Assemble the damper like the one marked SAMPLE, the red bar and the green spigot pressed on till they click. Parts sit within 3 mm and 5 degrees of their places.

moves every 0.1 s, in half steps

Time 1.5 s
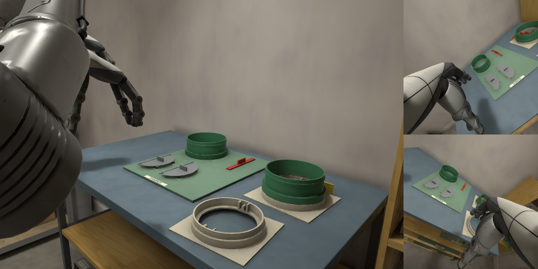C515 R455531387500600500577500564104t509490633i525612635m507613635r489613631e464515297 L420517470500600500423500436104t509510633i525388635m507387635r489387631e335495508

R496498500 L496498500
B502500504
B509499516
B517498531
B525498545
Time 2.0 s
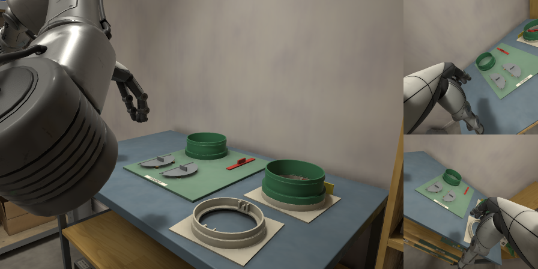C515 R457531398500600500572500569104t509490633i525612635m507613635r489613631e470515306 L417516479500600500428500431104t509510633i525388635m507387635r489387631e331495510

B532498557
B536498566
B539498571
B539499572
B538499569
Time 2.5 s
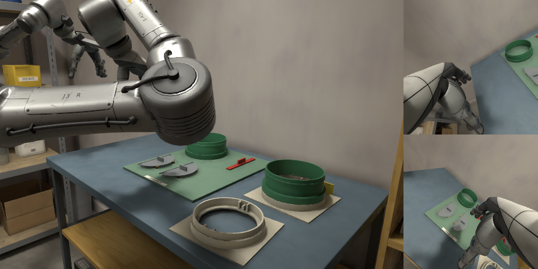C515 R459532445500600499553501585104t509490633i525612635m507613635r489613631e494515356 L400517513499600500447500415104t509510633i525388635m507387635r489387631e309495521

B534498563
B529498554
B522498541
B514499526
B506500511
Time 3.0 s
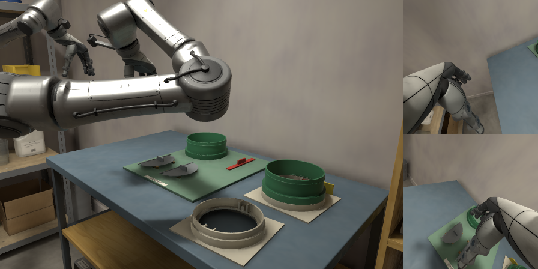C515 R454532473500600499539501592104t509490633i525612635m507613635r489613631e503515396 L385517532500600500461500408104t509510633i525388635m507387635r489387631e292495525

hold
hold
hold
hold
hold
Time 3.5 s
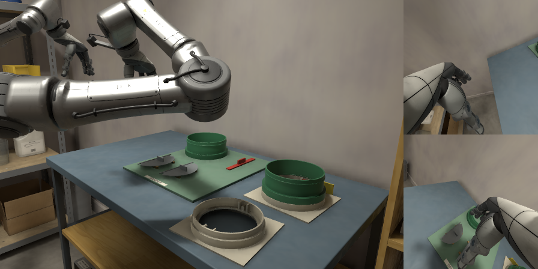C515 R454531473500600500539501592104t509490633i525612635m507613635r489613631e503515397 L385517531499600500461500408104t509510633i525388635m507387635r489387631e292495525

hold
hold
hold
Rr500498500
Rr499479500
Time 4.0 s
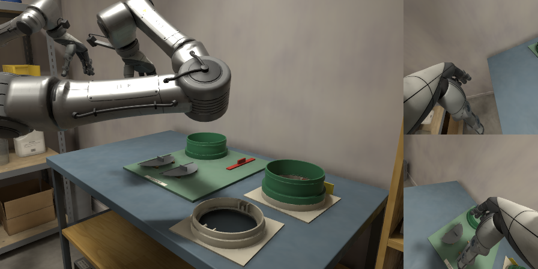C515 R454531473500600500539500592104t509490633i525612635m507613635r489611631e503515397 L385516531500600500461500408104t509510633i525388635m507387635r489387631e292495525

Ri501500500r499445485
Rr500437458
Rr501456444
Rr502484457
hold
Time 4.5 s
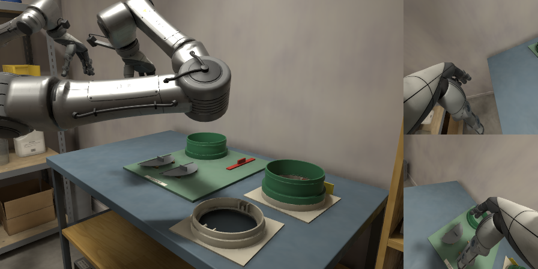C515 R454531473500600500539500592104t509490633i526612635m507613635r489543575e503515397 L385516531499600500461500408104t509510633i525388635m507387635r489387631e292495526

Rr501500494
R498498500t501504501i500498501m500498500
R500502504500502500500t501507501i500494501m500495500
R504508508500506500500t502510500i500491500m500492500e500490496
R510526512500510500500t502510500i500492499m500490500e500488488
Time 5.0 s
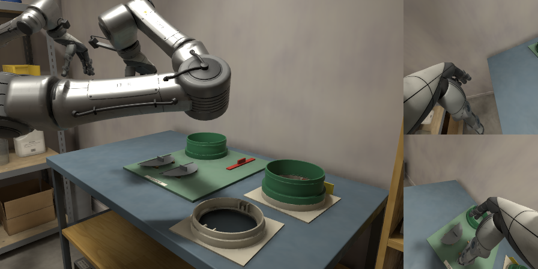C515 R455533474500600499542501591089t510499634i526603637m506606635r490543572e503514396 L385516531499600500461500408104t509510633i525388635m507387635r489387631e292495525

R514542514500514500500t502510500i500495498m500489500
R514554516500514500500t502510500i500495499m500489500
R516556518502514500500t502510500i500493500m500489500
R516558520502514498500t502511500i500490500m500489500
R514558518500514498500t502510500i500489500m500489500
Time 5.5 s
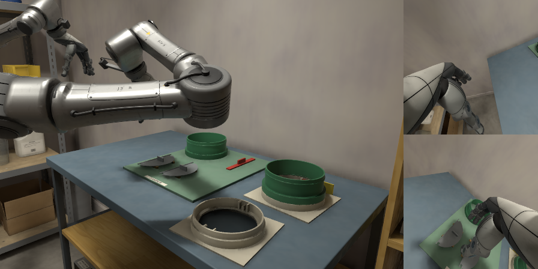C515 R460548479500600500553500585059t513515634i526592635m506589635r490543572e504519396 L385516531499600500461500408104t509510633i525388635m507387635r489387631e292495525

R514558518500516500500t502510500i500489500m500489500
R516558518502516500500t501509500i500489500m500489500
R516558518502514498500t501508500i500489500m500489500
R516558518500514498500t501508500i500489500m500489500
R516556520500516500500t501509500i500489500m500495500
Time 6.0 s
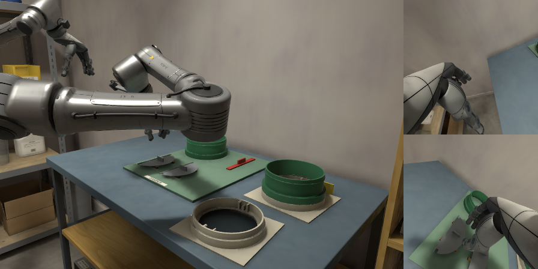C515 R465565485500600499565501576029t515528634i526574635m506572635r490543572e503527398 L385516531500600500461500408104t509510633i525388635m507387635r489387631e292495525

R514554520502516500500t501504500i500495500m500495500
R510550512502510498500t500503500i500495500
R504542506500504498500t500499500i500499500m500499500
R500530500t501509498i499495499m500496498r500500498
R498518500t500500501i500499500m500499500r500500499
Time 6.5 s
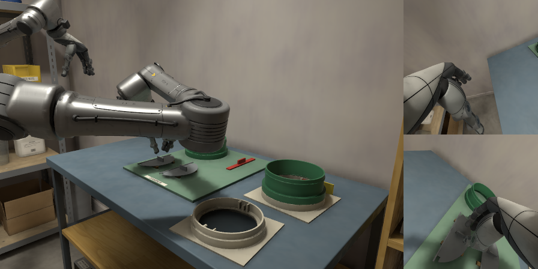C515 R467576487500600500569500572016t516535633i525567635m506567635r490543571e503533400 L385516531500600500461500408104t509510633i525388635m507387635r489387631e292495525

Rt500501500i500499500m500499500
Rt500510497i500494498m500495498r500500499
Rt500500501i500501500m500501500r500500501
Rt500498501i500502501
R498498498
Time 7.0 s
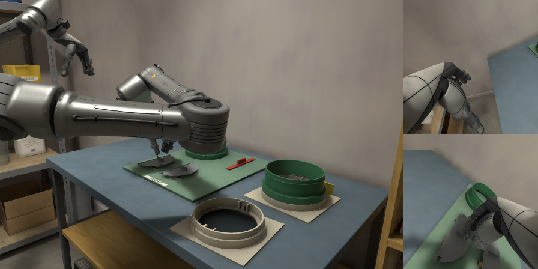C515 R467577488500600500569500572016t516535634i525567635m506567635r490543571e503534400 L385516531500600500461500408104t509510633i525388635m507387635r489387631e292495525

hold
R496496498
hold
R496496498
hold
hold
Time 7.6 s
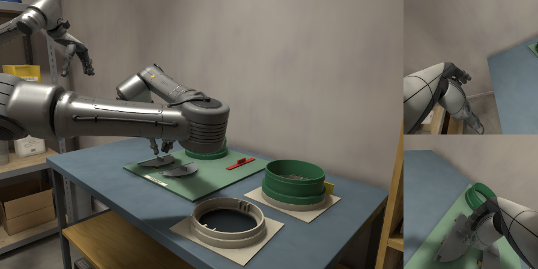C515 R467577487500600500569500572018t516534634i525568636m506568635r490543572e503534400 L385516531500600500461500408104t509510633i525388635m507387635r489387631e292495525

R494510502t500503500i500497500m500499501
R492522506t501506500i500494500m500496500
R494526504i500494500m500495500
R496522500t501505500i500493500m500494500
R496516498t501505500i500494500m500495500
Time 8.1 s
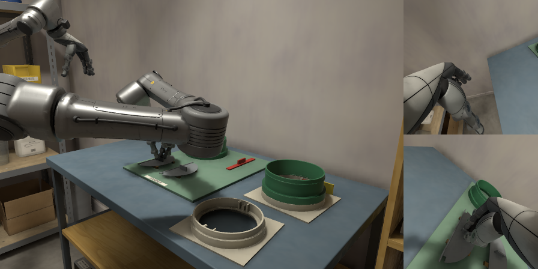C515 R466582488500600500569500572005t517540635i526561636m506562636r490543572e502537401 L385517531499600500461500408104t509510633i525388635m507387635r489387631e292495525

Rt501505500i500493500m500495500
R498500500t501505500i500496499m500495500
Rt500500499i500498499m500495500
Rt501505498i499494498m500499499r500500499
Ri499497499r500500497
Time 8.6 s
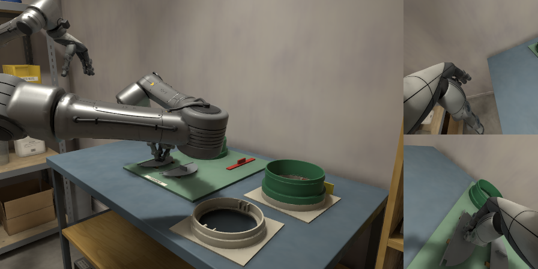C515 R466583488500600500569500572001t517539635i526555636m506558636r490543571e502537401 L385516531500600500461500408104t509510633i525388635m507387635r489387631e292495525

Ri500498499
Rm500499499r500500497
Ri500499499r500501498
hold
R498496498
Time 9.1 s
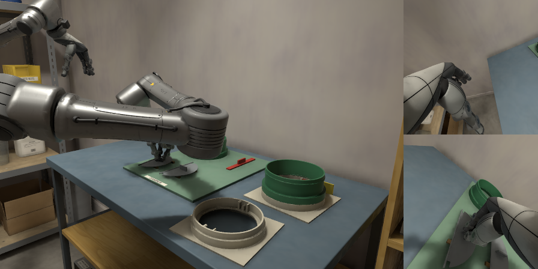C515 R466583488500600500569500572001t517540635i526554636m507559635r490544567e502537401 L385516531500600500461500408104t509510633i525388635m507387635r489387631e292495525

R498484498
R498466498
R498436496502504500500e500482510
R500414492500508500500
R508430480500520500500
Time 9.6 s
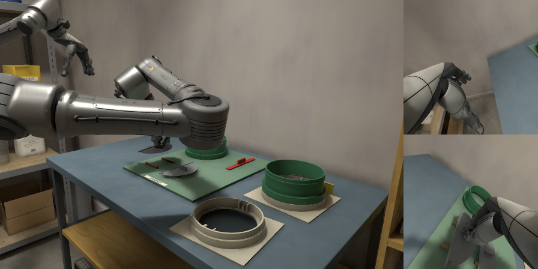C515 R466569487500600500573500569001t517540635i526554636m507559635r490544567e503532402 L385516531499600500461500408104t509510633i525388635m507387635r489387631e292495525

R513460466500532500500e502464500
R515482460500538500500e504456494
R517490460498538500500e502448494 Le502504502
R517492460498538500500e500448494
R517494460500540500500e500454492
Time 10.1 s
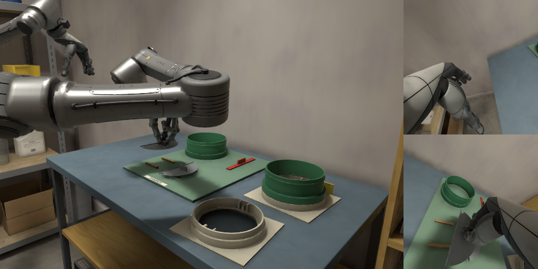C515 R472565477500600501592500540001t517540635i526554636m507559635r490544567e503520400 L385516531500600500461500408104t509510633i525388635m507387635r489387631e292495526

R517496460500540500500e498458494
R517496460498538500500e496458496
R517496460498538500500e496458494
R517494460498538500500e496460492
R517496460498540500500e496466494
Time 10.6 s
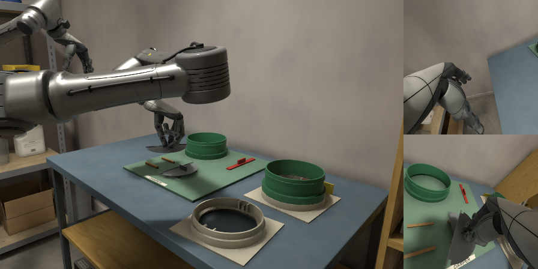C515 R477565466500600501600500504001t517540635i526554636m507559635r490544567e503508396 L385516531499600500461500408104t509510633i525388635m507387635r489387631e292495526

R515496460498540500500e496468494
R515496460500538500500e494468492
R517496462500538500500e494470490
R517498460498538500500e494472490
R515498460498538500500e494476490
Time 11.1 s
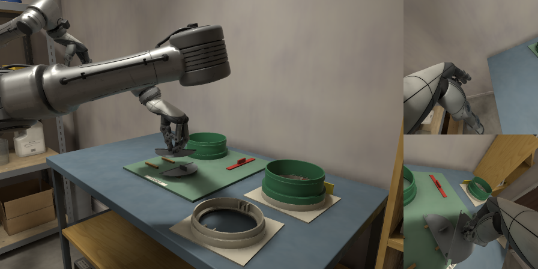C515 R482564456500600501595501468001t517540635i526554636m507559635r490544567e501499392 L385516531499600500461500408104t509510633i525388635m507387635r489387631e292495526

R515498460500540500500e496484488
R517496460500540500500e498498488
R517498460498538500500
R517498460498538500500
R517498460500538500500
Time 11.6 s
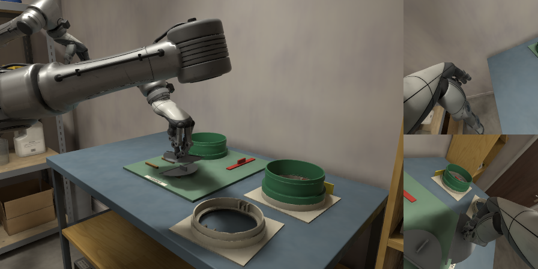C515 R488564445500600501577501436001t517540635i526554636m507559635r490544567e501497386 L385516531500600500461500408104t509510633i525388635m507387635r489387631e292495526

R517498460500540500500
R515498460498540500500
R515498460498538500500
R517498460500538500500
R517498460500538500500
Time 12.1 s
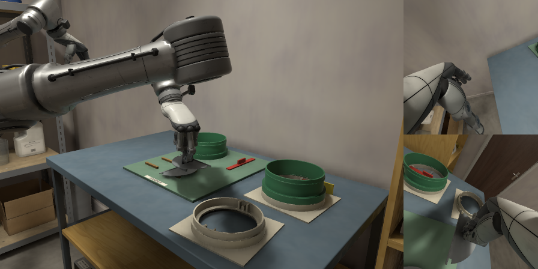C515 R493564434500600501549501413000t517540635i526554636m507559635r490544567e500497378 L385516531500600500461500408104t509510633i525388635m507387635r489387631e292495526

R515498460500538500500
R517498460498540500500
R517498460498540500500
R517500460500538500500
R515500460500538500500
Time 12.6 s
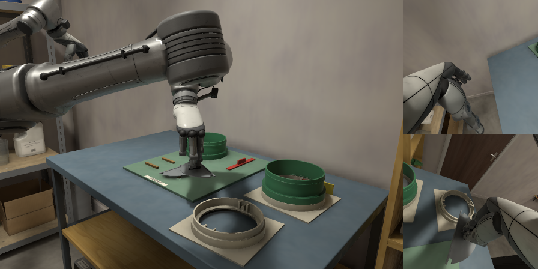C515 R498565424500600501514501401000t517540635i526554636m507559635r490544567e499497369 L385517531500600500461500408104t509510633i525388635m507387635r489387631e292495526

R515498458500538500500
R517500460500538500500
R517500460500538500500
R517500460500538500500
R517500460500540500500
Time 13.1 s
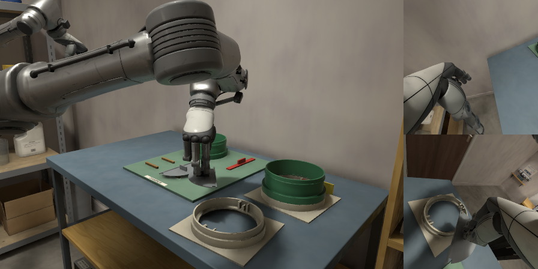C515 R504565413500600501478501402000t517540635i526554636m507559635r490544567e496495360 L385516531500600500461500408104t509510633i525388635m507387635r489387631e292495526

R515502460500538500500
R515504460500538498500
R517510460500538498500
R515516462500538500500
R513526466500532500500
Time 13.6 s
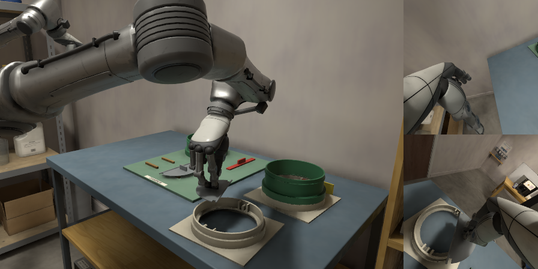C515 R509569403500600500445500417000t517540635i526554636m507559635r490544567e493494352 L385516531500600500461500408104t509510633i525388635m507387635r489387631e292495526

R510536476500522500500
R504534486500510500500
R498524496
R496512500
hold
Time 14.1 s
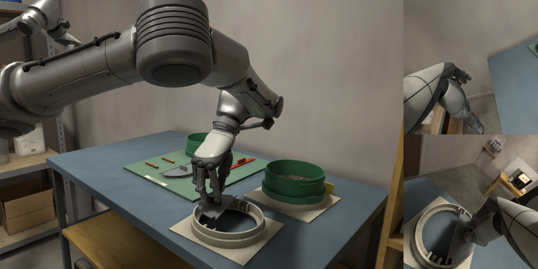C515 R510576401500600500439500421000t517540635i526554636m507559635r490544567e493494352 L385517531499600500461500408104t509510633i525388635m507387635r489387631e292495526

hold
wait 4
R496496500
hold
R498498500500502500500
hold
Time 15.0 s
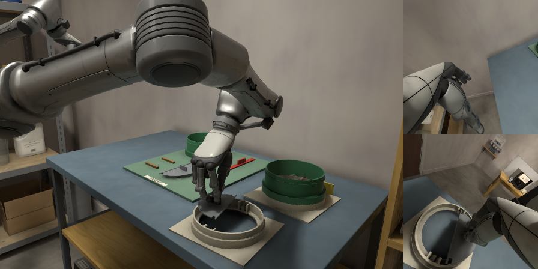C515 R510576401500600500439500421000t517540635i526554636m507559635r490544567e493494352 L385516531499600500461500408104t509510633i525388635m507387635r489387631e292495526

hold
R496498496500510498500
R496500496502520498500
R498502496502524498500
R498504496502522498500
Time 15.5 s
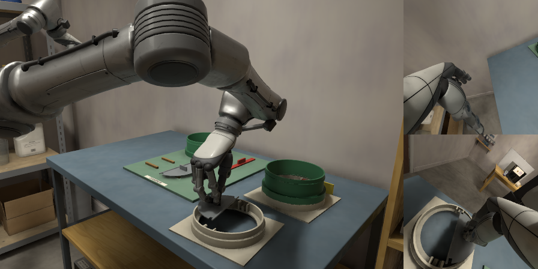C515 R510576400501600501430501429000t517540635i526554636m507559635r490544567e492494351 L385516531500600500461500408104t509510633i525388635m507387635r489387631e292495526

R496502496500516498500
R498502498500510498500
R498510498
R498518498502502500500
R496520498
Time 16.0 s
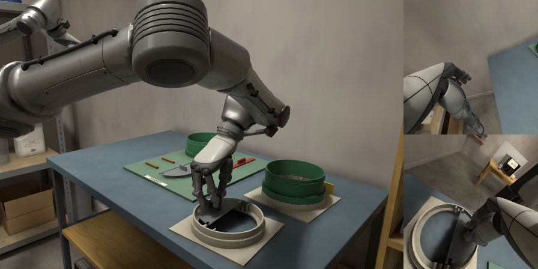C515 R510579400502600501424502435000t517540635i526554636m507559635r490544567e492494351 L385516531500600500461500408104t509510633i525388635m507387635r489387631e292495526

R496518498
R498512500
R498506500
hold
hold
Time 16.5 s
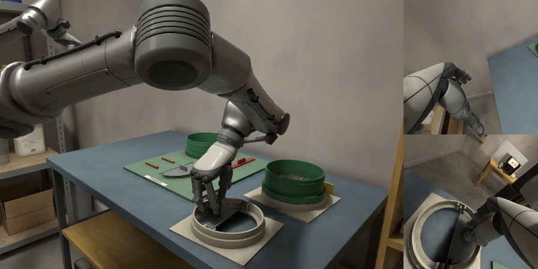C515 R510583400502600501424502435000t517540635i526554636m507559635r490544567e493495352 L385516531499600500461500408104t509510633i525388635m507387635r489387631e292495526

hold
Rt501504499
R498500498t500499500m500499500
Ri500501500m500501500
Ri500502501
Rt500500499i500503501m500502500
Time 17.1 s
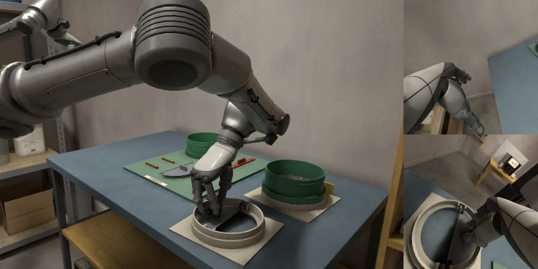C515 R510583400502600502424503435003t516537635i525553636m507559635r490544567e493495352 L385516531499600500461500408104t509510633i525388635m507387635r489387631e292495526

R498496500i501504501m500502500
R498494500t499496499i501508500m500505500
R496490500t499493499i501516500m500509500r500499502
R496480498t499494500i500516500m500507500r500499503
R496470502t500498500i500508499m500503500r500499503
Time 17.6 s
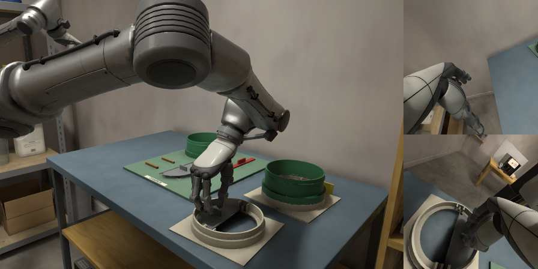C515 R510580400502600502424502435021t515531634i526569636m507568635r490543569e492495351 L385516531499600500461500408104t509510633i525388635m507387635r489387631e292495526

R490464526t500502500
R481464554498498500500i500498500r500500501
R473474580498496500500
R468484595500496502500
R466490599500496502500
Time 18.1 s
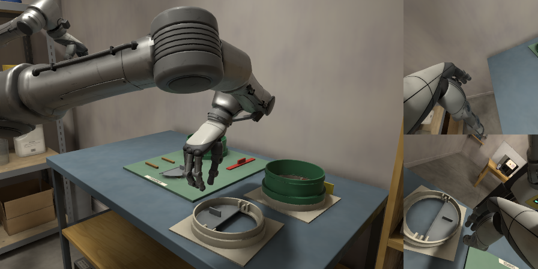C515 R504574419501600501426501433018t516533634i526568636m507568635r490543571e497498360 L385517531499600500461500408104t509510633i525388635m507387635r489387631e292495526

R466492599500496500500e527522582
R466496599500496500500
R466496599500496500500
R466500599500496502500
R468500597500496502500
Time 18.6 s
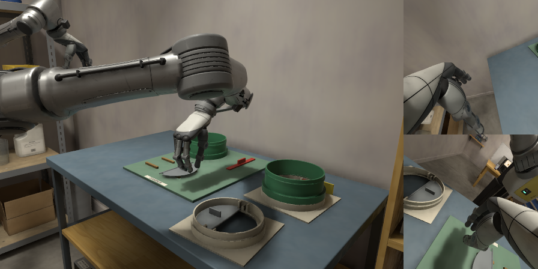C515 R495573445500600499428500430018t516533634i526568636m507568635r490543571e502505383 L385516531499600500461500408104t509510633i525388635m507387635r489387631e292495526

R468502597500496500500
R466502595502496500500
R469504583502496500500
R475506568
R485510540502498500500
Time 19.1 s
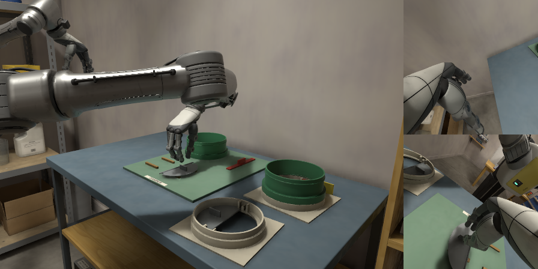C515 R488575468500600499430499428018t516533634i526568636m507568635r490543571e502511406 L385517531499600500461500408104t509510633i525388635m507387635r489387631e292495526

R492512516
R498508500
R498502498
hold
hold
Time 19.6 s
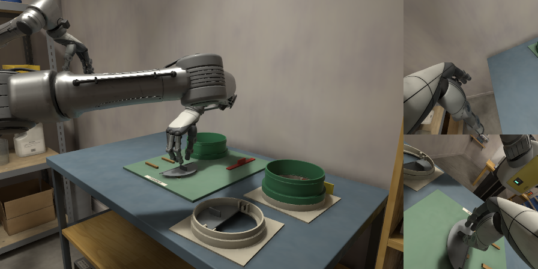C515 R487577469500600500431500428018t516533634i526568636m507568635r490543571e501512408 L385516531499600500461500408104t509510633i525388635m507387635r489387631e292495526

R496516500t500501500i500497499m500499500
R496534498t501504500i500494499m500496500
R498530498i500494500e498508512
R498516498t501504500m500496500e498502510
R496504500500500498500t501504500i500496500m500496500
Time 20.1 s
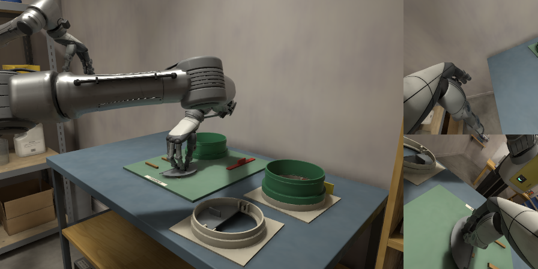C515 R487583469500600500431500428008t516538634i526562636m507563635r490543571e501514409 L385516531499600500461500408104t509510633i525388635m507387635r489387631e292495526

R496498498i500495500m500496500
R498496498t501503500i500495500m500496500
Rt501503500i500495500m500496500
Rt500499500m500495500
Rt500501499i499498499m500500499
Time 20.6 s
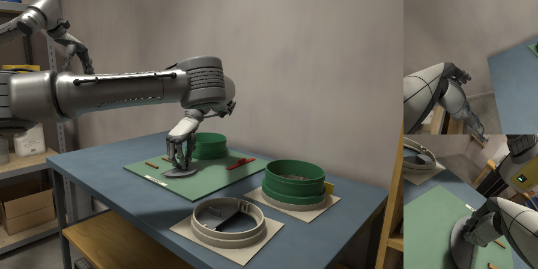C515 R487583469500600500431500428002t517539635i526556636m507558636r490543571e501514409 L385516531499600500461500408104t509510633i525388635m507387635r489387631e292495526

Rt500504499i499498499m500500499r500500499
Rt501506498i499498499m500500499r500501497
Rt501505499r500500497
Rr500501497
R498496498
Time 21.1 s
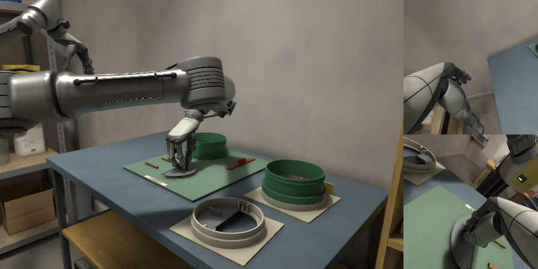C515 R487583469500600500431500428001t517540634i526556636m507559635r490544567e501514409 L385516531499600500461500408104t509510633i525388635m507387635r489387631e292495526

R498484498
R500468494
R510458472500498500500
R521458444
R533468417500498500500
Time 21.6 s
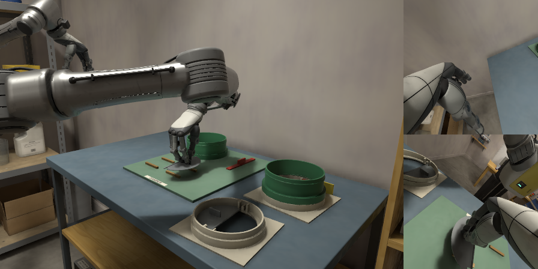C515 R491575461500600500432500427001t517540634i526556636m507559635r490545567e502509402 L385517531500600500461500408104t509510633i525388635m507387635r489387631e292495526

R540480405500496500500
R542486401500496500500
R542488401500496500500
R542490399498496500500
R542492399498496500500
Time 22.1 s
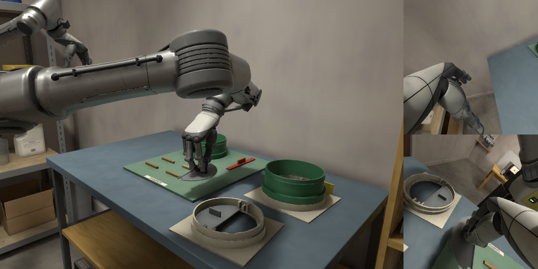C515 R503572434500600500434500425001t517540634i526556636m507559635r490545567e502503379 L385516531500600500461500408104t509510633i525388635m507387635r489387631e292495526

R544496399498496500500
R544498399498496500500
R542500399498496500500
R542500401500496500500
R542500401500496498500
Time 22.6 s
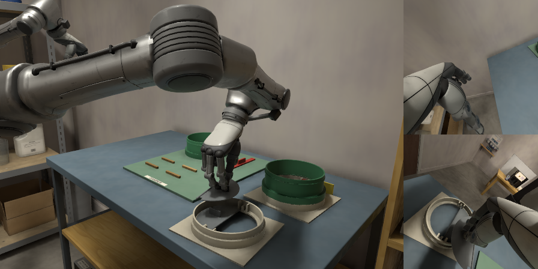C515 R516572407499600501437500422001t517540634i526556636m507559635r490545567e496497359 L385516531500600500461500408104t509510633i525388635m507387635r489387631e292495526

R540502403498496498500
R537504415498496500500
R529506432
R515510458500498498500
R506512482
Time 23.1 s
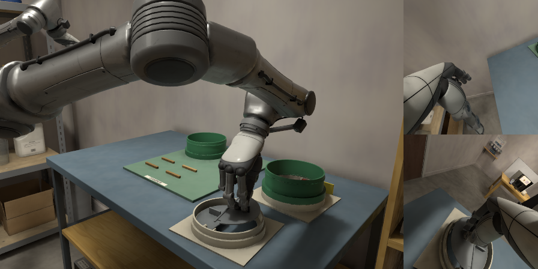C515 R524575390500600501439500421001t517540634i526556636m507559635r490545567e492494350 L385516531500600500461500408104t509510633i525388635m507387635r489387631e292495526

R500508496
hold
hold
R496498498
hold
R496500498498506502500
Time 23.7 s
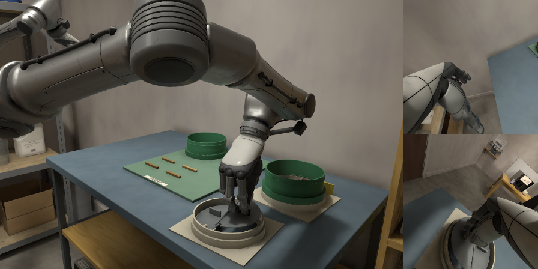C515 R524576390500600500439500421001t517540634i526556636m507559635r490545567e492494350 L385516531499600500461500408104t509510633i525388635m507387635r489387631e292495526

R496502500498510504500
R496504500500512504500
R498502498500512504500
R496500496500508502500
R496502498500504502500
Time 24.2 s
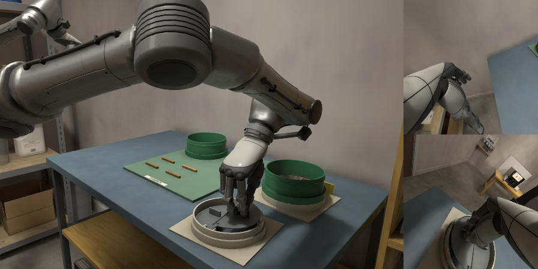C515 R524577389496600499432497427001t517540634i526556636m507559635r490545567e493495351 L385516531499600500461500408104t509510633i525388635m507387635r489387631e292495526

R496510498
R498520498500502500500
R498522500
R498518500
R498510498
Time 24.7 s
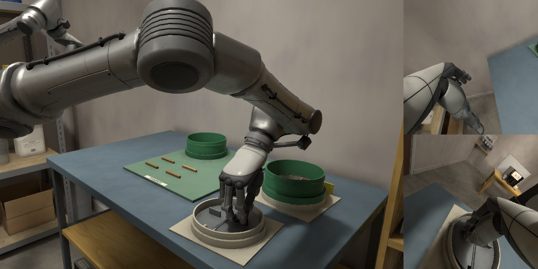C515 R524582389496600499431497428001t517540634i526556636m507559635r490545567e494496353 L385516531499600500461500408104t509510633i525388635m507387635r489387631e292495526

R498504498
hold
hold
hold
R496500498t500502500i500499500m500499500
Rt500499500i500499500m500499500
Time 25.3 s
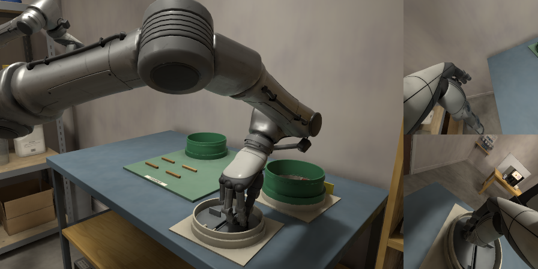C515 R524583389496600500431497428001t517540634i526556636m507559635r490545567e494496353 L385516531499600500461500408104t509510633i525388635m507387635r489387631e292495526

Ri500501500m500501500
hold
R498498500t500499500i500502500m500502500
Ri500502500m500502500
R498494500t499495500i500505500m500505500
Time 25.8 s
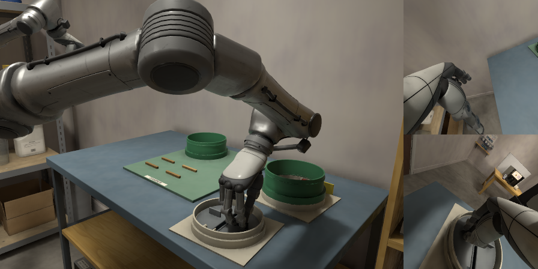C515 R524583389496600500431497428005t517538634i526558636m507561635r490545567e494496353 L385516531499600500461500408104t509510633i525388635m507387635r489387631e292495526

R498490498t499495500i500509500m500506500r500499502
R498478498m500505500r500499503
R498466502t500499500r500499504
R498450518500508500500
R501442538500518500500
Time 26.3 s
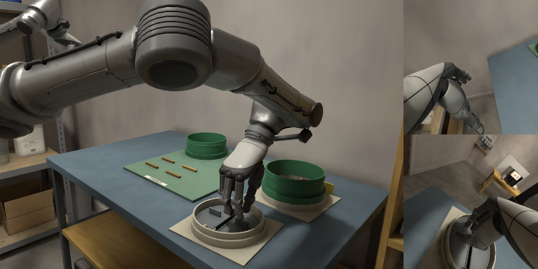C515 R524576391496600500429497429017t516534634i526567636m507567635r490543571e493495352 L385516531499600500461500408104t509510633i525388635m507387635r489387631e292495526

R505452560500526500500
R507470576500534500500 L498500500
R509482584500538498500
R507488584500538498500e523520556
R505490584500538498500
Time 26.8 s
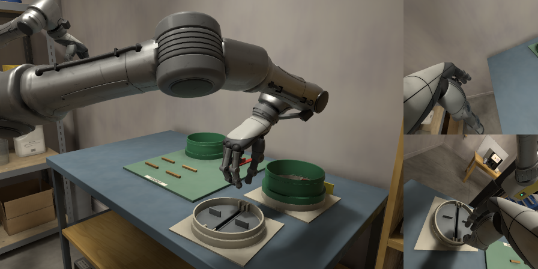C515 R527569410497600500411497454017t516534634i526567636m507567635r490543571e498500363 L386517531499600500461500408104t509510633i525388635m507387635r489387631e292495526

R507492584502538498500
R507494582502538500500
R507496584502538498500
R507498584500538498500
R507498582500538498500
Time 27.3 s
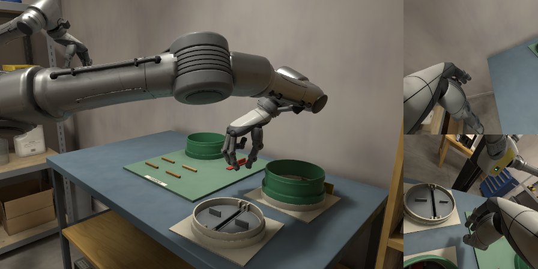C515 R529567433498600500401498488017t516534634i526567636m507567635r490543571e502505377 L385517531499600500461500408104t509510633i525388635m507387635r489387631e292495526

R507498582502538498500
R507498584502538498500
R507500584500538498500
R507502584500538498500
R507502584502538498500e501514556
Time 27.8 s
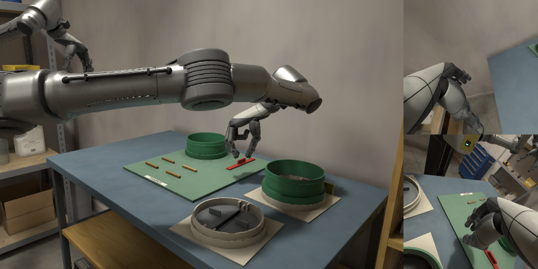C515 R532568456498600500403498523017t516534634i526567636m507567635r490543571e503511391 L385517531499600500461500408104t509510633i525388635m507387635r489387631e292495526

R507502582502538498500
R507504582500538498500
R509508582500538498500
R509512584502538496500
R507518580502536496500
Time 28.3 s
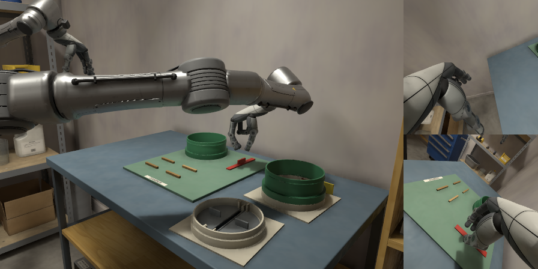C515 R534570479499600500417499555017t516534634i526567636m507567635r490543571e502515405 L385517531499600500461500408104t509510633i525388635m507387635r489387631e292495526

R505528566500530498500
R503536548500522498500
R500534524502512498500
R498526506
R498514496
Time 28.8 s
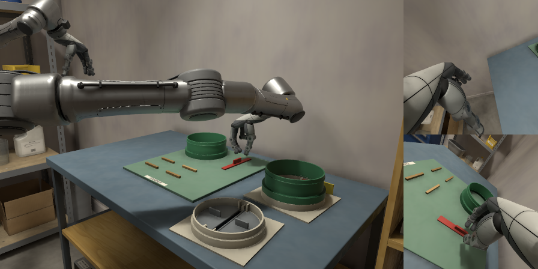C515 R536578490499600500427500569017t516534634i526567636m507567635r490543571e501521412 L385517531499600500461500408104t509510633i525388635m507387635r489387631e292495526

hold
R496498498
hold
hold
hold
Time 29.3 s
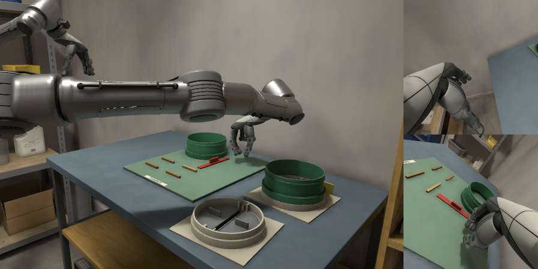C515 R535579490500600500427500568017t516534634i526567636m507567635r490543571e501521412 L385517531500600500461500408104t509510633i525388635m507387635r489387631e292495526

R484496500502502502500
R470492502504502504500
R448482503508504508500
R432472505512504512500
R428480505512504512500
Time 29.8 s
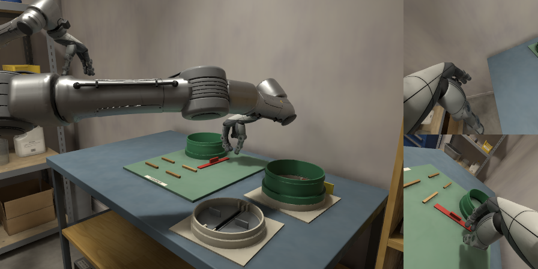C515 R526576491495600505429492570017t516534634i526567636m507567635r490543571e503518402 L385517531499600500461500408104t509510633i525388635m507387635r489387631e292495526

R436496507510504512500
R458510505508502508500
R480516502
hold
R496500498500500502500
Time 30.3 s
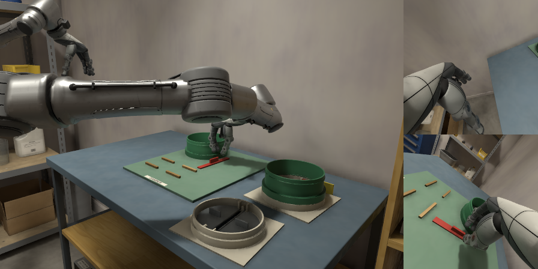C515 R517578493489599511431485571017t516534634i526567636m507567635r490543571e504519397 L385517531499600500461500408104t509510633i525388635m507387635r489387631e292495526

hold
hold
R494512500510500508500t500502500i500497500m500499500
R490526500516498514500t501506500i500494499m500495500
R494530498512500510500i500493499
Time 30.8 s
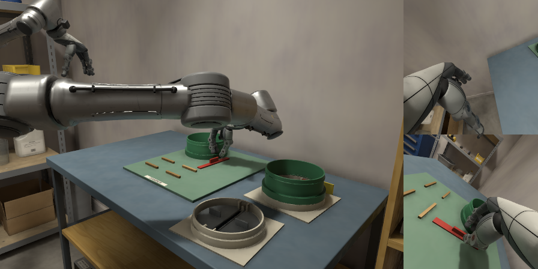C515 R515580493483597516432477569013t516536634i526564636m507565635r490543571e504522396 L385517531500600500461500408104t509510633i525388635m507387635r489387631e292495526

R496524500506500504500t501505500i500494500m500495500
R496514500t501504500i500496500m500495500
R496508498t501504500i500501500m500495500
Rt500499500m500495500
R498502498t500504499i499496499m500499499
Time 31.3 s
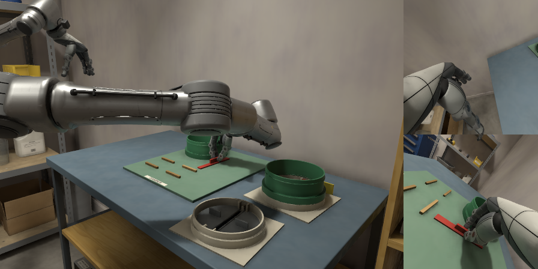C515 R515584493482596519432474569003t517541635i526562636m507559636r490543571e504525396 L385517531500600500461500408104t509510633i525388635m507387635r489387631e292495526

Rt501511496i498491498m499495497r500500498
Rt502519492i498489496m499493495r500500497
Rt502520492i498489496m499492496r500500497
Rt502519492i497488495r500500497
Rt501518493i496487495m500498499r500500497
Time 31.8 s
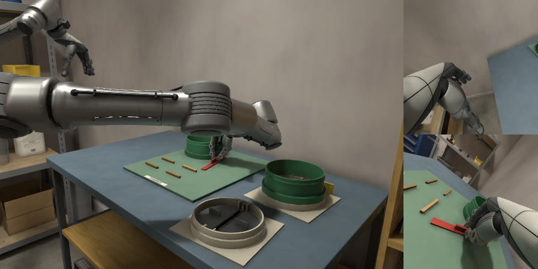C515 R515585493482596519432474569000t518545633i527560636m506553632r490543568e504525396 L385517531499600500461500408104t509510633i525388635m507387635r489387631e292495526

Rt501518493r500500497
Rt501513495i498490496m500499500
Rt500504499i500496499m500499500r500500501
R496494500t500499500i501500500m500499500r500500502
Rt500499500m500500499
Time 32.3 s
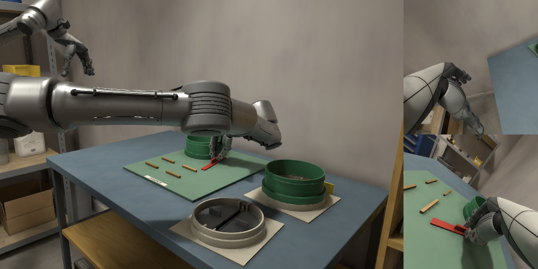C515 R515584493482596519432474569000t517544634i527561636m506554633r490543566e504525396 L385517531499600500461500408104t509510633i525388635m507387635r489387631e292495526

R498496498t500499500i500501500m500501500
Rm500502500
Rt500497499i499503499m500504500
R496494498t499493500i499506499m500511501r500500502
R496490498t499492500m500511502r500500503
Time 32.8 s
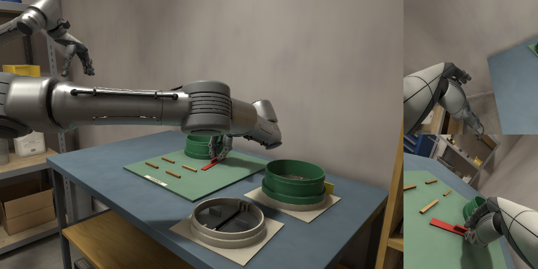C515 R515584493482596519432474569005t517540633i526564635m506558633r490543567e504525395 L385517531499600500461500408104t509510633i525388635m507387635r489387631e292495526

R496480500t499494501i500503500r500500503
R496470500r500500502
R498448498m501501501r500500502
R496426498m501501501e498464506
R494414496496494496500
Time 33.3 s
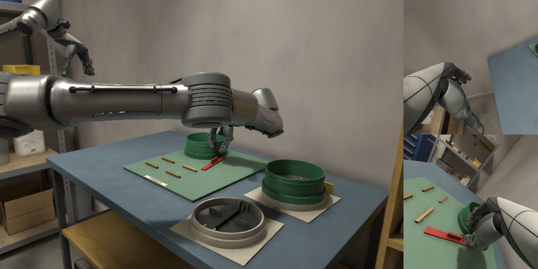C515 R515574493482597519432474569017t516534634i526568635m507567635r490543571e504519394 L385517531499600500461500408104t509510633i525388635m507387635r489387631e292495526

R490418494492488492500
R490450494488482488500
R488488492486478486500
R486524492488476484500
R486544492488478484500
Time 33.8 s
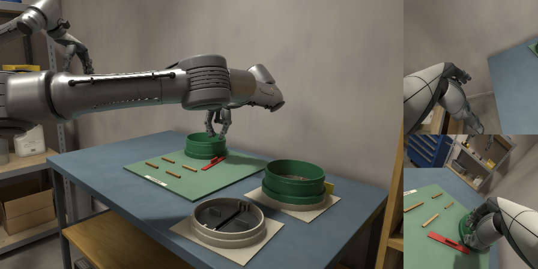C515 R513565491491599507419488558017t516534634i526567635m507567635r490543571e503513400 L385517531499600500461500408104t509510633i525388635m507387635r489387631e292495526

R490554494492486488500
R494556496496494494500
R496544498
R496526498
hold
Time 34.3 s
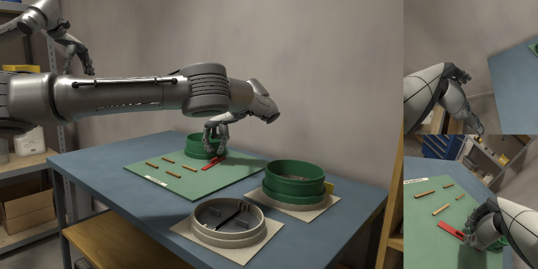C515 R513578490496600502415495553017t516534634i526567635m507567635r490543571e503517402 L385517531499600500461500408104t509510633i525388635m507387635r489387631e292495526

R496500498
hold
hold
R498516498500498500500t500501500i500498500m500498500
R498532498t501504500i500495500m500495500
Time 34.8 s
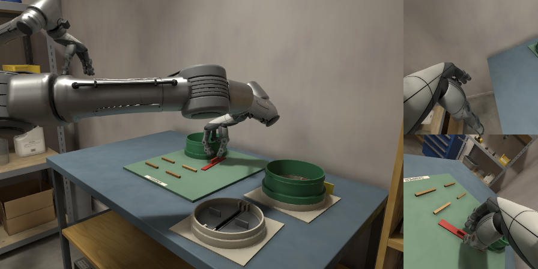C515 R513581490496600502415495552015t516535634i526567635m507566635r490543571e503518403 L385517531500600500461500408104t509510633i525388635m507387635r489387631e292495526

R498530500500498500500m500495500
R498516500t501504500i500495500m500494500
Rt501504500i500495500m500494500
Ri500495500m500494500
Ri500494500m500497500
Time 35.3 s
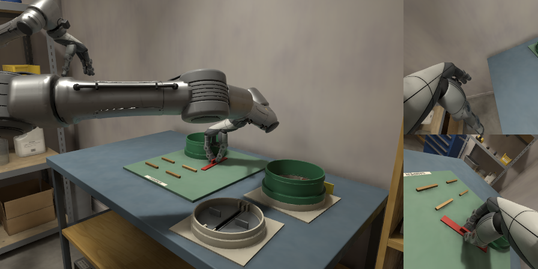C515 R513584490496600502414495551004t517539635i526559636m507558636r490543571e503520403 L385517531500600500461500408104t509510633i525388635m507387635r489387631e292495526

Rt500504499i499498499m499497498
Rt501512496i498495498m499495497r500500498
Rt502520492i497493496m499491495r500500497
Rt502522491i498491496m499490495r500500497
Rt502521492i498490496r500500497
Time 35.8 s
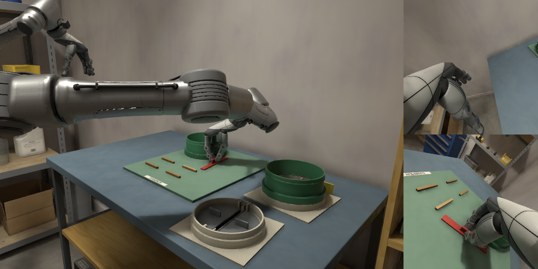C515 R513585490496600502414495551001t517541634i526559635m506557635r490543568e503520403 L385517531499600500461500408104t509510633i525388635m507387635r489387631e292495526

Rt502520493i498489496r500500497
Rt501520493r500500497
R498496498t501520493r500500497
R498484498t501520492r500501497
R498464498t501520492r500501497
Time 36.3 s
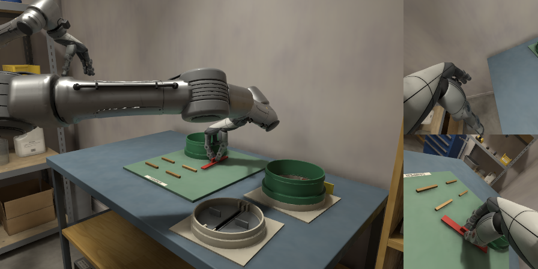C515 R513583490496600502414495552001t517541634i526559636m506557635r490544564e503520403 L385517531499600500461500408104t509510633i525388635m507387635r489387631e292495526

R496434498t501520492r500501497
R496410498t501520492
R496396490t501520492r499501498
R498396476t501520492r499502499
R499416446500502502500t501520492
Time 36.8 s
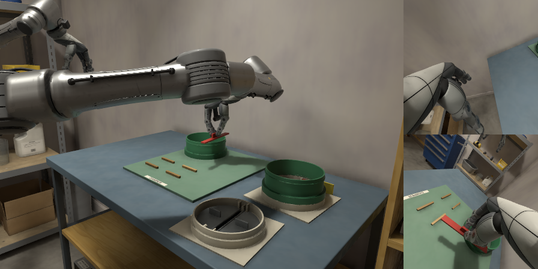C515 R513559487496600503415495552001t517541634i526559636m506557635r489546560e502510400 L385517531500600500461500408104t509510633i525388635m507387635r489387631e292495526

R501442414t501520492
R502466394500504502500t500520492
R502482388500504500500t500520492
R502492388500504500500t500520492
R502496390t500520492
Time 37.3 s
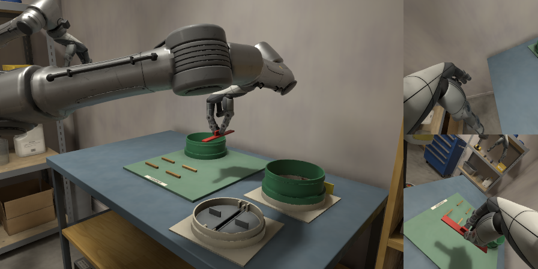C515 R514552459496600504417495555001t517541634i526559636m506557635r489547560e501501374 L385517531499600500461500408104t509510633i525388635m507387635r489387631e292495526

R502500388498502502500t500520492
R502502386498504502500t500520492
R502506386t500520492
R502508386500504500500t500519492
R502510388t500519492
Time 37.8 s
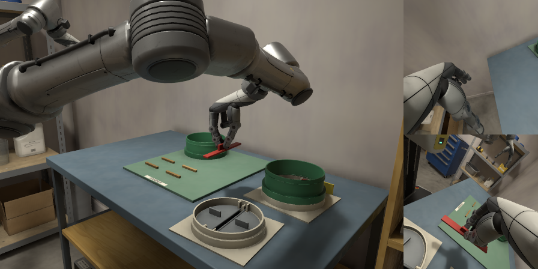C515 R516554429496600504418494558001t517541634i526559636m506557635r489547560e491493350 L385517531500600500461500408104t509510633i525388635m507387635r489387631e292495526

R502512390498504502500t499519492e463482443
R502518390498504502500t499520492
R502526392t499520492
R502538398498502500500t499520492
R503550410498504500500t499520492
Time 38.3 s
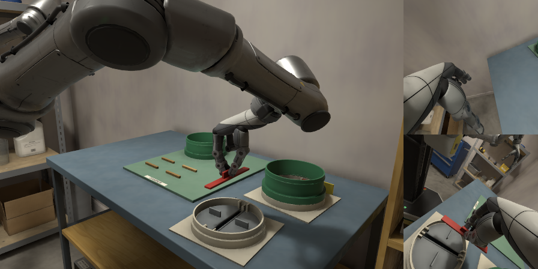C515 R518562400495600504420494560001t517541634i526559635m506557635r489547560e481487336 L385517531500600500461500408104t509510633i525388635m507387635r489387631e292495526

R501562442t499520492
R500564474t499520492
R498550494t499520492
R498530498t499520492
R496512498500500498500t498520492
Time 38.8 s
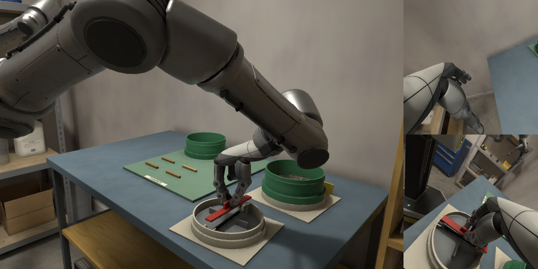C515 R518575395495600503421494561001t517541634i526559635m506557635r489547560e482488336 L385517531499600500461500408104t509510633i525388635m507387635r489387631e292495526

R496502498t498520492
Rt498520492
Rt498520492
R498498500500498500500t498519492
R496504502500494502500t498519492
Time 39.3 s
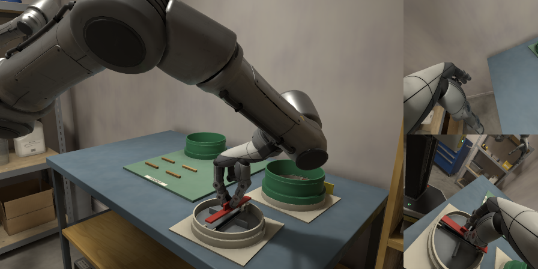C515 R518575395495600504420494560001t517541634i526558635m506557635r489547560e482488337 L385517531499600500461500408104t509510633i525388635m507387635r489387631e292495526

R494508504500490502500t498519492
R494508504500490502500t498520492
R496506502500492502500t498520493
R496508500t497520493m500491496
R498512500t497520493
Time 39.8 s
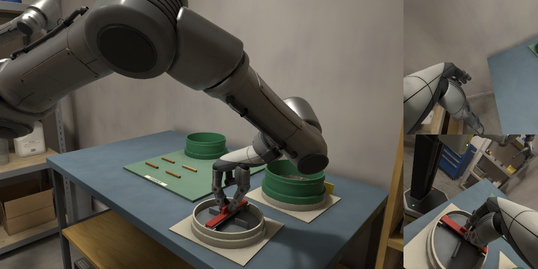C515 R517578396493600503417492555001t517541634i526558635m507557636r489547560e484489339 L385517531499600500461500408104t509510633i525388635m507387635r489387631e292495526

R498514500t497520492
R498514498t497520492
R498514498t497520492
R498520500t497519492
R498526500t497519493
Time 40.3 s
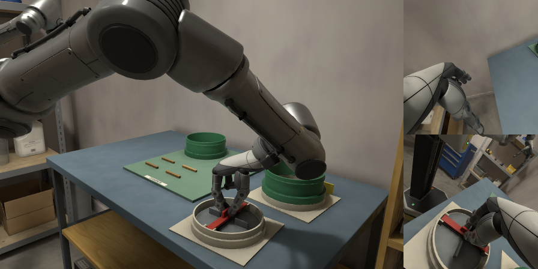C515 R517581396493600503417492555000t517541634i526558635m507557635r489547560e485490340 L385516531500600500461500408104t509510633i525388635m507387635r489387631e292495526

R498530498t502520492m499490495
R498530498t502521492
Rt502521492
Rt502521493
Rt502521493
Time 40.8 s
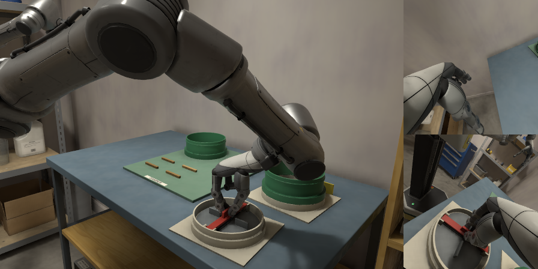C515 R517581396494600504417493555000t517541634i526558635m507556634r489547560e485490341 L385517531500600500461500408104t509510633i525388635m507387635r489387631e292495526

Rt501516495i498493497m499493497
R498520500500500500500t500505498i499498499m500497499
R498510500t500499500i500501500m500501500
R498504500
R498498500t500499500i500501500m500501500
R496496500t500499500i500501500m500501500
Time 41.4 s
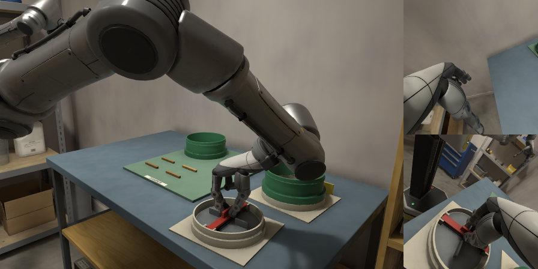C515 R517581396494600504417493555004t517539634i526559635m507558634r489547560e485490340 L386517531499600500461500408104t509510633i525388635m507387635r489387631e292495526

R496496500t500497500i500503500m500503500
R496494500t499494500i500508500m500509501r500499503
R496490498t499493500r500499506
R498480498t499496500m500506501
R498466502t500500501r500499506e496502492
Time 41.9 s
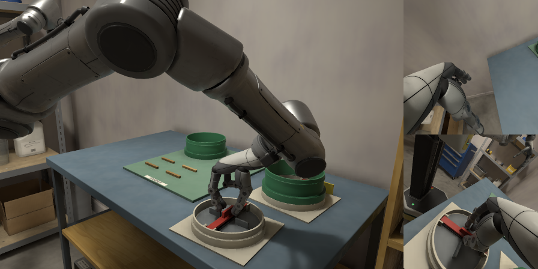C515 R517579396494600504417493555019t515532634i525567635m507567635r489545565e484489339 L385516531500600500461500408104t509510633i525388635m507387635r489387631e292495526

R492450522r500499505
R487440546r501498504
R483450576
R480468600500500498500r500499501
R478482610
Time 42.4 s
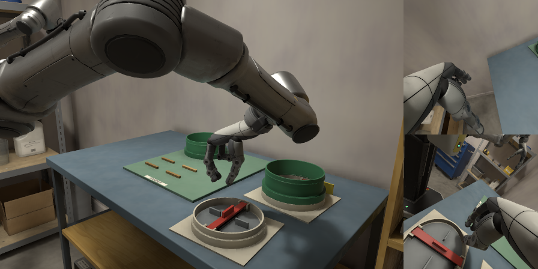C515 R514567411495600503417494555018t516533635i525568635m507567635r490543571e485490341 L385516531499600500461500408104t509510633i525388635m507387635r489387631e292495526

R476488610500502498500
R476490610
R476490610
R476492610500500498500
R476496610
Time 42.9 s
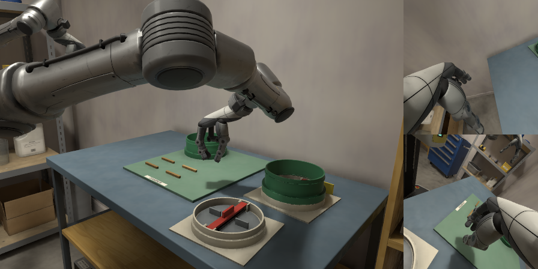C515 R508565441496600502417495555018t516533635i525568635m507567635r489543571e495497356 L385517531499600500461500408104t509510633i525388635m507387635r489387631e292495526

R476496610500502498500
R476496610e527522588
R476496610
R476496612502500498500
R476500610
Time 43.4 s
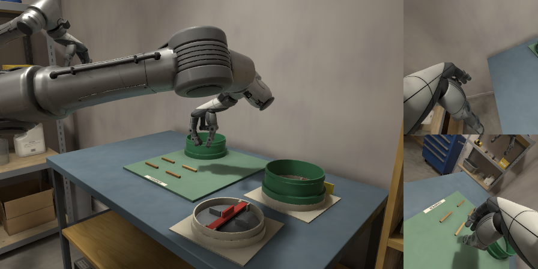C515 R502564472496600501417496556018t516533635i525568635m507567635r489543571e502503380 L385517531499600500461500408104t509510633i525388635m507387635r489387631e292495526

R476500608500502496500
R476498610
R478498610
R478500610
R476502608500500496500
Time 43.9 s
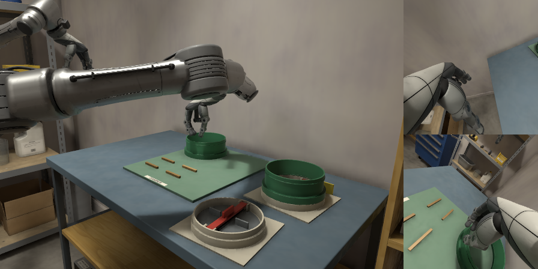C515 R496565502498600500417498556018t516533635i525568635m507567635r489543571e501508408 L385517531499600500461500408104t509510633i525388635m507387635r489387631e292495526

R476502608
R478502606
R480504594502502498500
R483506576
R491510546
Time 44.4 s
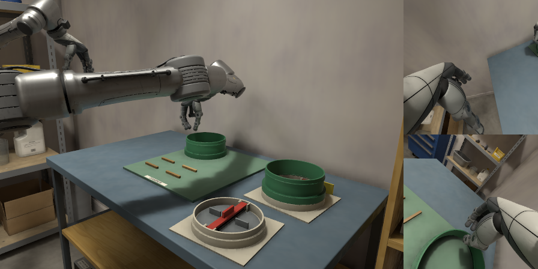C515 R490566529499600499418499557018t516533635i525568635m507567635r489543571e491514435 L385517531499600500461500408104t509510633i525388635m507387635r489387631e292495526

R496514518
R498510502
R500502498500500498500
hold
hold
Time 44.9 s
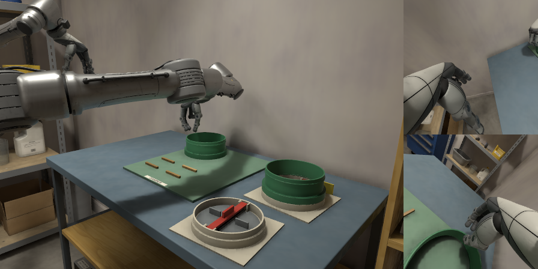C515 R490568531500600500418500557018t516533635i525568635m507567635r489543571e489515438 L385516531499600500461500408104t509510633i525388635m507387635r489387631e292495526

R494520498t500503500i500499500m500498500
R494540498502502498500t501506500i500496500m500495500
R496542498t501506500
R498532498t501506500i500495500m500495500
R496518498t501505500i500495500m500495500
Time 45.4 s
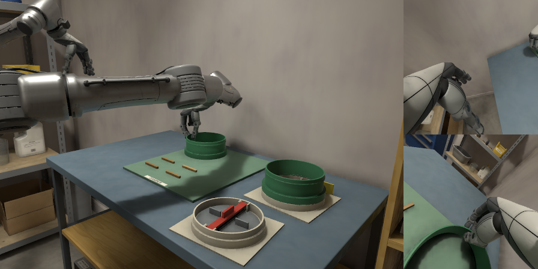C515 R490577532500600500418500558007t517539635i525564635m507562635r489543571e490519438 L385517531499600500461500408104t509510633i525388635m507387635r489387631e292495526

R496506498t501505500i500495500m500495500
Rt501505500i500495500m500495500
Rt500500499i500495500m500498500
Rt501509497i499497499m500496498
Rt503528488i497489495m499488493r500501498
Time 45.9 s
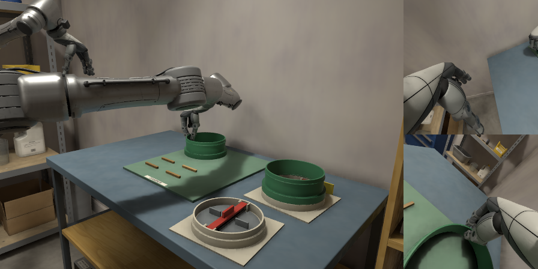C515 R490577532500600500418500558000t517542635i526557636m507558636r489543571e490520438 L385517531500600500461500408104t509510633i525388635m507387635r489387631e292495526

Rt506543476i495482490m498481488r500500497
Rt507545472i495479489m497478486r500500497
Rt506545472i494479489m497477486r500500497
Rt506544472r500500497
Rt506544473r500500497
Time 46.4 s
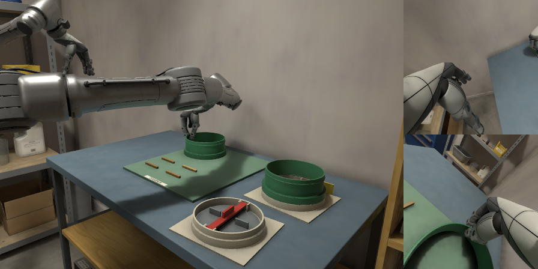C515 R490578532500600500418500558000t518545634i525557635m507557635r489544566e490520438 L385517531500600500461500408104t509510633i525388635m507387635r489387631e292495526

Rt506544472i495478488r500501497
R496498496t506544472i496477488m498479486r500501497
Rt506544472r500501497
Rt506544472r500501497
Rt506544473
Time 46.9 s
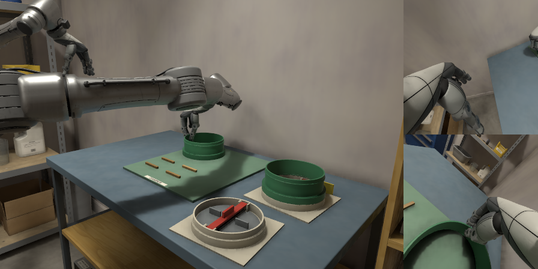C515 R490578531500600500418500558000t518546634i525558635m506556635r489545562e490520437 L385517531500600500461500408104t509510633i525388635m507387635r489387631e292495526

Rt506544473r500501499
Rt506544473r500501499
R498488498t506544473
R498476498t506544473
R498458486t505544473e502472494
R501440464500504500500t505544473m498479487
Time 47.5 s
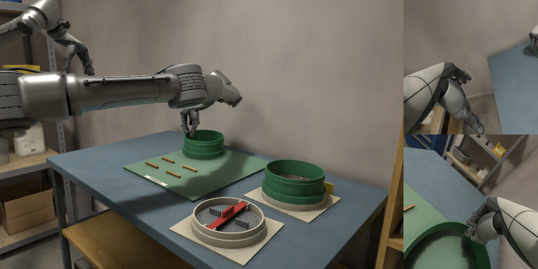C515 R490574530500600500418500558000t518545634i525558635m506556635r489546560e491517436 L385517531499600500461500408104t509510633i525388635m507387635r489387631e292495526

R507438436500508500500t505544473
R511456412500510500500t505544473
R514472396500512500500t505544473
R516482390498514500500t505544473
R516486390498514500500t505544473
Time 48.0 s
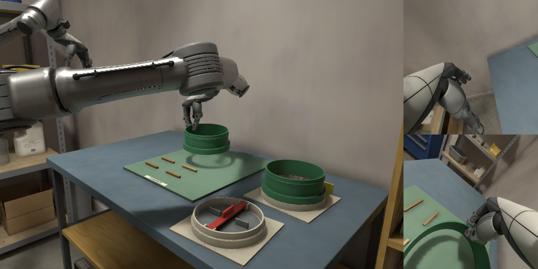C515 R494563508501600501425500566000t518545634i525558635m507556635r489546560e500506409 L385517531500600500461500408104t509510633i525388635m507387635r489387631e292495526

R514488392498514502500t505544473
R514490392498512502500t505544473
R516494390498512500500t505544473
R516496390498514500500t505544473
R516496390498514502500t505544473
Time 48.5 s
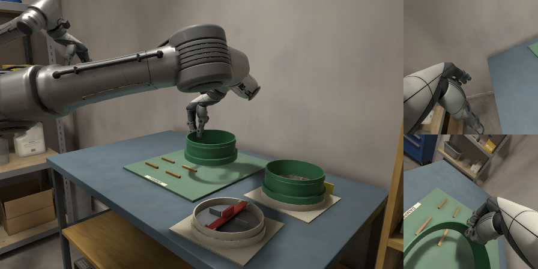C515 R499562479501600500434500575000t518545634i525558635m507556635r489546560e501500379 L385517531500600500461500408104t509510633i525388635m507387635r489387631e292495526

R516496390498512502500t505544473
R516498390498512500500t504544473
R516500390498514500500t504544473
R516498392498514500500t504544473
R516498392498512500500t504543473
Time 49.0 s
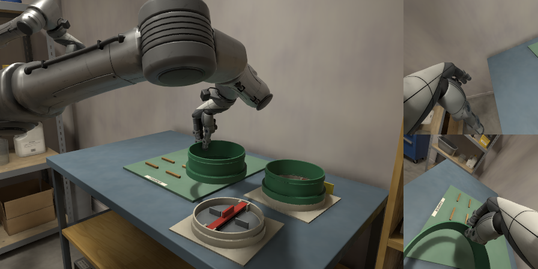C515 R504562449501600500444500583000t518545634i525558635m507556635r489546560e492494352 L385517531500600500461500408104t509510633i525388635m507387635r489387631e292495526

R514500390498512500500t504543473
R514500392500514500500t504543473e451482427
R516502392500514500500t504543473e451488433
R514502400498512500500t504543473
R513504414498510500500t504543473
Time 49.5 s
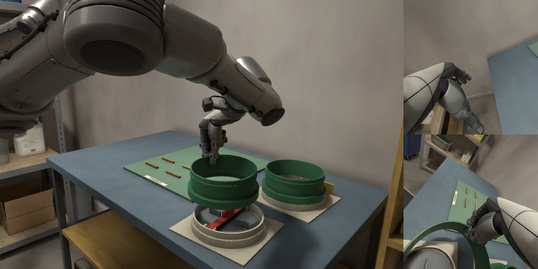C515 R509563421501600501454500589000t518545634i525558635m507556635r489546560e478489331 L385517531500600500461500408104t509510633i525388635m507387635r489387631e292495526

R507508440498508500500t504543473
R503514468t504543473
R500514488t504543473
Rt504543473
Rt504543473
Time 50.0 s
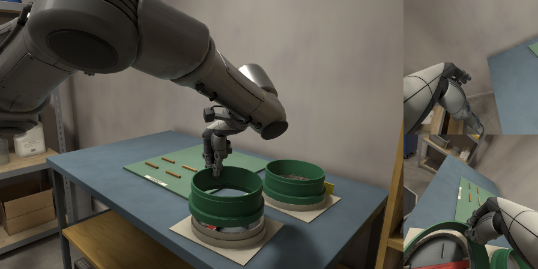C515 R511566412500600500457500590000t518545634i525558635m507556635r489546560e475488328 L385517531499600500461500408104t509510633i525388635m507387635r489387631e292495526

Rt503543473
Rt503543473
R498500500498500500500t503543473
R502506502496500500500t503543473
R502510502496500500500t503543473
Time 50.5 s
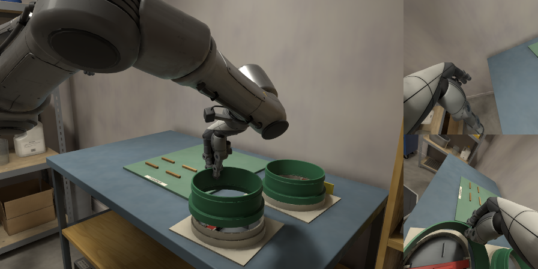C515 R511567412500600499457501590000t518545634i525558635m507556635r489546560e475488328 L385517531500600500461500408104t509510633i525388635m507387635r489387631e292495526

R502510502496498500500t503543473
R502506502496498500500t503543473
R500504500t503543473
R498506498498500500500t503543473
R498512498t503543473
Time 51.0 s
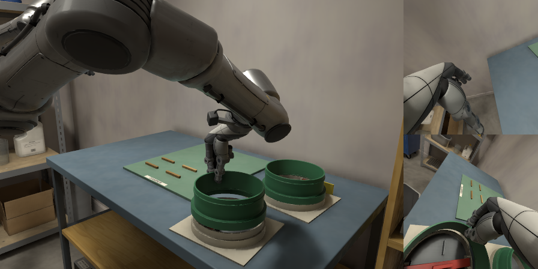C515 R512569413500600496456503590000t518545634i525558635m507556635r489546560e477488330 L385517531499600500461500408104t509510633i525388635m507387635r489387631e292495526

R498516500t503543473i495478488
R498516500t503543473
R496512498t503543474i495478489
R496508498t503543474i494479490
Rt503543474
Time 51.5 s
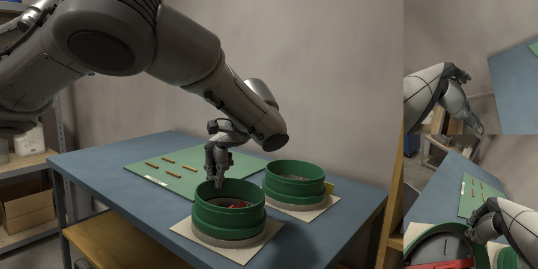C515 R512574413500600496456504590000t518545634i526558635m507556635r489546560e478489332 L385517531499600500461500408104t509510633i525388635m507387635r489387631e292495526

R498500500t503543474i494478489
Rt503543474
Rt503543474
Rt503543474
Rt501534482i495484492m498484490
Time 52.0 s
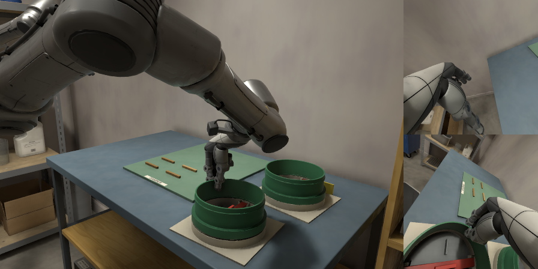C515 R512574413500600496457504590000t518545634i527557635m507556635r489546560e479489332 L385517531499600500461500408104t509510633i525388635m507387635r489387631e292495526

R498498498t500512496i498494498m499494497
Rt500499500i499500500m501500500
Ri499501500m501501500
Ri500501500
Rt500501500i500501500m499501500
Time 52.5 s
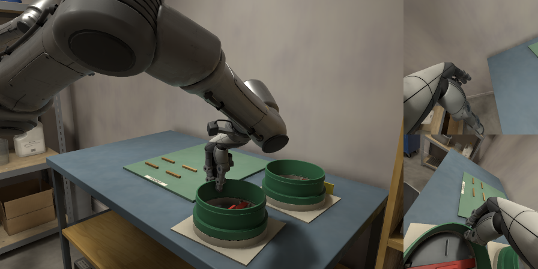C515 R512574413500600496457504590000t517542635i527559635m508558635r489546560e479489332 L385517531499600500461500408104t509510633i525388635m507387635r489387631e292495526

Rt500499500i500503500m499503500
Rt499494499i500507499m499507499r500499503
Rt498489499i499510500m500510500r500498506
R496488500t498488499i499511500m500511500r500498508
R496472498t498489500i499511500m500511500r500498507
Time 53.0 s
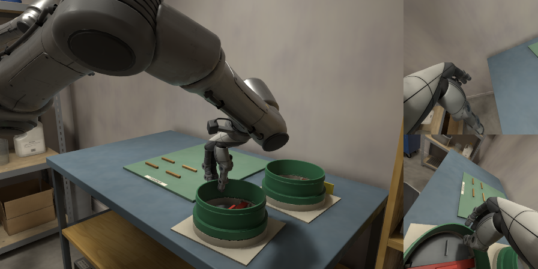C515 R512573413500600496456504590023t515531634i526571635m507570635r489544567e478489332 L385517531499600500461500408104t509510633i525388635m507387635r489387631e292495526

R498448498t498490500i499511500m500510500r500499505e490500488
R498432496498500498500t498489500i500511500m500511500
R502438478490500494500t498489500i500511500m500511500r500500502
R507454458482500490500t498489500i500511500m500511500
R511476448476500488500t498491500i500509500m500509500
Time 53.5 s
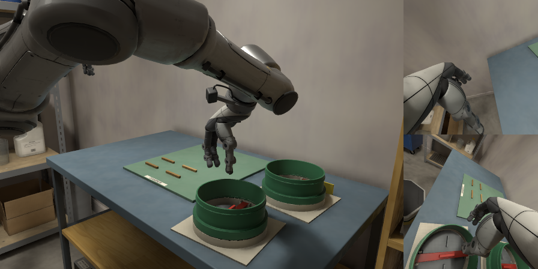C515 R514559407505599487457514589056t513515634i526588635m507587635r489543571e474486328 L385517531499600500461500408104t509510633i525388635m507387635r489387631e292495526

R511494446474498486500t499494500i500505500
R509504452476498488500
R507508460482500490500
R504510474488500492500
R500510486
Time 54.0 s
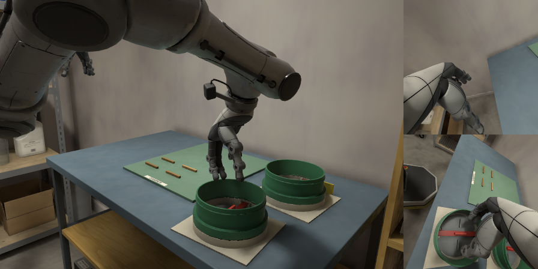C515 R517561396515595471459533585064t512511634i526591635m507591635r489543571e471482328 L385517531499600500461500408104t509510633i525388635m507387635r489387631e292495526

hold
hold
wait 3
Rt499494501i500509499m500504500r500500501
Rt496477498i500526493m500518496r500501513
Rt495462490i499537486m500531491r498526542
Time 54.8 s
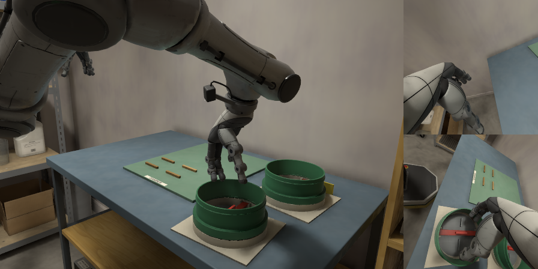C515 R517562395514594471459533585092t510497634i526608632m507602633r489543580e471482328 L385517531499600500461500408104t509510633i525388635m507387635r489387631e292495526

Rt495461483i499540479m500543480r498574545
Rt497471483i499527483r499595521
Rm499517489r502573496
Rm499508494r502532488
Rt500496495r501510493
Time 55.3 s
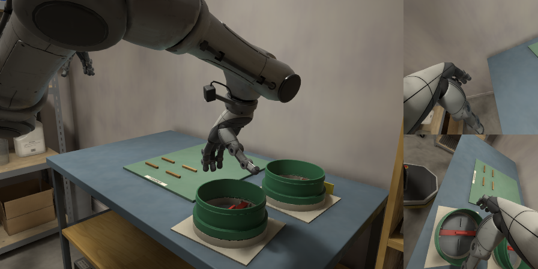C515 R517562395514594471459533585104t506462616i525642612m506641614r489640611e471482328 L385517531499600500461500408104t509510633i525388635m507387635r489387631e292495526

Rt500499498r500504497
R498500498
R500512500498500500500
R502528502498498500500
R504544502
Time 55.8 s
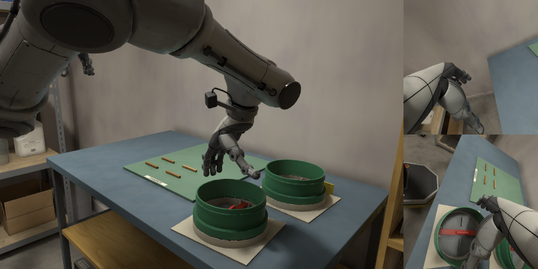C515 R517566396514594470458534584104t506461615i525642612m506642612r488643608e473482329 L385517531500600500461500408104t509510633i525388635m507387635r489387631e292495526

R502556500e520516512
R500556498500500498500e518516510
R498548496
R496538494
R498528496
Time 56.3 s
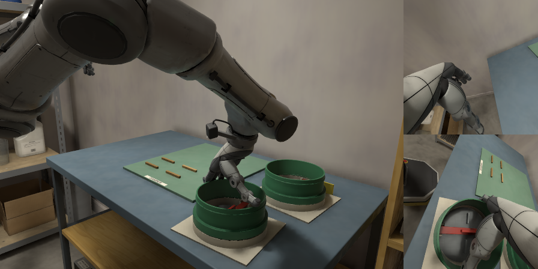C515 R518579395515594469458534584104t506461615i525642612m506642612r488643608e476485331 L385517531500600500461500408104t509510633i525388635m507387635r489387631e292495526

R498522498
R498522496
R500524496
R502528496
R502528494
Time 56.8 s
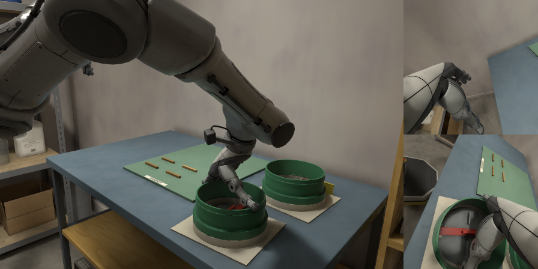C515 R518581396516594470459534584104t506460614i525645609m506642612r488643608e478486333 L384517531500600500461500408104t509510633i525388635m507387635r489387631e292495526

Ri500497503
Ri500496504
Rt500501501i500495504
Ri499495505
R502518494i499494505
R502506494
R500494496t500501501i500495505
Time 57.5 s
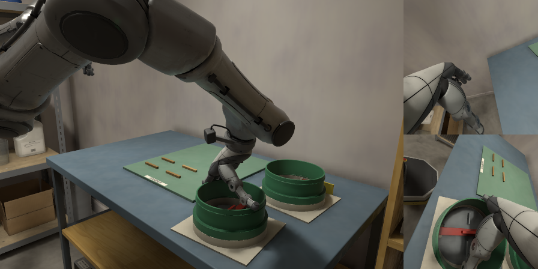C515 R518581396516594469458535584104t506460614i525642612m506642612r488643608e477486333 L385517531500600500461500408104t509510633i525388635m507387635r489387631e292495526

R498480500t500501501i500496504
R494458506
R492436508i500501499e490496490
R492422506i500503497e488496488
R494414502i500503497e486492488
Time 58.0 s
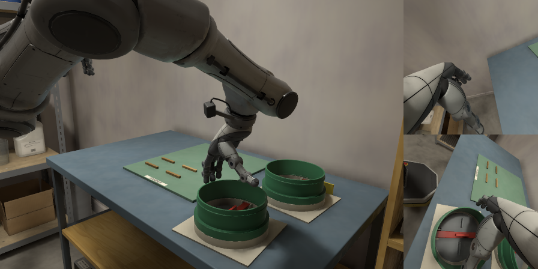C515 R517567397515594470458534584104t506461615i525641613m506642612r488643608e474484330 L385516531500600500461500408104t509510633i525388635m507387635r489387631e292495526

R490410500t500500499e484488490
R480408498i500501499e482488490
R464410499e476488484
R450416499t500499499e472488480
R440434497
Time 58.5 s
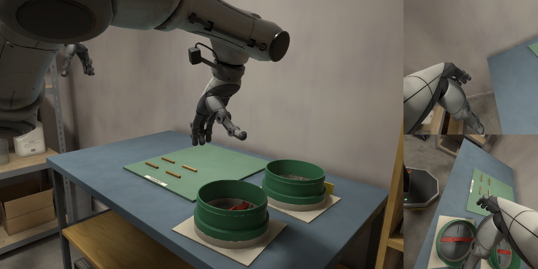C515 R509544397516594470458534584104t506462615i525642612m506642612r488643608e467481324 L385516531499600500461500408104t509510633i525388635m507387635r489387631e292495526

R434452497
R444470499
R458484499
R476494498
hold
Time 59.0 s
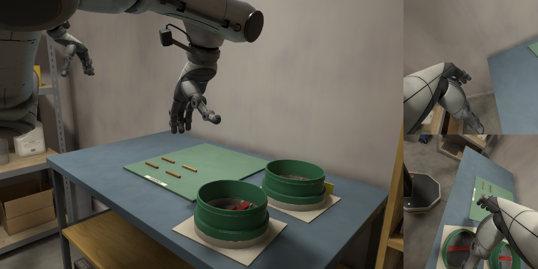C515 R498538397516594470458534584104t506462615i525642612m506642612r488643608e460478320 L385517531499600500461500408104t509510633i525388635m507387635r489387631e292495526

R496498500
hold
hold
hold
hold
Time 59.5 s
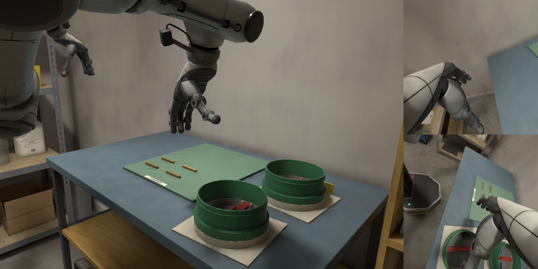C515 R498538397515594470458534584104t506462615i525642612m506642612r488643608e460478320 L385517531500600500461500408104t509510633i525388635m507387635r489387631e292495526

hold
hold
hold
hold
hold
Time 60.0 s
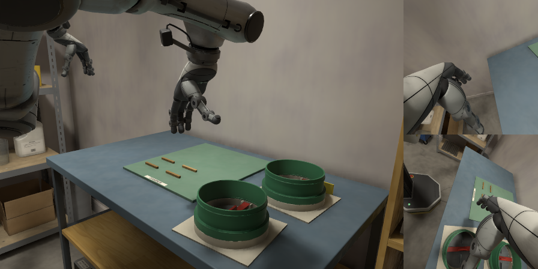C515 R498538397515594470458534584104t506462615i525642612m506642612r488643608e460478320 L385517531499600500461500408104t509510633i525388635m507387635r489387631e292495526

done
